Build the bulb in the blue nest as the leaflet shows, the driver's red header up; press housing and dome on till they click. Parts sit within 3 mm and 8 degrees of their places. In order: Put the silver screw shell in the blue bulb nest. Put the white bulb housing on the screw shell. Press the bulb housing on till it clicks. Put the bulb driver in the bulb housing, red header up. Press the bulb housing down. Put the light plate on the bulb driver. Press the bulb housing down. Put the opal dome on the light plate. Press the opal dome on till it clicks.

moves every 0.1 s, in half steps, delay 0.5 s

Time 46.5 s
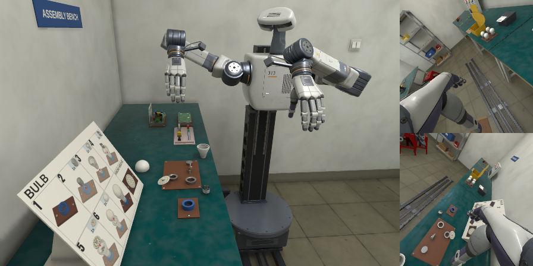C522 R484556488500600500507500400096t515488623i521606624m504606625r487607622l472604602e467514593 L579564440500600500493500600096t515512623i521394624m504394625r487393622l472396602e649544497

hold
R500496500 L500496500
R500488500e500488500 L500488500e500488500
R500476500e500474500 L500476500e500474500
R500464500e500462500 L500464500e500462500
R500452500e500458500 L500454500e500456500
R500446500e500456500 L500446500e497452500
R500452500e500456500 L500450500e499454501
R500456500e500456500 L500456500e500456500
R500454500e500456500 L500456500e500456500
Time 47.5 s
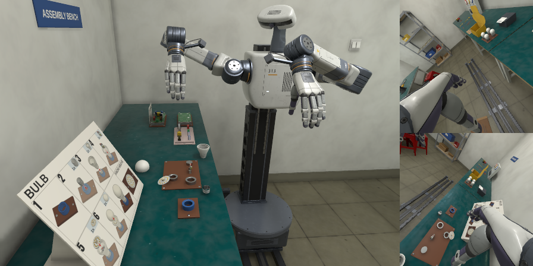C522 R484551488500600500507500400096t515488623i521606624m504606625r487607622l472604602e467510593 L579559440500600500493500600096t515512623i521394624m504394625r487393622l472396602e649540498

R500456500e500456500 L500456500e500456500
R500458500e500458500 L500456500e500456500
R500460500e500458500 L499460501e500460500
R500458500e500458500 L500460500e500458500
R500458500e500458500 L500460500e500458500
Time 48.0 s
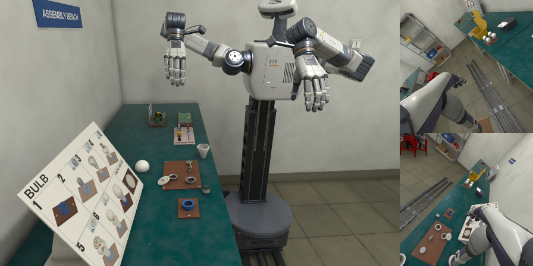C522 R484538488500600500507500400096t515488623i521606624m504606625r487607622l472604602e468498593 L579547440500600500493500600096t515512623i521394624m504394625r487393622l472396602e649528498

R500458500e500458500 L500458500e500458500
R500460500e500458500 L500458500e500460500
R500460500e500458500 L500458500e500460500
R500458500e500458500 L500458500e500458500
R500456500e500458500 L500458500e500456500
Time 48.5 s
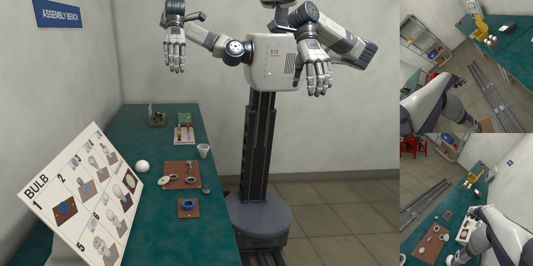C522 R484526488500600500507500400096t515488623i521606624m504606625r487607622l472604602e468487593 L579535440500600500493500600096t515512623i521394624m504394625r487393622l472396602e649517498

R500460500e500458500 L500462500e500460500
R500468500e499458501 L500468500e503464500
R500482500e499468501 L500480500e501474501
R500492500
hold
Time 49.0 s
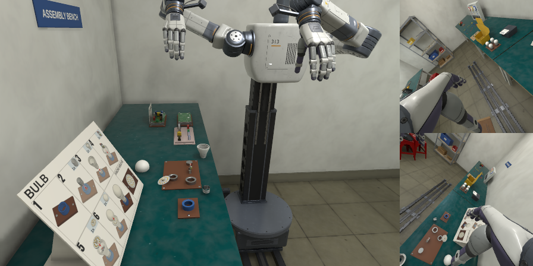C522 R484516488500600500507500400096t515488623i521606624m504606625r487607622l472604602e468476593 L579525440500600500493500600096t515512623i521394624m504394625r487393622l472396602e649506498

hold
hold
hold
hold
hold
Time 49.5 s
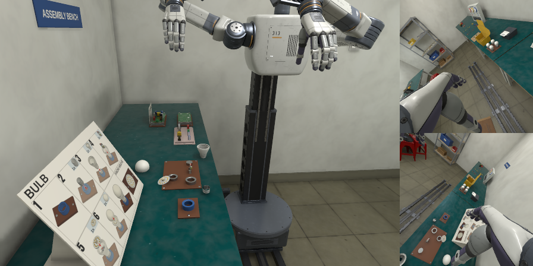C522 R484512488500600500507500400096t515488623i521606624m504606625r487607622l472604602e467470593 L579520441500600500493500600096t515512623i521394624m504394625r487393622l472396602e649501497

Ri501500500r500487501l500497502
Ri502500500m501500500r500460494l502476507
Ri502500500m502500500r502440468l506444494
Rm502500500r503451451l507440465
Rr503478455l504465454
Rl501493468
Rl500501487
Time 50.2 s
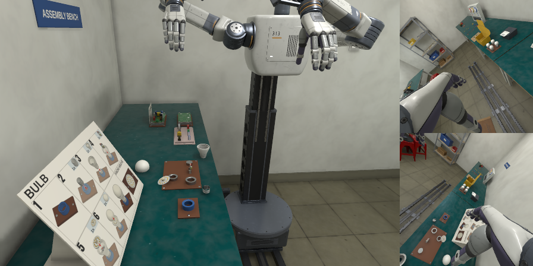C522 R484512488500600500507500400096t515488623i522605624m504606625r487597623l472602604e467470593 L579520440500600500493500600096t515512623i521394624m504394625r487393622l472396602e649500497

Rt500502501i500497501m500498500r500500497l501501495
R503510497496500499500t500512501i500485501m500488500
R507524493489500500500t500511501m500488500
R510546484483502500500t500513500i501489500m500488500
R514566477479506499500t500512500i501490500m500488500
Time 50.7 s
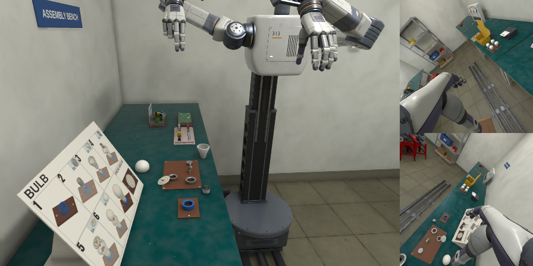C522 R484512488500600500507500400096t515488623i523606624m506606625r490540568l478539563e467470593 L579520440500600500493500600096t515512623i521394624m504394625r487393622l472396602e649500497

R517580472479512499500t500513500i500489500m500488500
R520582472483516500500t500514500i500489500m500488500e505478475
R522584472486516500500t500512500i500490500m500488500e498486459
R524584470489518500500t500508499i500496499m500496499r500500499l500500499e478526451
R522584469489520500500t500498500i500498500m500499500r499500500
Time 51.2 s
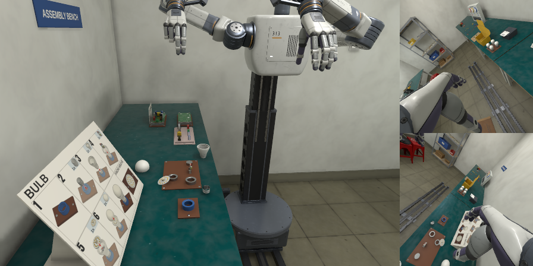C522 R485518486500600491506491401073t515503624i524589626m506592625r490540566l479539560e467472595 L579520440500600500493500600096t515512623i521394624m504394625r487393622l472396602e649500497

R520588466490524501500t500505499i499495499m500496499
R521592462493526501500t502524494i499486497m500486496r500501498l500500498
R524596459497526500500t500502500i500499500m500499500r500500501l500499500
R527600456503528500500i501505501m500503501r500500501l500500501
R525600457506528500500
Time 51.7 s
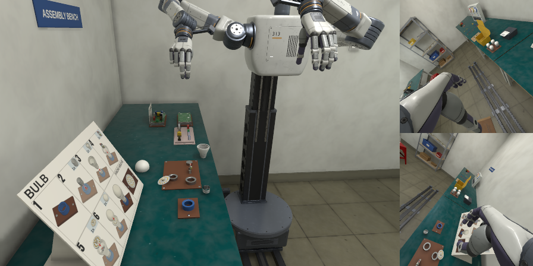C522 R491540478498598479492478403040t515520624i524575625m506576625r490540565l479539559e464476585 L580520440500600500493500600096t515512623i521394624m504394625r487393622l472396602e649500498

R524600459510526499500m500501501
R521602459511526497500
R521600459513526496500
R524600459513528493500
R524602459513528493500
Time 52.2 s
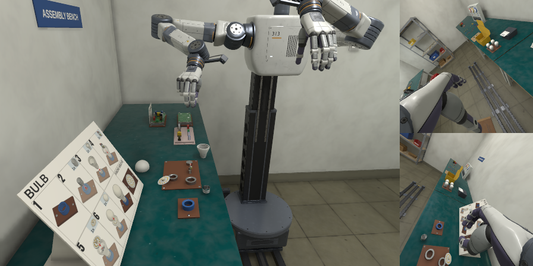C522 R497564468493597477470476407034t515523624i524572625m506573625r490540566l478539559e458505564 L579520440500600500493500600096t515512623i521394624m504394625r487393622l472396602e649500498

R522604460513526493500e552580442
R521602462511522494500
R518596465508516494500
R517586472506512494500
R511568480504506496500
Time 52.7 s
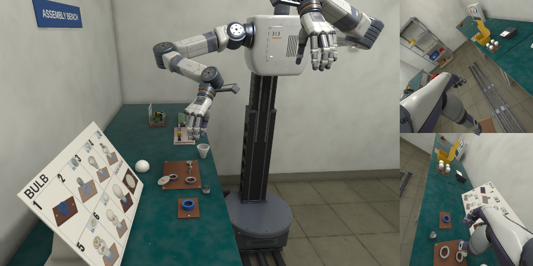C522 R502590458494599490448488415037t515521624i524573625m506573625r490540566l478539560e467533546 L579520440500600500493500600096t515512623i521394624m504394625r487393622l472396602e649500498

R507548487503502497500
R503526494
R501512499
R500502500
hold
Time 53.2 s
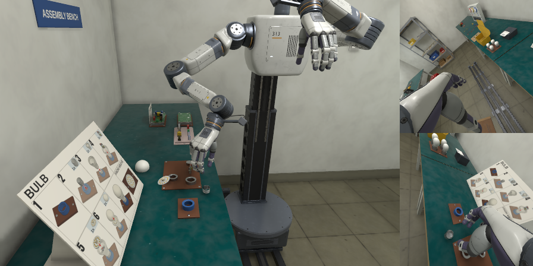C522 R508615449499600499435499424037t515521624i524573625m506573625r490540566l478539560e480548536 L579520440500600500493500600096t515512623i521394624m504394625r487393622l472396602e649500498

hold
R500510500
R500524500
R501538499501502499500
R500542497
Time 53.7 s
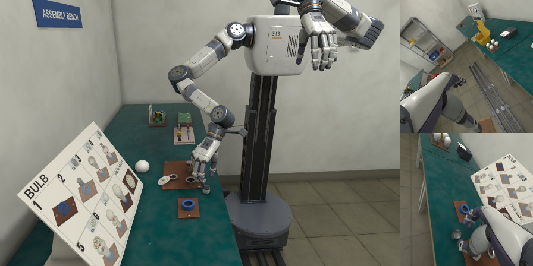C522 R508620448500600500435500424037t515521624i524573625m506573625r490540566l478539560e481550536 L579520440500600500493500600096t515512623i521394624m504394625r487393622l472396602e649500498

R501534499
R500522500
R500512500
Re499496496
hold
hold
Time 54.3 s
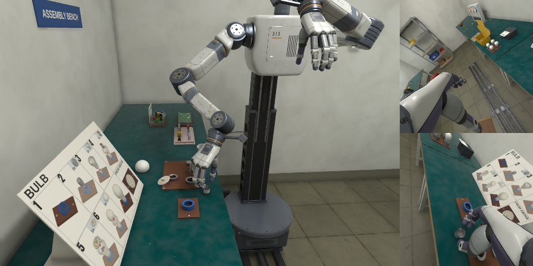C522 R508628448500600501434501425037t515521624i524573625m506573625r490540566l478539560e484554535 L579520440500600500493500600096t515512623i521394624m504394625r487393622l472396602e649500498

hold
Rt500512500i500489500m500488500
hold
Rt500502500i500497500m500498499
Rt501506498i499498499m500498498r500500499l501500499
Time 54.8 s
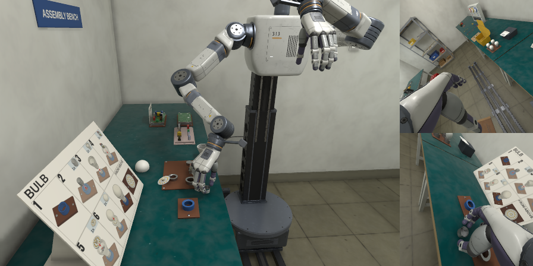C522 R508630448500600500434500425037t515521624i524573625m506573625r490540566l478539560e485553535 L579520440500600500493500600096t515512623i521394624m504394625r487393622l472396602e649501498

Rt501515495i498494498m500494497r500500497l501500497
Rt502522493i498489497m500489496
R500494500r500500497l501500497
R500486500t502519494r500500497
R500474500l500500498
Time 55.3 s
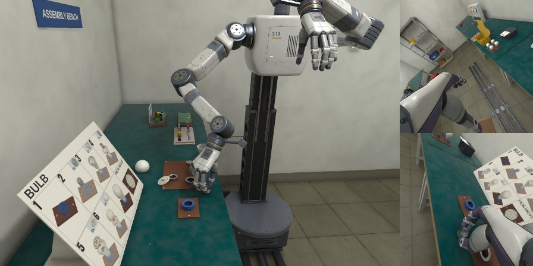C522 R508630448500600500434500425022t515528624i524566625m506566625r490540566l479539560e485553535 L579520440500600500493500600096t515512623i521394624m504394625r487393622l472396602e649501498

R499466499r500500497l500500498
R487462485l500500498
R474462463r500501497l500501498
R459468442 L500500500
R449476427
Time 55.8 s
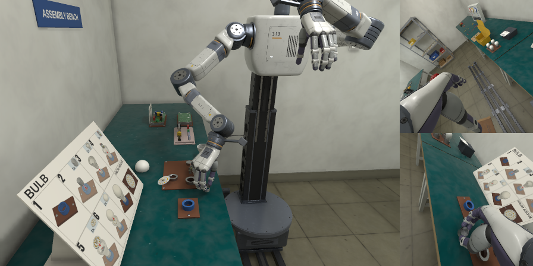C522 R508627448500600500434500425019t515531624i523565625m506564624r490540561l479539555e484553535 L579520440500600500493500600096t515512623i521394624m504394625r487393622l472396602e649501498

R447488425t501519494r500501498l500501498
R451500430
R466512449
R479520470r500502499
R491518489
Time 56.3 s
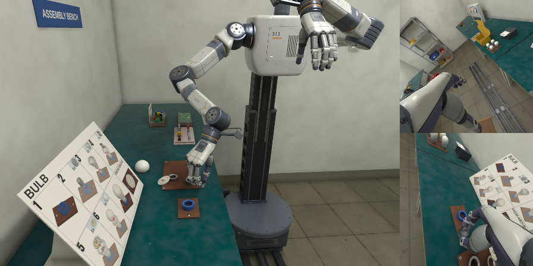C522 R501619437500600501434501425019t515531624i523565625m506564624r490541558l478540553e484549530 L579520441500600500493500600096t515512623i521394624m504394625r487393622l472396602e649501498

R497510497
hold
hold
hold
R499506501497500497500
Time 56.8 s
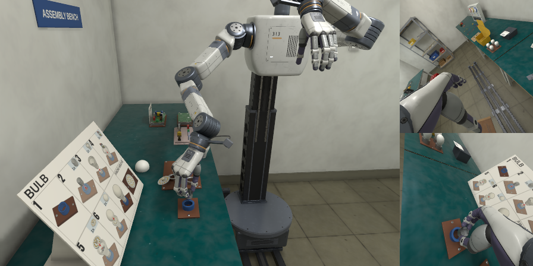C522 R493621426500600501434501425019t515531624i523565625m506564624r490543556l478541551e491550523 L579520440500600500493500600096t515512623i521394624m504394625r487393622l472396602e649501498

R499510501496500493500
R497514503493500490500
R497516503493500493500
R497518503496500496500
R500516500
R500518500
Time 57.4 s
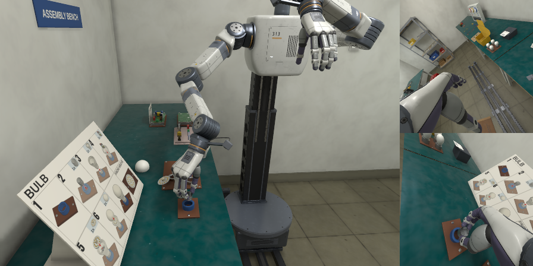C522 R493623426502600499434501425019t515531624i523565625m506564624r490543556l478541551e491550524 L579520440500600500493500600096t515512623i521394624m504394625r487393622l472396602e649501498

R500516500e504500496
R500510500
R500502500
hold
hold
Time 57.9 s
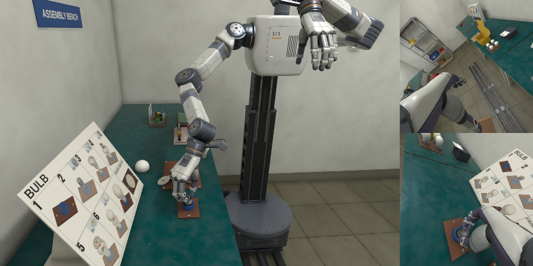C522 R492626426506600496434501425019t515531624i523565625m506564624r490543556l478541551e491552525 L579520441500600500493500600096t515512623i521394624m504394625r487393622l472396602e649501498

hold
hold
Rt504519494l500501500
R503500500
hold
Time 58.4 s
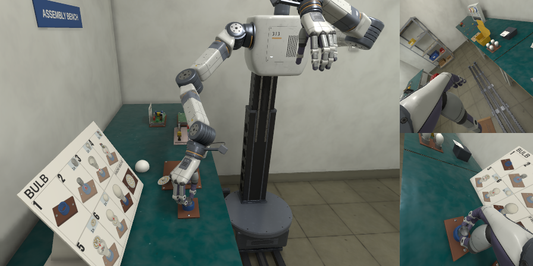C522 R492628426506600496434501425018t513531624i524565625m506563624r490543556l478541551e491552525 L579520441500600500493500600096t515512623i521394624m504394625r487393622l472396602e649501498

hold
R501502499t503514496i499492498m499494498
Rt501505499i500497499m500498499
Rt500499500i500501500m500501500
R503496500t500497500i500503500m501503500
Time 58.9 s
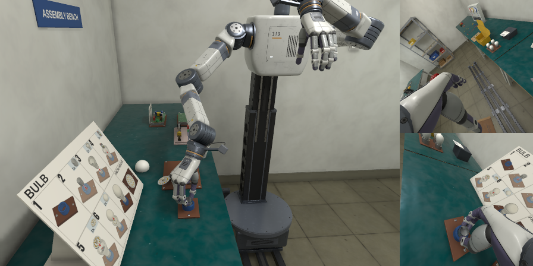C522 R492628426506600496434501425018t514531624i524565625m506563624r490543556l478542551e491552525 L579520440500600500493500600096t515512623i521394624m504394625r487393622l472396602e649501498

R503484500t500495500i499505500m500505500
R500468506t501482500i500517499m500518500r500498504l501498503
R502458535t501477501i500521500m500524501l501497504
R508456569500502500500m500518501r500498507l500499503
R512464596501504501500m500508500r500500504l500499502
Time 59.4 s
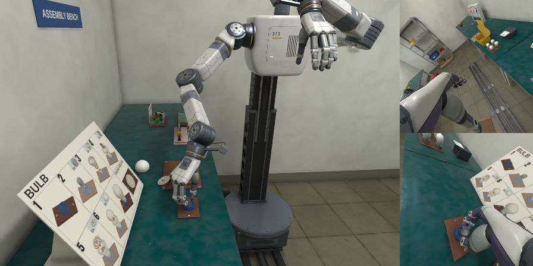C522 R493628426506600496434501425021t514530624i524567626m506564624r490543556l478542551e491552524 L579520441500600500493500600096t515512623i521394624m504394625r487393622l472396602e649501498

R515470610501506501500i500501500r500500504l500500502e437468570
R516478614501506501500e442464567
R518484616504508501500r500500502l500500502e450462563
R519488617504508501500r500500502e458464557
R516488617504508501500l501500502e462460553
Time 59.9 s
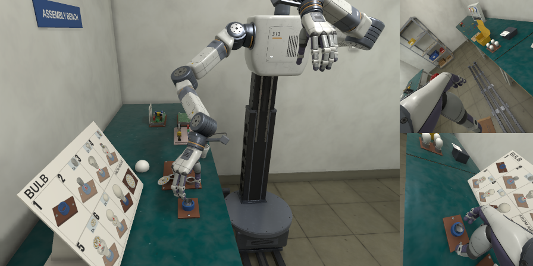C522 R494620435506600495434500425068t515506625i524589625m506589625r490541562l478540555e480548534 L579520440500600500493500600096t515512623i521394624m504394625r487393622l472396602e649501497

R515488616504506501500r500499501e466458548
R516488617504508501500l500500502e471456544
R518488619504508501500l500500501e475456540
R519490617503508503500e478456534
R518494616503508503500
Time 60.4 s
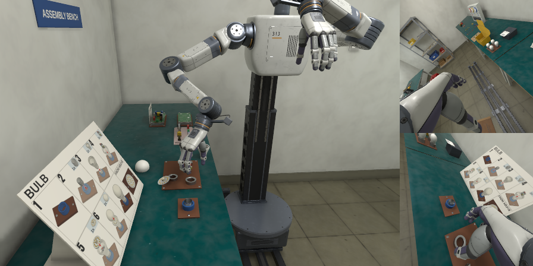C522 R499614467503600496429500430070t515505625i524589625m506590625r490541566l478539558e468538550 L579520440500600500493500600096t515512623i521394624m504394625r487393622l472396602e649501497

R516498614504506501500
R515504607504504501500
R513510595503504500500
R509516565
R506522540
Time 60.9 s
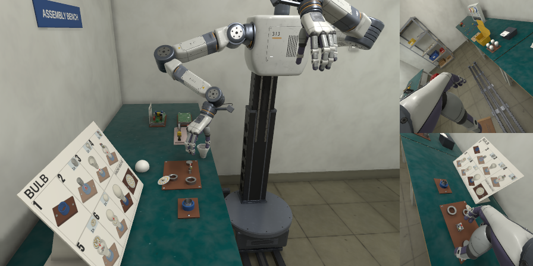C522 R503611494501600498425500434070t515505625i524589625m506590625r490540566l479539559e462527560 L579520441500600500493500600096t515512623i521394624m504394625r487393622l472396602e649500498

R503516517
hold
hold
hold
hold
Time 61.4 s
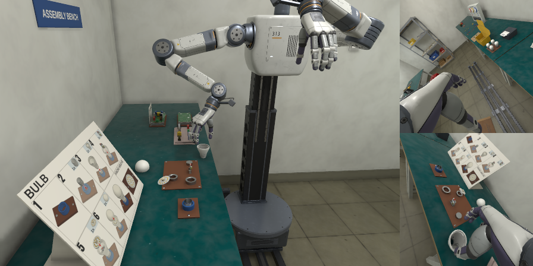C522 R506613517501600500422500437070t515505625i524589625m506590625r490540566l479539559e460524564 L579520441500600500493500600096t515512623i521394624m504394625r487393622l472396602e649500498

hold
hold
R499500499
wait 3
R499510501
R499522501500500503500
R501532501
R501534501
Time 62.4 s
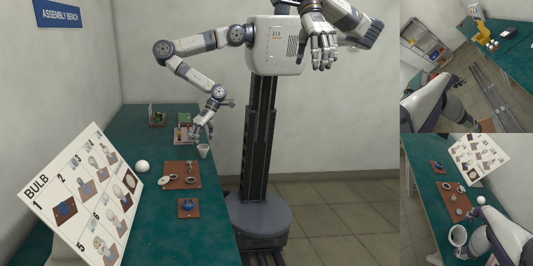C522 R506615518501600500422501437070t515505625i524589625m506590625r490540566l479539559e460525564 L579520440500600500493500600096t515512623i521394624m504394625r487393622l472396602e649500497

R499528501
R500520500
hold
hold
hold
Rt500504500i500494500m500494501
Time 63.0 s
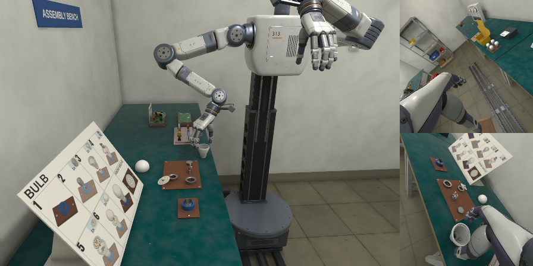C522 R506621518500600500422500437070t515505625i524589625m506590625r490540566l479539559e462530565 L579520440500600500493500600096t515512623i521394624m504394625r487393622l472396602e649500497

Rt500510500i500488500m500488501
Ri500488500m500488500
Rt500509500i500489500m500489500
Rt500499500i499500500m500499500
Rt501506499i499499499m500498499r500500499
Rt501513498i499496499m500496498r500500497l500500497
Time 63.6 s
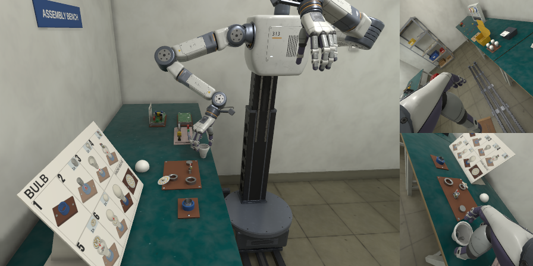C522 R506623518500600500422500437060t515509625i524583626m506584626r490540566l479539559e462531565 L579520440500600500493500600096t515512623i521394624m504394625r487393622l472396602e649500497

Rt501516498i500493499m500493498l501500497
Rr500500497
R500490500t500516498i499490499m500490498r500500497l501501498
R500478500l500500498
R499466493r500500497l500500498
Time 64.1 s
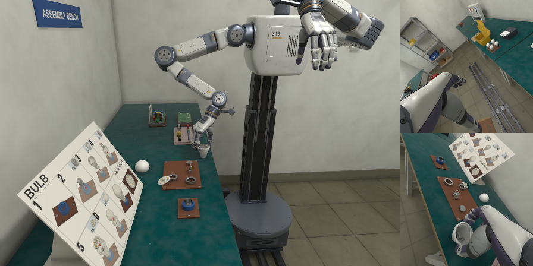C522 R506623518500600500422500437052t515511625i524578625m506578626r490540566l479539559e462531565 L579520440500600500493500600096t515512623i521394624m504394625r487393622l472396602e649500497

R497460480r500500497l500500498
R493462448500502500500
R488468418500504500500t501517498r499501498l500501498
R482476398500506500500
R482480390500508500500
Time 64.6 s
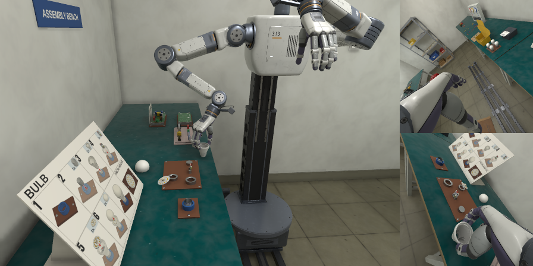C522 R506620518500600500422500437050t515512624i524577625m506578625r491540561l479540555e461529564 L579520440500600500493500600096t515512623i521394624m504394625r487393622l472396602e649500497

R484486388500510500500r500501499l500501499
R485488390500510500500e525542455
R484490388499510501500e528540449
R482492387499510501500r500501499
R482494390500510500500
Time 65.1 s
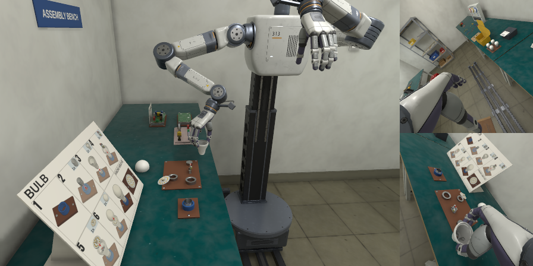C522 R503612500500600500420500440050t515512624i524577625m506578625r490541558l479541552e463530559 L579520440500600500493500600096t515512623i521394624m504394625r487393622l472396602e649500497

R484492388500510500500
R482492387497510500500
R484494388497510500500
R482498390499510501500e557518425
R484502391499508501500e563510422
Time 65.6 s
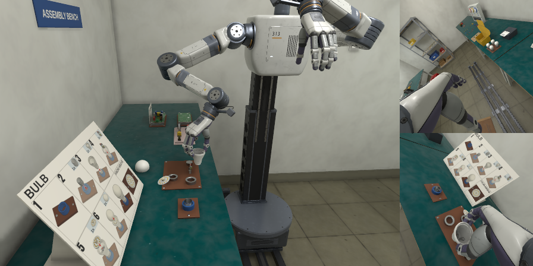C522 R499609472500600501415500447050t515512624i524577625m506578625r490542556l478542551e471541546 L579520440500600500493500600096t515512623i521394624m504394625r487393622l472396602e649500498

R485508398499506501500e565506426
R485514410499504501500e565504435
R490520439e549502453
R494520466
R496514487
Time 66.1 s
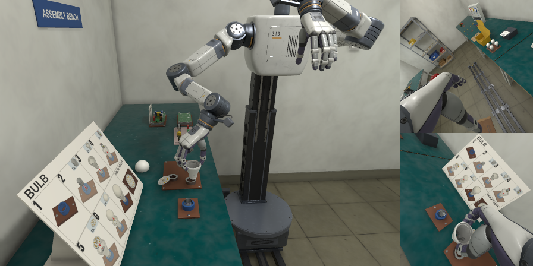C522 R495608443500600501411501455050t515512624i524577625m506578625r490542556l478542551e485547528 L579520441500600500493500600096t515512623i521394624m504394625r487393622l472396602e649500498

R497506497
hold
hold
hold
R499510499499502501500
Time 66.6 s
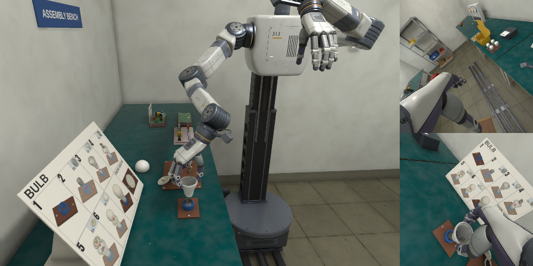C522 R492612426500600501410501457050t515512624i524577625m506578625r490542556l478542551e496548517 L579520440500600500493500600096t515512623i521394624m504394625r487393622l472396602e649500498

R499520499496502501500
R499524499
R499518499
R501510499
hold
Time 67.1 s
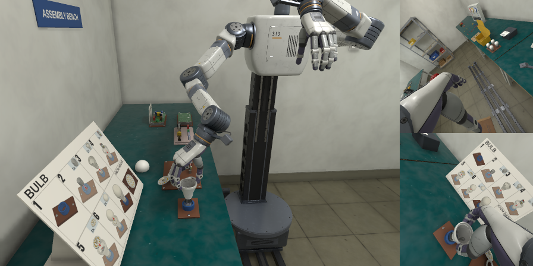C522 R492613426499600500409499458050t515512624i524577625m506578625r490542556l478542551e496548517 L579520440500600500493500600096t515512623i521394624m504394625r487393622l472396602e649500497

R500500500
hold
hold
R500502500t501508499i500496499m500495499
Rt500501500i500499500m500499500
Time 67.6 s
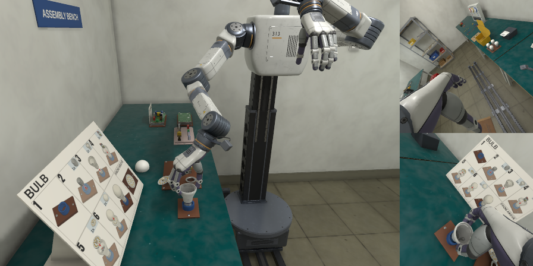C522 R492617426499600498409499458050t515512624i524577625m506578625r490542556l478542551e498550517 L579520440500600500493500600096t515512623i521394624m504394625r487393622l472396602e649500497

Rt500498500i500502500m500502500
R500498500t500497500i500505500m500505500
R500492500t500495500i500508500m500508500r500499502l500499501
R501484501501500499500t500497500l500500503
R501480501t501500500m500503500r500499506l500498505
R501480501t500502500r500499504l500499503
Ri499500500l501498504
R500496500t500501500r500500502
R500500500r500500502l501499503
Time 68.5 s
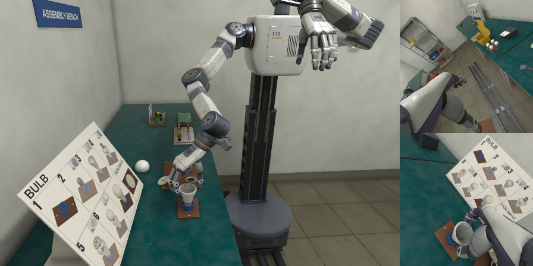C522 R492616426499600499409499458062t515507624i524584625m507584626r490541557l478541552e497549517 L579520440500600500493500600096t515512623i521394624m504394625r487393622l472396602e649500498

Rr500500502
Rr500500502
Rt500512500i500488500m500488500r500500502
Rt501514499i500493500m500493499r500500501
Rt500503500i500497500m500497500r500500501
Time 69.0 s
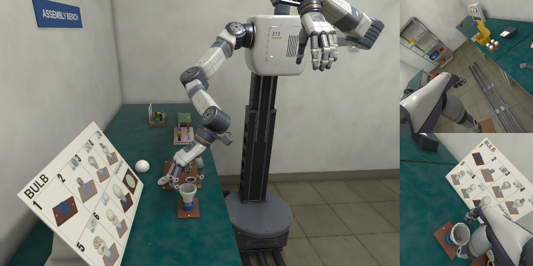C522 R492612426500600499409500458063t515508624i523586625m507586626r490540564l479539559e496549517 L579520440500600500493500600096t515512623i521394624m504394625r487393622l472396602e649500498

Rt500502500i500496500m500496500
Rt501516497i500490499m500490498r500500499l500501499
Rt500503500i500496500m500496500r499500500l500500501
Rt501515497i500492498m500492498r500500499l500500499
Rt499493501i500503500m500502501r500500501l500500501
R500500500503500500500m500503501
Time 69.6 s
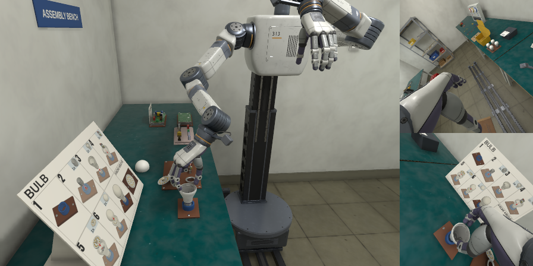C522 R492612426500600499409499458046t515517624i523579625m507579625r490540566l479539559e496549517 L579520440500600500493500600096t515512623i521394624m504394625r487393622l472396602e649500498

R499502499
R499506499t500496501
R500512500
R500518500
R500520500
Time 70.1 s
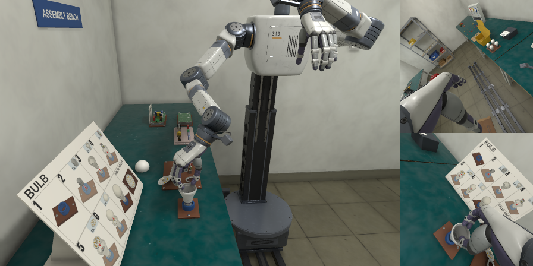C522 R492612426500600499409500458030t515526623i523571625m507571625r490540566l479539559e497549517 L579520440500600500493500600096t515512623i521394624m504394625r487393622l472396602e649500498

R501524501
R501532501
R500534500
Rt501501500
R500528503m500502502
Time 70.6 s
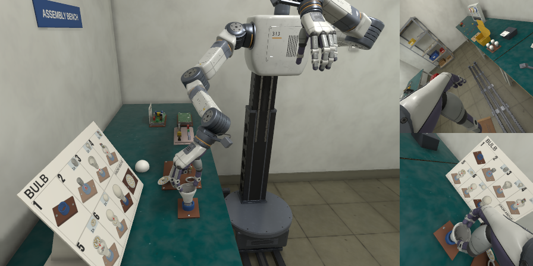C522 R492614426500600500409500458039t515519624i523574625m506573625r490540566l479539560e498549516 L579520441500600500493500600096t515512623i521394624m504394625r487393622l472396602e649500497

R500520503t501502500
R499510501t501507499i500498500m500499501r500500499l500500499
R500502500t501513498i500495500m500496500r500500497l501500497
R500498500t502516497i500493499m500494499
Rt501513498i499494499m500496499r500500497l501501497
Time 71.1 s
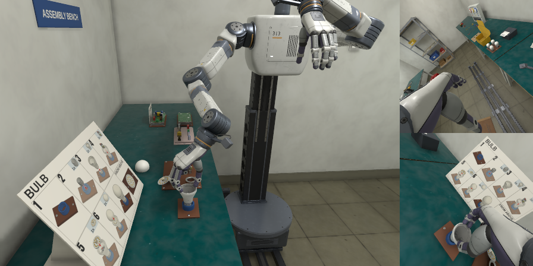C522 R492614426499600499409499458040t514519624i523574625m506573624r490540566l479539560e499549516 L580520441500600500493500600096t515512623i521394624m504394625r487393622l472396602e649501497

Rt501508499i499495499m500501500r500500497l501500497
R499498501500500500500t501505499i499496499m500503501r500500497l500500498
Rt501494501i500501501m500505502r500500502l500500502
Rt500490501l500499503
Rt500491501i500502500
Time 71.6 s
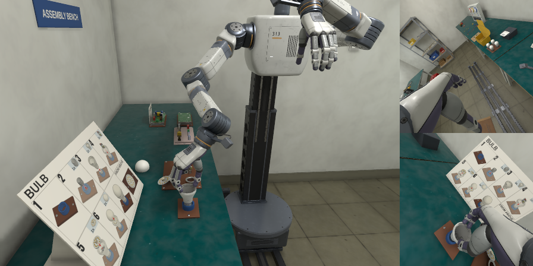C522 R492614426500600501409500458035t514522624i524575626m506569624r490540563l479539557e498549517 L579520440500600500493500600096t515512623i521394624m504394625r487393622l472396602e649501497

Rt500497500r500500502l500500502
Rt500494500i500506500m500506500r500500502
Rt500496500
R501498499l500500501
R500492497
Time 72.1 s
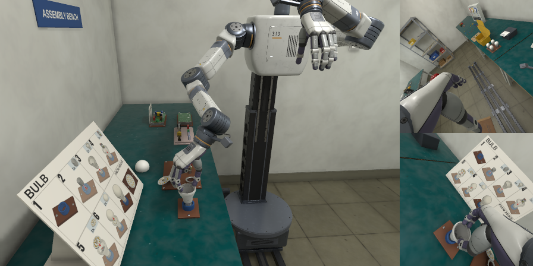C522 R492614426500600501409500458038t515520624i523573626m506573625r490540564l479539557e497549517 L579520440500600500493500600096t515512623i521394624m504394625r487393622l472396602e649500497

R499486499
R500482500
R501484501
R500490500
hold
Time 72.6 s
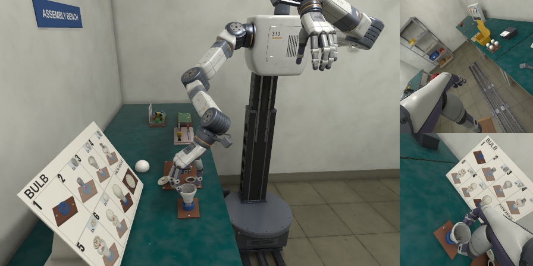C522 R492614426500600501409500458050t515514624i523579626m506579626r490540566l479539559e497549517 L579520440500600500493500600096t515512623i521394624m504394625r487393622l472396602e649500498

hold
R500502503t500502500i500499500m500498500
R500500514t500513500i500488500m500488500
R500500531500502500500m500488500
R500502557500506500500t500511500i500487500m500487500e459500538
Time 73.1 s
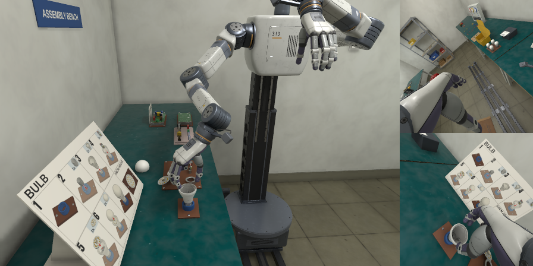C522 R492610426500600500409500458050t515514624i523579626m506579626r490540566l479539560e496548517 L579520441500600500493500600096t515512623i521394624m504394625r487393622l472396602e649500498

R499502578500512500500t500503500m500494500
R499502595500516500500t500503500m500496500
R499502606500520500500i500497499m500498499
R501504610500524500500t501510497i499495498m500494497r500501499l500500499
R501506610501524499500t500502500i500501500m500500499r500500501l501500500
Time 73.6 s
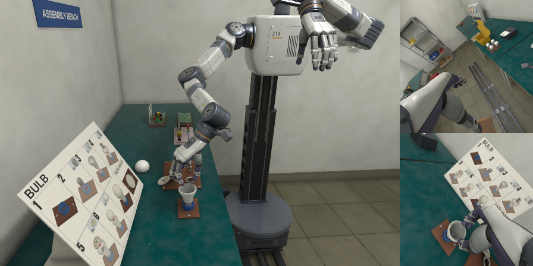C522 R492610432500600500409500459025t515527624i524567626m506567626r490540566l479539560e492549521 L579520440500600500493500600096t515512623i521394624m504394625r487393622l472396602e649500497

R501508610501524499500i500502501m500502501r500500501e461490557
R501512607501524499500l500500501e464486551
R501518599503520500500m500501501
R501522585503516500500
R499524558
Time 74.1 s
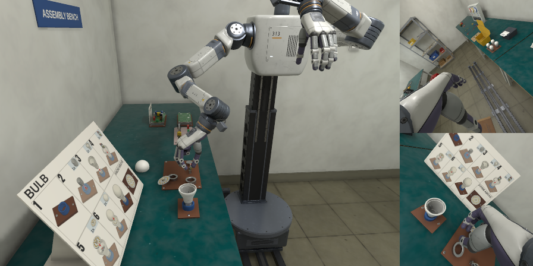C522 R492611458500600500403500476011t516534623i523560625m506560624r490540565l479539559e479549538 L579520441500600500493500600096t515512623i521394624m504394625r487393622l472396602e649500497

R500524534500504500500
R499516513
R500506503
hold
hold
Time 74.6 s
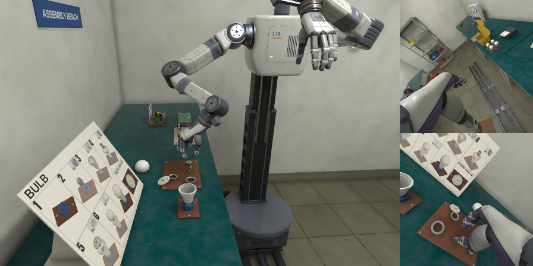C522 R492615481500600500400500491017t515531624i523563626m506563625r490540566l479539560e472547549 L579520441500600500493500600096t515512623i521394624m504394625r487393622l472396602e649501498

hold
R500510500
R500522503500502500500
R500534503501504499500
R501536501
R500530500
R500520500
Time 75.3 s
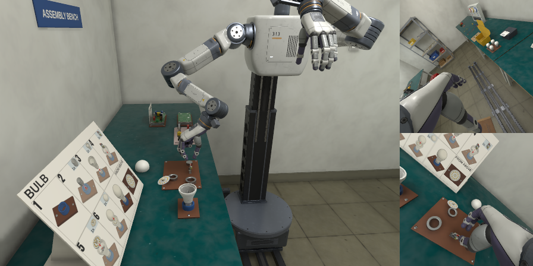C522 R492617482500600500400500492017t515531624i523563626m506563625r490540566l479539560e472547550 L579520441500600500493500600096t515512623i521394624m504394625r487393622l472396602e649501498

R500510500
hold
hold
Rt500506500i500494500m500495500
hold
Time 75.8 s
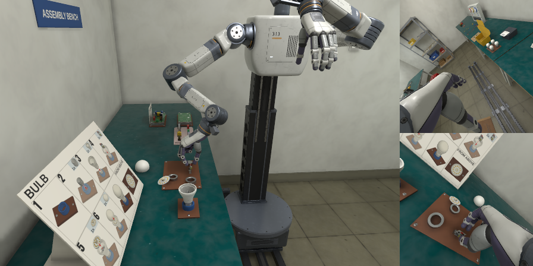C522 R492625483500600501400500494017t515531624i523563626m506563625r490540566l479539560e475551550 L579520440500600500493500600096t515512623i521394624m504394625r487393622l472396602e649501498

Rt500505500i500493500m500494500
Rt500505500i500493500m500494500
Rt500505500i500493499m500494500
Rt500503500i500496499m500494500
Rt500505498i499496498m500499498r500500499l500500499
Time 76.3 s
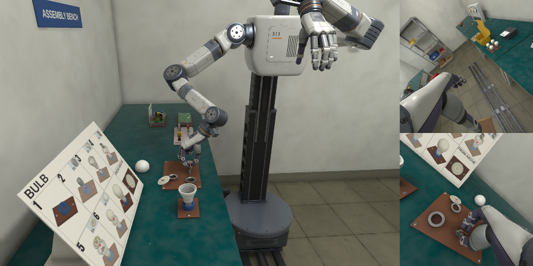C522 R492626483500600501400500493009t515535625i523558626m506559626r490540566l479539560e475551550 L579520440500600500493500600096t515512623i521394624m504394625r487393622l472396602e649501498

Rt501510496i499495498m500498497r500500497l501500497
R500500500t501511496
R500490500i499493498m499496499r500500497l501501497
R500476500m499495498r500500497l501500497
R501462493l500500498
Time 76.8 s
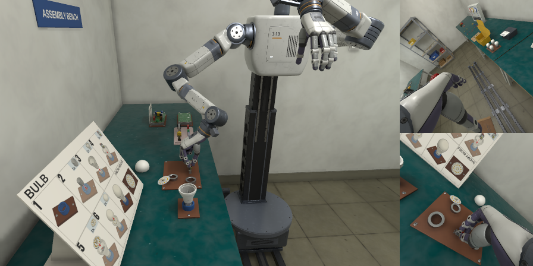C522 R492626483500600501400500494002t515537625i524553626m506554626r490540566l478539560e475551550 L579520441500600500493500600096t515512623i521394624m504394625r487393622l472396602e649501498

R500454483r500500497l500500498
R498450453499502501500e507490470
R498450425m500496498r499500497l500501498e521498450
R501456402e534506435
R499462393500500503500
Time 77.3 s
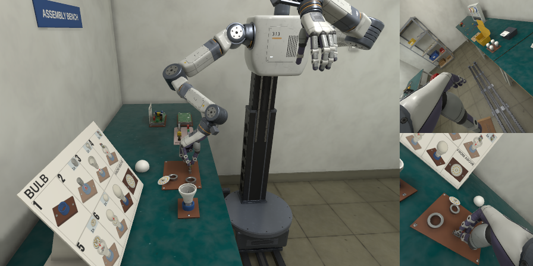C522 R492622483500600500400500494000t515538624i525553626m506554625r491540561l479539555e474549550 L579520440500600500493500600096t515512623i521394624m504394625r487393622l472396602e649501498

R499466390t502509497r500501499l500501498
R499466390
R501468388499500504500
R499472390i498494498r500501499l500501499
R501484394
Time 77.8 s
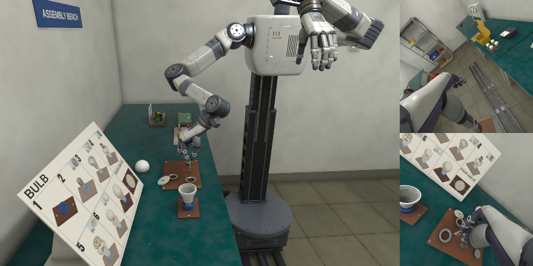C522 R492610463499600500400499494000t515538624i525552626m506555625r490540558l479540553e480549538 L579520440500600500493500600096t515512623i521394624m504394625r487393622l472396602e649501498

R499494407
R500510435t502510497r500502499
R498518465497500503500
R497516486
hold
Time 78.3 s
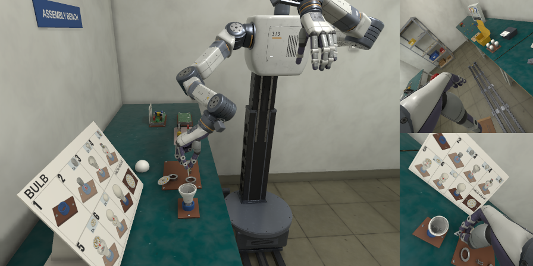C522 R492603435498600500400498495000t515538624i525552626m506554625r490541557l478542551e496548517 L579520441500600500493500600096t515512623i521394624m504394625r487393622l472396602e649500498

R500502500
hold
hold
hold
R500506500499496499500
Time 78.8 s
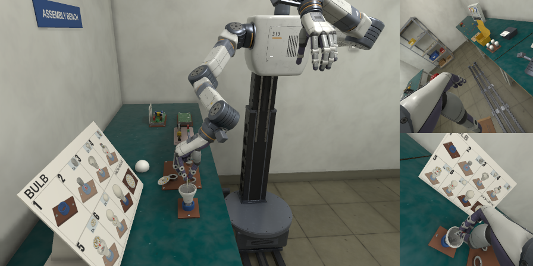C522 R492605426496600499400496495000t515538624i525552626m506554625r490543556l478542550e505546509 L579520441500600500493500600096t515512623i521394624m504394625r487393622l472396602e649500498

R499512501497492497500e485502510
R500516503496490496500e480504514
R500516500494490497500
R500526500
R500536500499496499500
R500540500499498499500
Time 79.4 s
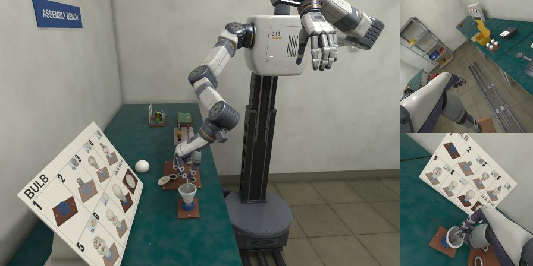C522 R492606426497600499400497493000t515538624i525552626m506554625r490543556l478542550e504547510 L579520440500600500493500600096t515512623i521394624m504394625r487393622l472396602e649501498

R501534499
R500522500
hold
hold
hold
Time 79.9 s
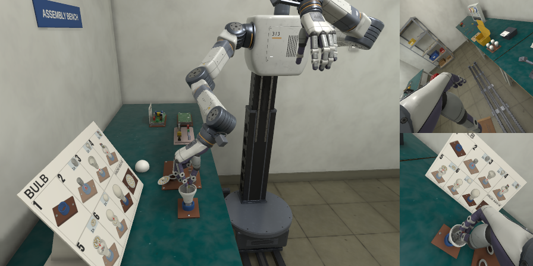C522 R492613426499600496401498487000t515538624i525552626m506554625r490543556l478542550e503549512 L579520441500600500493500600096t515512623i521394624m504394625r487393622l472396602e649500498

R500504500503502500500
R500500500506504500500
R501498499510506501500
R503498497511506503500
R503498497514506503500
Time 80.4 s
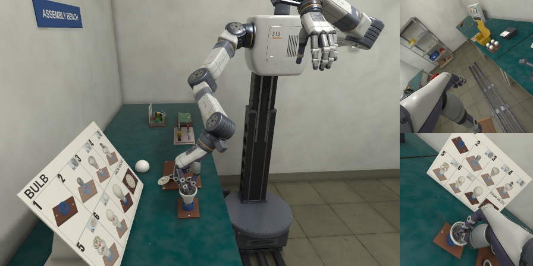C522 R492615426499600495401498487000t516538624i524552626m506554625r490543556l478542550e504550512 L579520441500600500493500600096t515512623i521394624m504394625r487393622l472396602e649500498

R503500497514508503500
R503498497513508504500
R501498499510506504500
hold
R500500500
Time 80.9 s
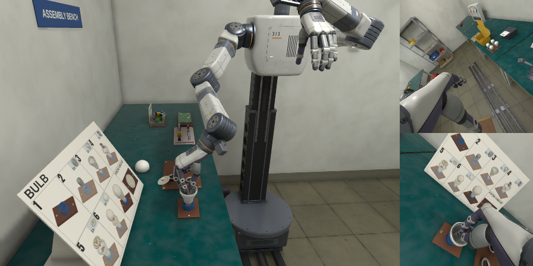C522 R492615426498600502400498491000t516538624i524552626m506554625r490543556l478542550e510548508 L579520440500600500493500600096t515512623i521394624m504394625r487393622l472396602e649500498

hold
hold
hold
R501500499501500504500t502510497i498494497m500497499
R501500499500502508500
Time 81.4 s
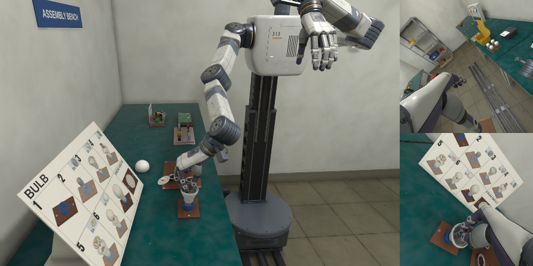C522 R492615426496599510400496495000t516538624i524552626m506554625r490543556l478542550e518544503 L579520440500600500493500600096t515512623i521394624m504394625r487393622l472396602e649500498

R503500500499502510500
R501502501499502510500
R501506501499502507500
R500508500
R499508501
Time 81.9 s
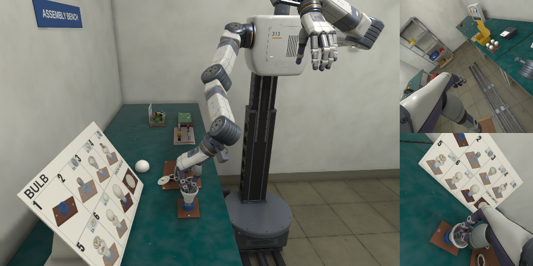C522 R492615426494599511400494495000t516538624i524551626m507554625r490543556l478542550e520544502 L579520440500600500493500600096t515512623i521394624m504394625r487393622l472396602e649500498

R500506500
hold
R500502500
hold
hold
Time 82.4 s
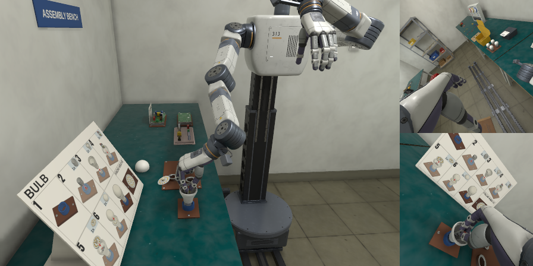C522 R492616426488599510401489497000t516539624i524552625m507554625r490543556l478542550e522545501 L579520440500600500493500600096t515512623i521394624m504394625r487393622l472396602e649500498

Rt501505498i499497499m500498499
Rt499500500i500499500m500499500
Rt500498500i500502500m500502500
Rt500496500i500504500m500504500
Rm500504500
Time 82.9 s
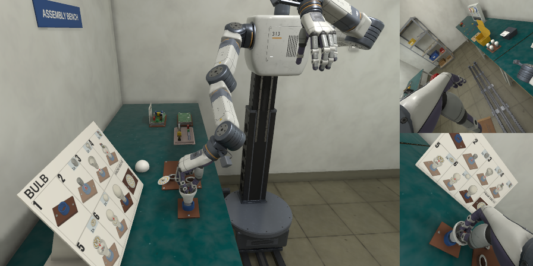C522 R492617426488599510401489497000t516539624i524552625m507554625r490543556l478542550e523545501 L579520440500600500493500600096t515512623i521394624m504394625r487393622l472396602e649500498

Ri500504500m500503500
Rt500501500i500503500r500499502l500499501
Rt500501500r500498506l501498505
R500494500i499501500r500499504l500498504
R500486500499498499500r500498506l501498506
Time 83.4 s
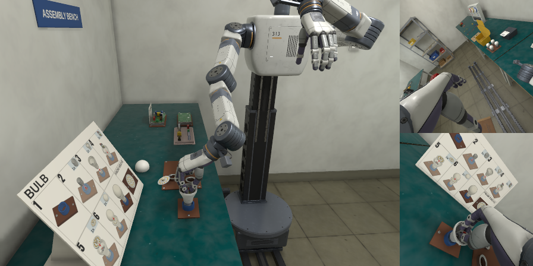C522 R492617426488599510401489497006t515535624i524555626m507557626r490543556l478542550e523545501 L579520440500600500493500600096t515512623i521394624m504394625r487393622l472396602e649500498

R499480501496494493500r500499505
R496478501491490486500l501500504
R494478503489488483500m499499500l500500502
R497480503489488483500r500500501
R499484501493490490500
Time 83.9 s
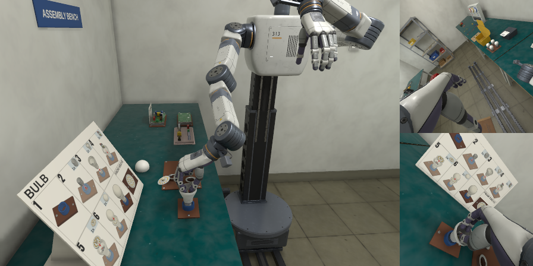C522 R493616426488599509401489497009t516535624i524558626m507559626r490541560l478540555e521545502 L579520440500600500493500600096t515512623i521394624m504394625r487393622l472396602e649500498

hold
R501498499
hold
hold
R500500500499500499500i500501500
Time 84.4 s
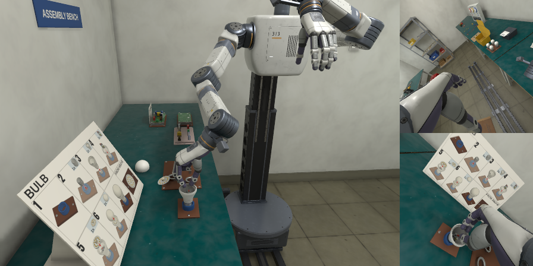C522 R492611426499600501401499489008t516535624i523558626m506559626r490540565l479539559e505547510 L579520441500600500493500600096t515512623i521394624m504394625r487393622l472396602e649500498

Rt499495501i500507501m500497497
Rt499481503i499523503m499487485
Rt499465501i495536501m499483466
Rt500461498i495537497m501490458
Rt501471496i494523495m501500468
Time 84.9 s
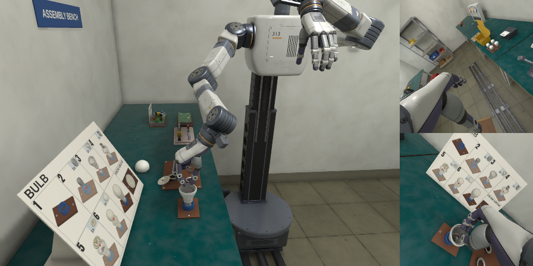C522 R492610426500600500401500487008t516535624i523558626m506559626r490540566l479539559e505547511 L579520440500600500493500600096t515512623i521394624m504394625r487393622l472396602e649500497

Ri496510497m501503484
Rm500501495
hold
R499500501t500505501i499495501
R493502510t500511501i499489501
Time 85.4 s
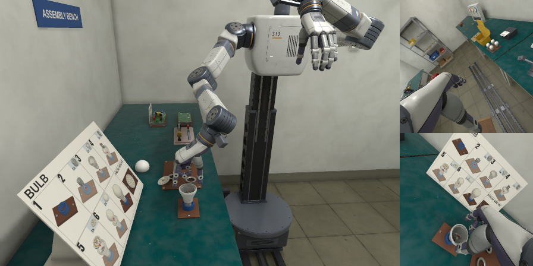C522 R492610426500600500401500487059t515497625i519600626m506542584r490540566l479539559e505548511 L579520440500600500493500600096t515512623i521394624m504394625r487393622l472396602e649500498

R485506521501498499500t500514501i500485498
R472510537500494494500t500512497i500488494e448504539
R462512550499486490500t500511491i501486483e427502560
R455516560497480486500t500513483i501489485e416500577
R452518565496474482500i501490490
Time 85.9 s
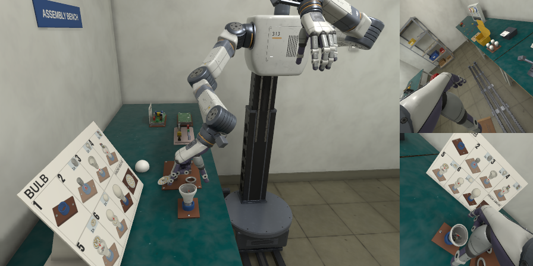C522 R492610426500600500401500487066t515491624i515601625m506544574r490540566l479539559e504548511 L579520440500600500493500600096t515512623i521394624m504394625r487393622l472396602e649500498

R452518565497472480500t501511491i501490498
R451518564498472479500t501510497i501489500
R452520563501472479500t501511499i500495500
R451522561501472479500t500504500
R455526560501472479500t500498499i501498499m500500499r500500499l500500499
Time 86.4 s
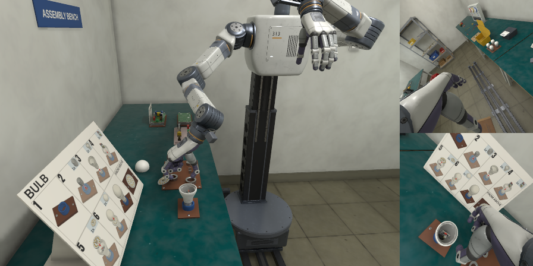C522 R484613437508600499403507476032t516513612i516577609m506544574r490540566l479539559e486548527 L579520440500600500493500600096t515512623i521394624m504394625r487393622l472396602e649501497

R454532558501472482500t500497500i500498500m501500500r500500501l501500500
R459538553501476484500t500502500i500498500m500500501r500500501
R468538541501484487500m500500501l500500501
R479536527501492493500t501505500
R490528513500496497500t500501499i500497499m500500499r500500499l500501500
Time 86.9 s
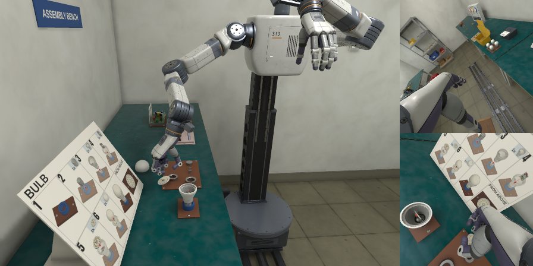C522 R473618454525597503415524453015t517526607i517568608m506544574r490540566l479539559e471542545 L579520440500600500493500600096t515512623i521394624m504394625r487393622l472396602e649500497

R499518504t500502500i500499500m500500499r499500500
Rt500501499i500498499r500500499l500500499
Rt501500500i500501500m500500501r500500501l500499500
Rt501500500r500500501
Rt500500501r500500501
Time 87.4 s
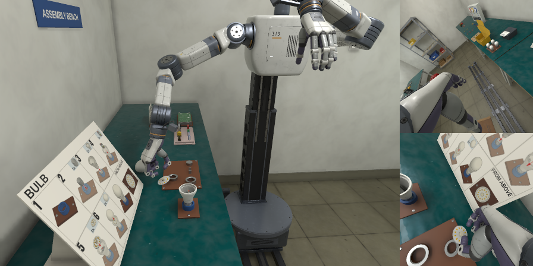C522 R465627464535593509426533441012t517528607i517565608m506543575r490540566l479539560e469541551 L579520441500600500493500600096t515512623i521394624m504394625r487393622l472396602e649500498

R501504501
R504514501501500501500r500500499
R509524503
R511532503501500501500
R509532503
R507524501
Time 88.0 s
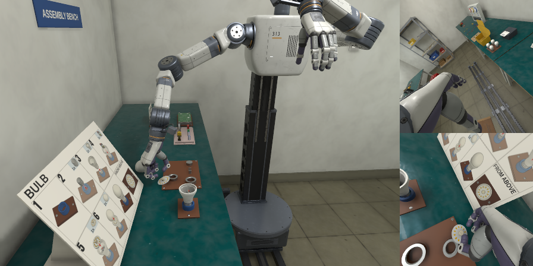C522 R465629465535593509427533441011t518529607i518565607m506543575r490540567l479539560e469541551 L579520440500600500493500600096t515512623i521394624m504394625r487393622l472396602e649500498

R504514501
hold
hold
Ri500500501
hold
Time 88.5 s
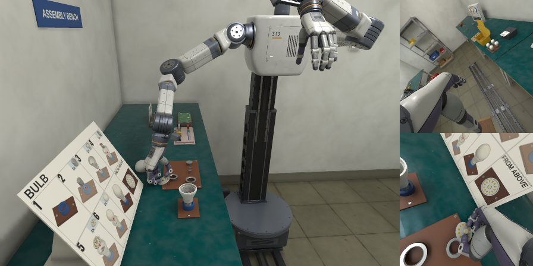C522 R467636465534593509426533441011t517529607i518565607m506543575r490540566l479539560e471545550 L579520440500600500493500600096t515512623i521394624m504394625r487393622l472396602e649500498

Rt500505500i500496501
Ri500496501
Ri500495500
Rt500501500i500495500
Rt500497500i500495500
Ri500496501
Rt500501499i500500499m500500499
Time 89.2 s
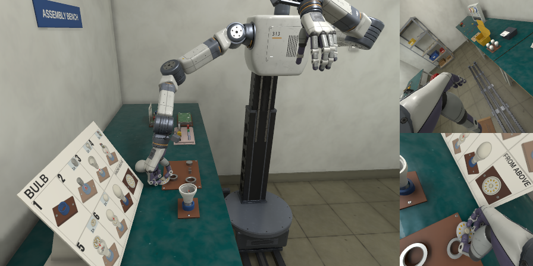C522 R467636465534594509426533441006t517532607i518562608m506543575r490540566l479539560e472545550 L579520441500600500493500600096t515512623i521394624m504394625r487393622l472396602e649500497

Rt500505498i500500499m500500497r500500498l501501498
R501500501r500500497
R501490501i500498500m500500497r500500497l501500497
R500478500i501497499m500500497r500500497l500500497e489480500
R503462494t501503500i501496499m500500497r500500497
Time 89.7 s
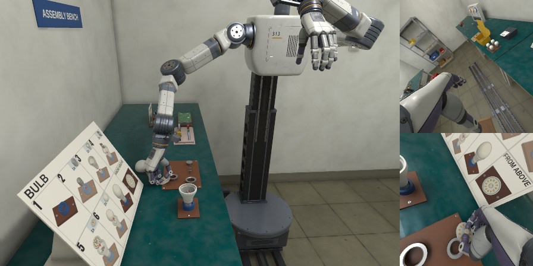C522 R467636465534594509426533441004t517531606i519557607m506543574r490540566l479539560e472545550 L579520441500600500493500600096t515512623i521394624m504394625r487393622l472396602e649500498

R508450483500502503500m500500497r500500497l500500498
R527444459497506511500i500496498m500500497r500501497l500501498
R543444436496512518500
R557450416493514524500t500503498m500500497l500501498
R563456408493516527500m500501498r499501499l500501499
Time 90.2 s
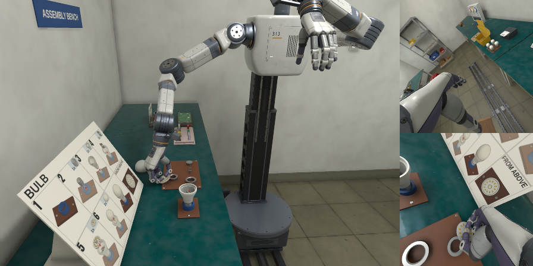C522 R467632465534594510426533441002t517534606i519558608m506543569r490540561l479539555e470542551 L579520440500600500493500600096t515512623i521394624m504394625r487393622l472396602e649500497

R564462406495518528500
R564464406496518530500
R562472409496514527500
R555486419496512521500
R539506443499508513500
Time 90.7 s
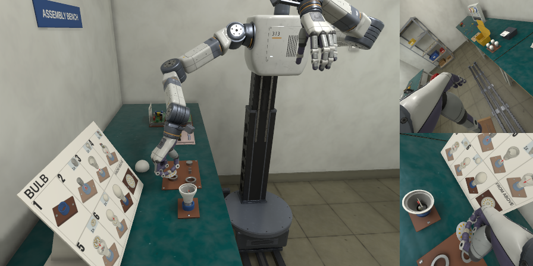C522 R478619449519598503417518448002t518534606i518558608m506544565r490541558l478541553e476545540 L579520440500600500493500600096t515512623i521394624m504394625r487393622l472396602e649500498

R521518470499504507500
R506516489
hold
hold
hold
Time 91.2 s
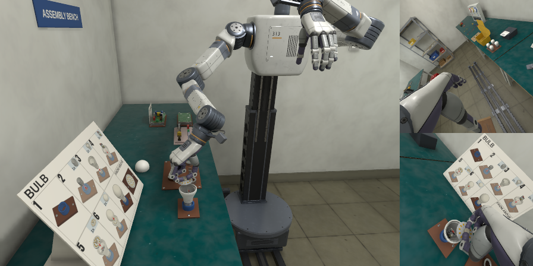C522 R491614428500600499409499458002t518534606i518558608m506544565r490541558l478541552e496551519 L579520440500600500493500600096t515512623i521394624m504394625r487393622l472396602e649500498

hold
R500508500
R499516501
R499520501
R500516500
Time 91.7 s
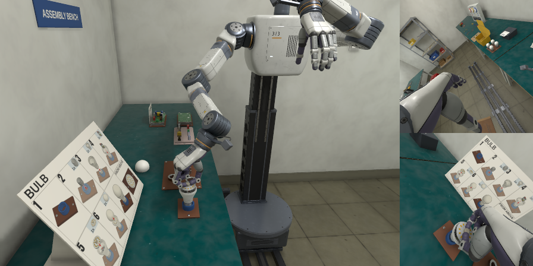C522 R492616426498600498409498459002t518534606i518558608m506544565r490541558l478541552e498551518 L579520441500600500493500600096t515512623i521394624m504394625r487393622l472396602e649500498

hold
hold
R501502501
Re497494497
hold
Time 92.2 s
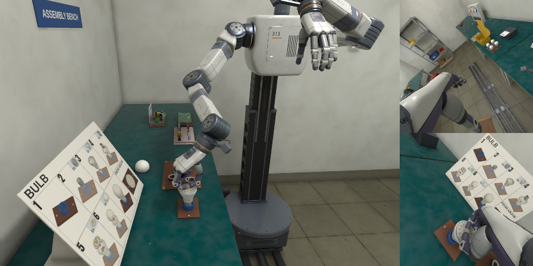C522 R492619426498600498409498459002t518534606i518558608m506544565r490541558l478541552e500552518 L579520441500600500493500600096t515512623i521394624m504394625r487393622l472396602e649500497

hold
hold
R500504500t500501500i500498499
Rt500500501i500499500
Rt500498500i500502500
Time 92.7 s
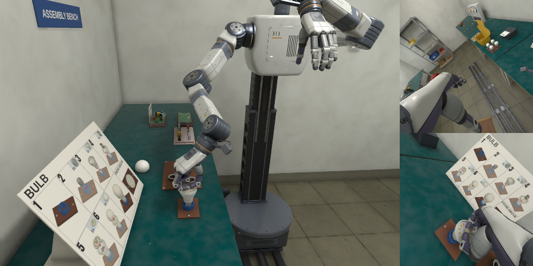C522 R492619426498600498409498458002t518534606i518558607m506544565r490541558l478541552e499551517 L579520441500600500493500600096t515512623i521394624m504394625r487393622l472396602e649500497

R500502500t500496500i500504500
R499494499
R499484499
R499468499t500499500i499502500m500500502r500500501l500500501
R500460500t500501500m500499505r500500503
R500462500m500500506r500500504l501497503
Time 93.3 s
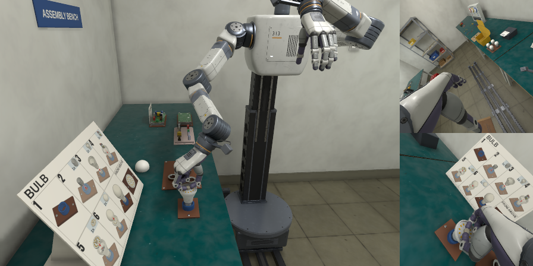C522 R492619426498600498409498458005t518532606i518560607m506544565r490541558l478541552e499551517 L579520441500600500493500600096t515512623i521394624m504394625r487393622l472396602e649500497

R500474500m500500506r500500504l501498504
R500486500m500500504r500501503l500499502
Rr500500502l500500502
Rm500500502r500500502
Rl501500502
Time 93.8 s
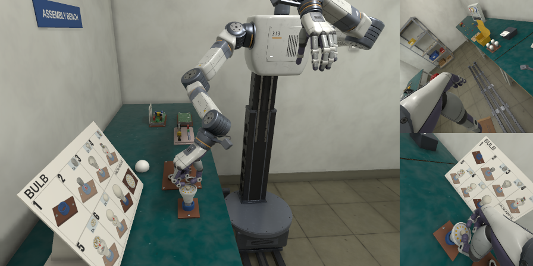C522 R492613426498600498409498458008t518531606i518563607m506544568r490541560l478541554e497549518 L579520440500600500493500600096t515512623i521394624m504394625r487393622l472396602e649500497

Rr500499501
R500500500t500499502i500501503
Rt500492509i499510511m499501511l500500501
Rt500477517i501524517m498509532
Rt498465515i505535513m499544547r500500501
Rt498467507i505530504m501558537
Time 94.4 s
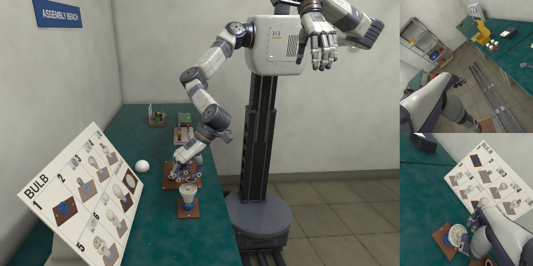C522 R492610426498600498409498458007t518531606i518563608m507544574r490541565l479539559e496549518 L579520441500600500493500600096t515512623i521394624m504394625r487393622l472396602e649500497

Rt498480500i505515499m502542516
Rt499492498i503505498m501525501
Rm500510499
hold
Ri500501500
hold
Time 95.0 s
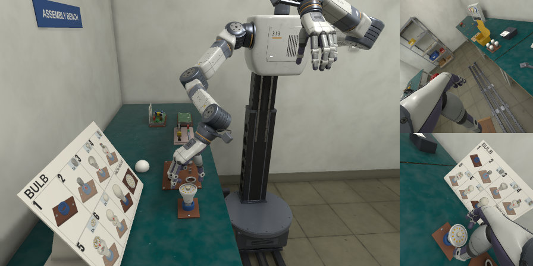C522 R492610426498600498409498458090t516492624i522603625m506591626r490541566l478539559e496549518 L579520440500600500493500600096t515512623i521394624m504394625r487393622l472396602e649500497

hold
hold
R492500511t500506501i500495501m500497500
R480502526t500515501i500485501m500488500
R462502547i500486501m500488500
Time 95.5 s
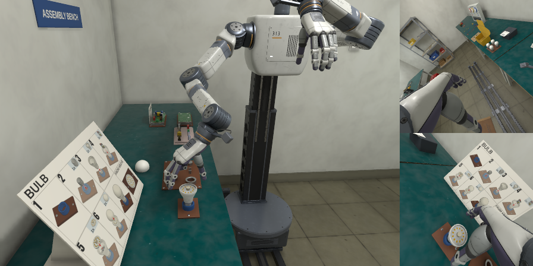C522 R492610426498600498409498458096t515488623i524606624m506606625r490541566l478539559e496549518 L579520440500600500493500600096t515512623i521394624m504394625r487393622l472396602e649500497

R447502563t500506500i500495500m500489500
R437502575501500499500t499502500i500498500m500495500
R433504582e428474573
R431504587i500498500e428464575
R430504588501500499500t500501500
R430504585
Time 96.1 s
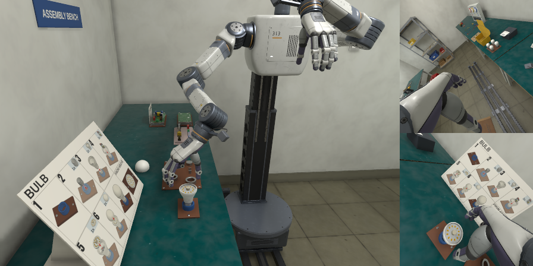C522 R487611433498600498409498459076t516502624i524592625m506594625r490541566l478539559e488549526 L579520440500600500493500600096t515512623i521394624m504394625r487393622l472396602e649500497

R430506585
R430508585501500499500
R431508584
R430510585
R434514584501500499500
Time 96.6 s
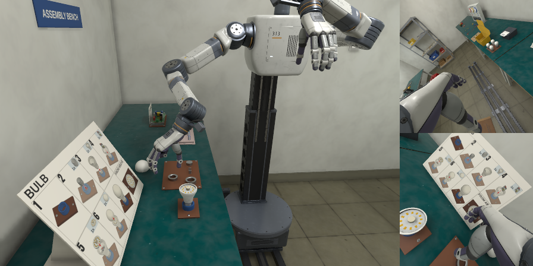C522 R469612454499600499409498458073t515503624i524590625m506591625r490541566l478539559e471540545 L579520440500600500493500600096t515512623i521394624m504394625r487393622l472396602e649500497

R437518578
R445520567
R462522547
R478522528
R490514513
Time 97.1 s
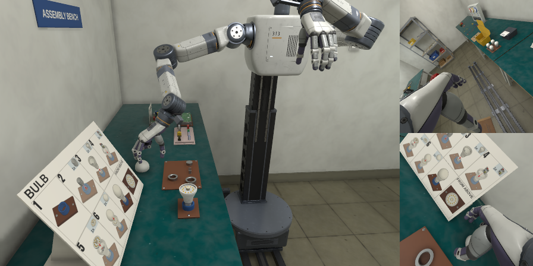C522 R451614476499600499409499458073t515503624i524590625m506591625r490541566l478539559e461524560 L579520441500600500493500600096t515512623i521394624m504394625r487393622l472396602e649500497

hold
hold
hold
R500516500
R500534500
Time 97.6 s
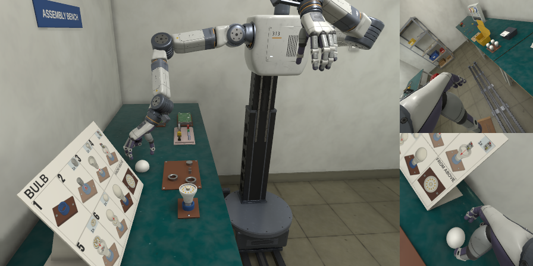C522 R441619489500600500409500458073t515503624i524590625m506591625r490541566l478539559e459517563 L579520441500600500493500600096t515512623i521394624m504394625r487393622l472396602e649500497

R500554503
R499560501
R499550501
R500534500
R501516501
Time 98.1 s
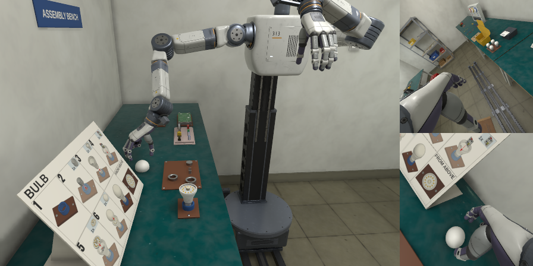C522 R441622489500600500409500458073t515503624i524590625m506591625r490541566l478539559e460520563 L579520441500600500493500600096t515512623i521394624m504394625r487393622l472396602e649500497

hold
R500500500
hold
hold
Rt500505500i500495500m500495500
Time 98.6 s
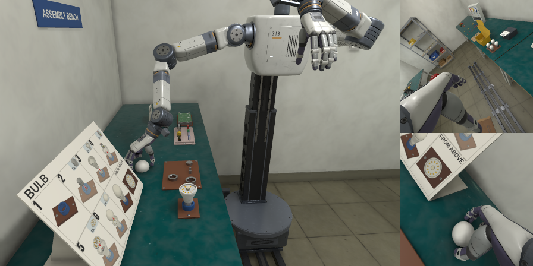C522 R441633490500600500409500458073t515503624i524590625m506591625r490541566l478539559e462529562 L579520440500600500493500600096t515512623i521394624m504394625r487393622l472396602e649500497

hold
Rt500505500i500495500m500495500
Rt500505500i500495500m500495500
Rt500505500i500495500m500495500
Rt500505500i500495500m500495500
Rt500499500i500500499m500495500
Rt500501500i500499500m500499500
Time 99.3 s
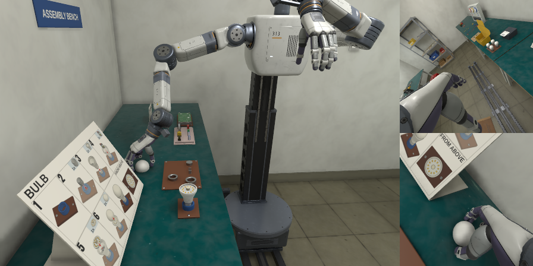C522 R441633490500600500409500458064t515507624i524586625m506587625r490541566l478539559e462529562 L579520440500600500493500600096t515512623i521394624m504394625r487393622l472396602e649500497

Rt501506500i500498500m500499500r500500499
Rt501512499i500495500m500497499r500500497l501500497
Rt501513499i499494500m500495499
Rt500511499r500500497
R500494500t500512499i499492500m500493499r500500497l501501497
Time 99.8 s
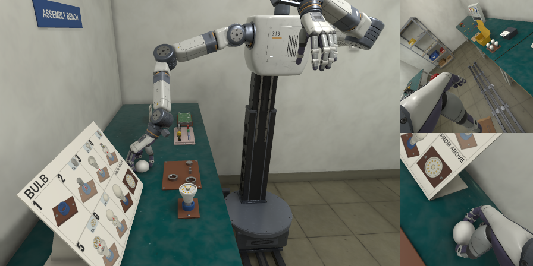C522 R441633490500600500409500458056t515510624i524582625m506581626r490541566l478539559e462529562 L579520440500600500493500600096t515512623i521394624m504394625r487393622l472396602e649500497

R500484500
R503470497i500493499r500500497l500500498
R507460490r500501497l500500498
R521454473
R541452447
R558456427m500495499r500501498l500501499e510522473
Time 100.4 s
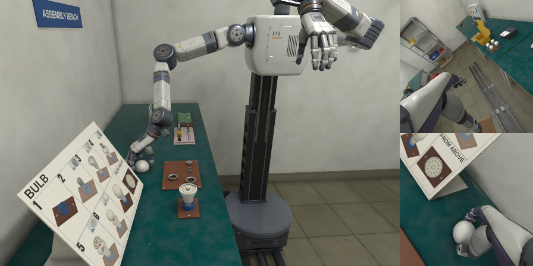C522 R441632490500600500409500458053t515512624i524580626m506580625r490540561l479540555e462528562 L579520440500600500493500600096t515512623i521394624m504394625r487393622l472396602e649500497

R566464416e518538462
R569470413
R570472412r500501499l500501499
R570472412
R569474413
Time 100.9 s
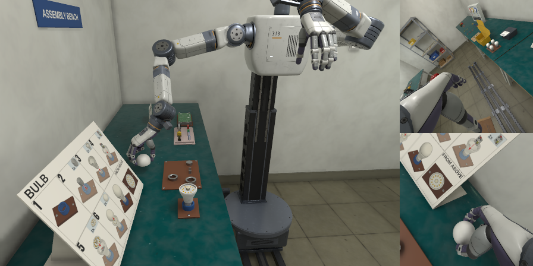C522 R447622482500600500409500459053t515512624i524580625m506580625r490541558l479540553e462527560 L579520441500600500493500600096t515512623i521394624m504394625r487393622l472396602e649500498

R572476410
R570478412500500500500
R572478410
R572480410e565518418
R569486416
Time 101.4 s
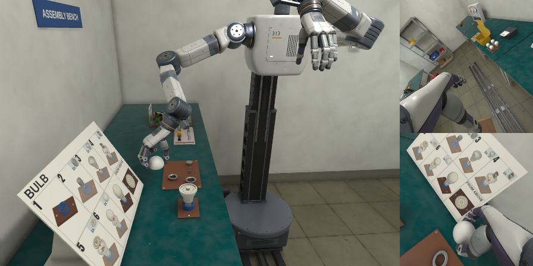C522 R466613458500600500409500458053t515512624i524580625m506580625r490543556l478542551e470540546 L579520441500600500493500600096t515512623i521394624m504394625r487393622l472396602e649500497

R565492420
R551504437
R532516459
R515518482
R506510494
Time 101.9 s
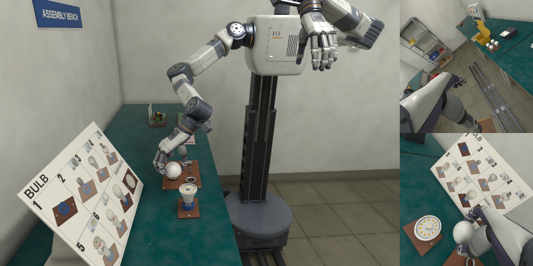C522 R482608437500600501409501458053t515512624i524580625m506580625r490543556l478542551e486547526 L579520440500600500493500600096t515512623i521394624m504394625r487393622l472396602e649500498

R500502500
hold
hold
R500508500
R501516501
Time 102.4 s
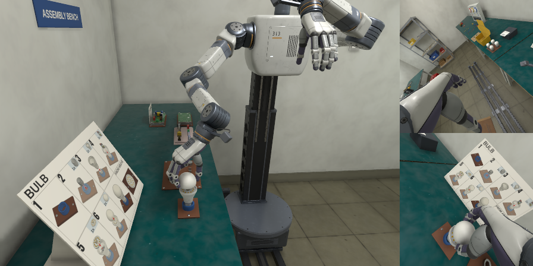C522 R492610426500600501409500458053t515512624i524580625m506580625r490543556l478542551e497548517 L579520440500600500493500600096t515512623i521394624m504394625r487393622l472396602e649500497

R501520501
R500516500
R500508500
hold
hold
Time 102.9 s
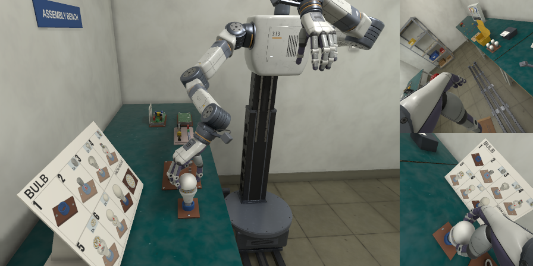C522 R492611426500600500409500458053t515512624i524580625m506580625r490543556l478542551e497549517 L579520440500600500493500600096t515512623i521394624m504394625r487393622l472396602e649500497

hold
R500502500t501506500i499497500m500497500
Rt499500500i500499500m500499500
Rt500498500i500502500m500502500
R500500500t500496500i500504500m500504500
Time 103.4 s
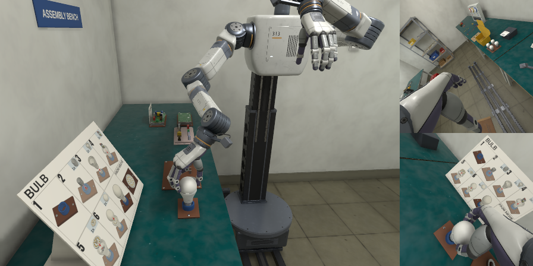C522 R492614426500600500409500458053t515512624i524580625m506580625r490543556l478542551e498550517 L579520440500600500493500600096t515512623i521394624m504394625r487393622l472396602e649500497

R500492500i500504500m500504500
R500480500t500498500i500503500m500503500r500500501l500500501
R500464500r500499502
R501456499t500501500r500498506l501498505
R500460500r500499504l500499503
R500472500l501497504
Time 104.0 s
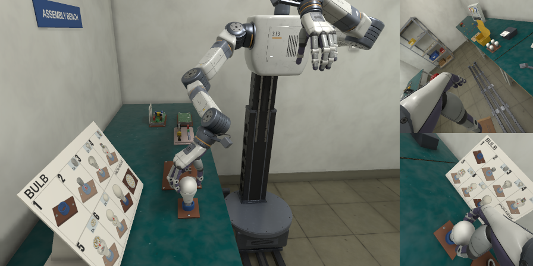C522 R492614426500600500409500458061t515508624i524584625m506584626r490543556l478542551e498550517 L579520440500600500493500600096t515512623i521394624m504394625r487393622l472396602e649500497

R501486501r500500502l501498503
R500496500
Rr500500502
Rr500500502l500501501
hold
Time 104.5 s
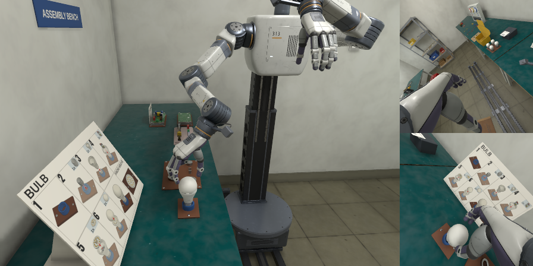C522 R492605426500600500409500458062t514508624i524585625m506585626r490541561l478540556e495547517 L579520441500600500493500600096t515512623i521394624m504394625r487393622l472396602e649500497

Rt501512500i500488500m500488500r500499502l500501502
hold
Rt500511500i500488500m500488500l500500501
Rt500510500i500488500m500489500
Rt500509500i500495500m500494500
Rt500503500i499495500m500495500
Rt500504500
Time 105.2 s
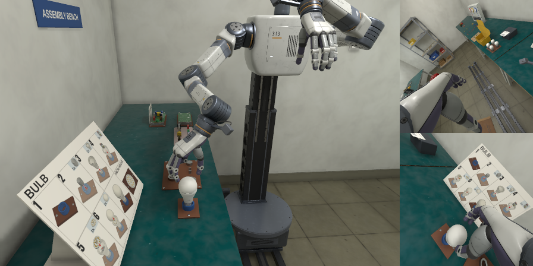C522 R492604426500600500409500458049t515514625i524579626m506578626r490540565l479539559e495547517 L579520440500600500493500600096t515512623i521394624m504394625r487393622l472396602e649500497

Rt500507498i499494499m500495498r500500499l500500499
Rt500503500i500499500m500499500r499500500
hold
Rr500500501
R500502500
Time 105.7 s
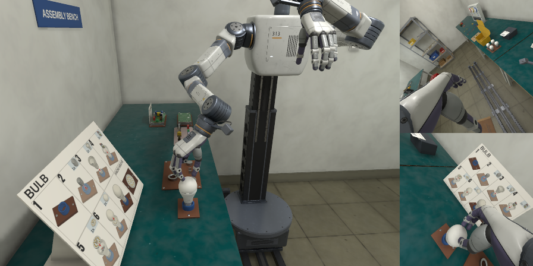C522 R492604426500600500409500458025t515526625i524566626m506566626r490540566l479539560e495547517 L579520440500600500493500600096t515512623i521394624m504394625r487393622l472396602e649500497

R500506500l501500500
R500512500
R500518500
R500520500
R501524501
R501532501500500500500
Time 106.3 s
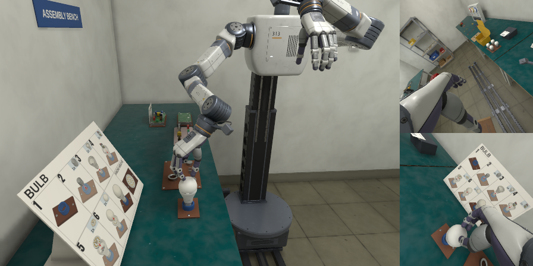C522 R492604426500600500409500458020t515529625i523564626m506564626r490540566l478539559e495547517 L579520440500600500493500600096t515512623i521394624m504394625r487393622l472396602e649500497

R500540500m501499500
R500546500m501498499
R500548500m501496499
hold
R497540500t501502499i500499499m500497499e500504503
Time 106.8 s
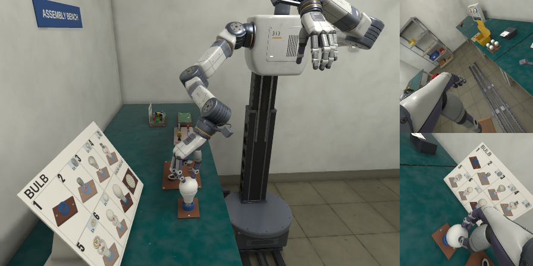C522 R492606426500600499409500459022t515528625i523564626m506566626r490540566l479539559e496548517 L580520441500600500493500600096t515512623i521394624m504394625r487393622l472396602e649500497

R497528500t501508498i500496499m500496499r500500499
R497514500r500500497l500500498
R497500500
R499494501
Rr500501499
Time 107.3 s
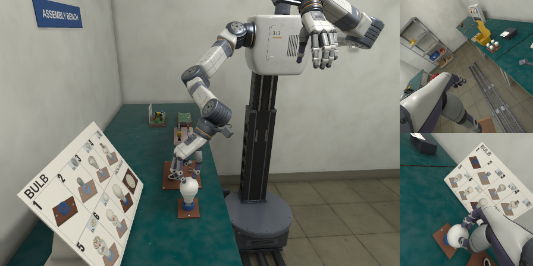C522 R493607426500600498409500459023t514527624i523564626m507567625r490540566l479539559e496548517 L580519442500600499493501600096t515512623i521394624m504394625r487393622l472396602e649501497

Rr500501499l500501499
hold
R500500500r500500499
R500498500l500500499
R500486500t500493502i500507501m500506501l500499500
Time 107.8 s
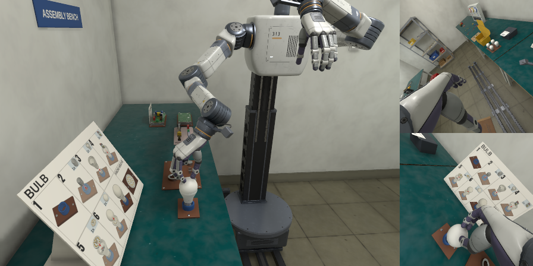C522 R492606426500600500409500459016t515532623i524562625m506564625r490540564l479539557e495547517 L579520440500600500493500600096t515512623i521394624m504394625r487393622l472396602e649501497

R501472501t499480502i500519501m500518501r500500502l500500502
R513452504t500472502i500526501m500524501l501499503
R527440513t500477500i500520500m500519500
R545440520r500500502l500500502
R554452525l500500501
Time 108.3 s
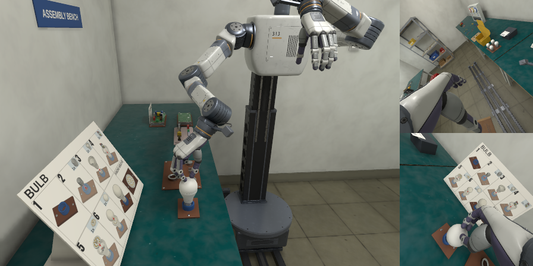C522 R492605426500600500409500459013t515535623i524561625m506563624r490540562l479540556e495547517 L579520440500600500493500600096t515512623i521394624m504394625r487393622l472396602e649500498

R547466521
R533478515e496492499
R516490507e497492497
hold
hold
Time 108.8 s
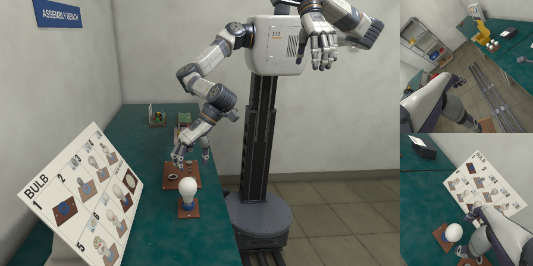C522 R500592430500600499409500459070t515505624i524589626m507589625r490540566l479539560e492545518 L579520441500600500493500600096t515512623i521394624m504394625r487393622l472396602e649500498

hold
hold
hold
hold
R500500500
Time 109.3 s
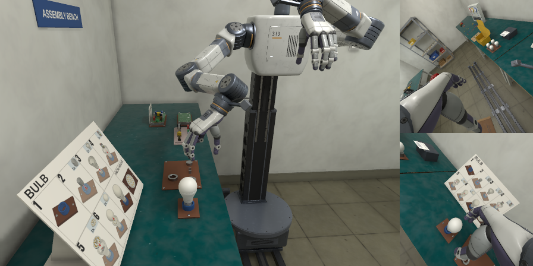C522 R505589432500600500409500459070t515504624i524589626m507590625r490540566l479539560e492544518 L579520440500600500493500600096t515512623i521394624m504394625r487393622l472396602e649500498

hold
hold
hold
hold
hold
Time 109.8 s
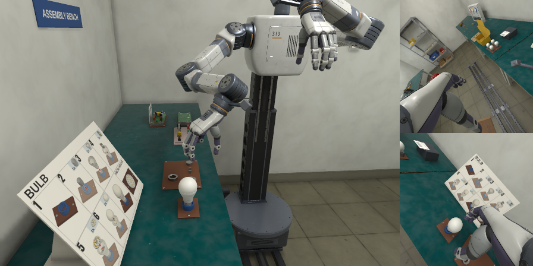C522 R505589432500600500409500459070t515504624i524589626m507590625r490540566l479539560e492544518 L579520440500600500493500600096t515512623i521394624m504394625r487393622l472396602e649500498

hold
hold
hold
hold
hold
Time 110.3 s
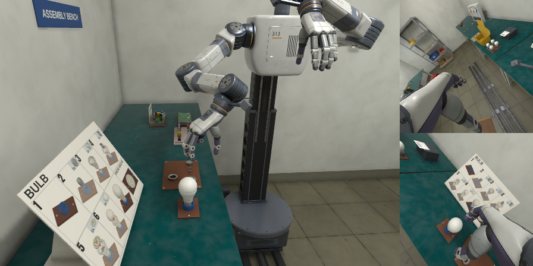C522 R505589432500600500409500459070t515504624i524589626m507590625r490540566l479539560e492544518 L579520440500600500493500600096t515512623i521394624m504394625r487393622l472396602e649500498

done
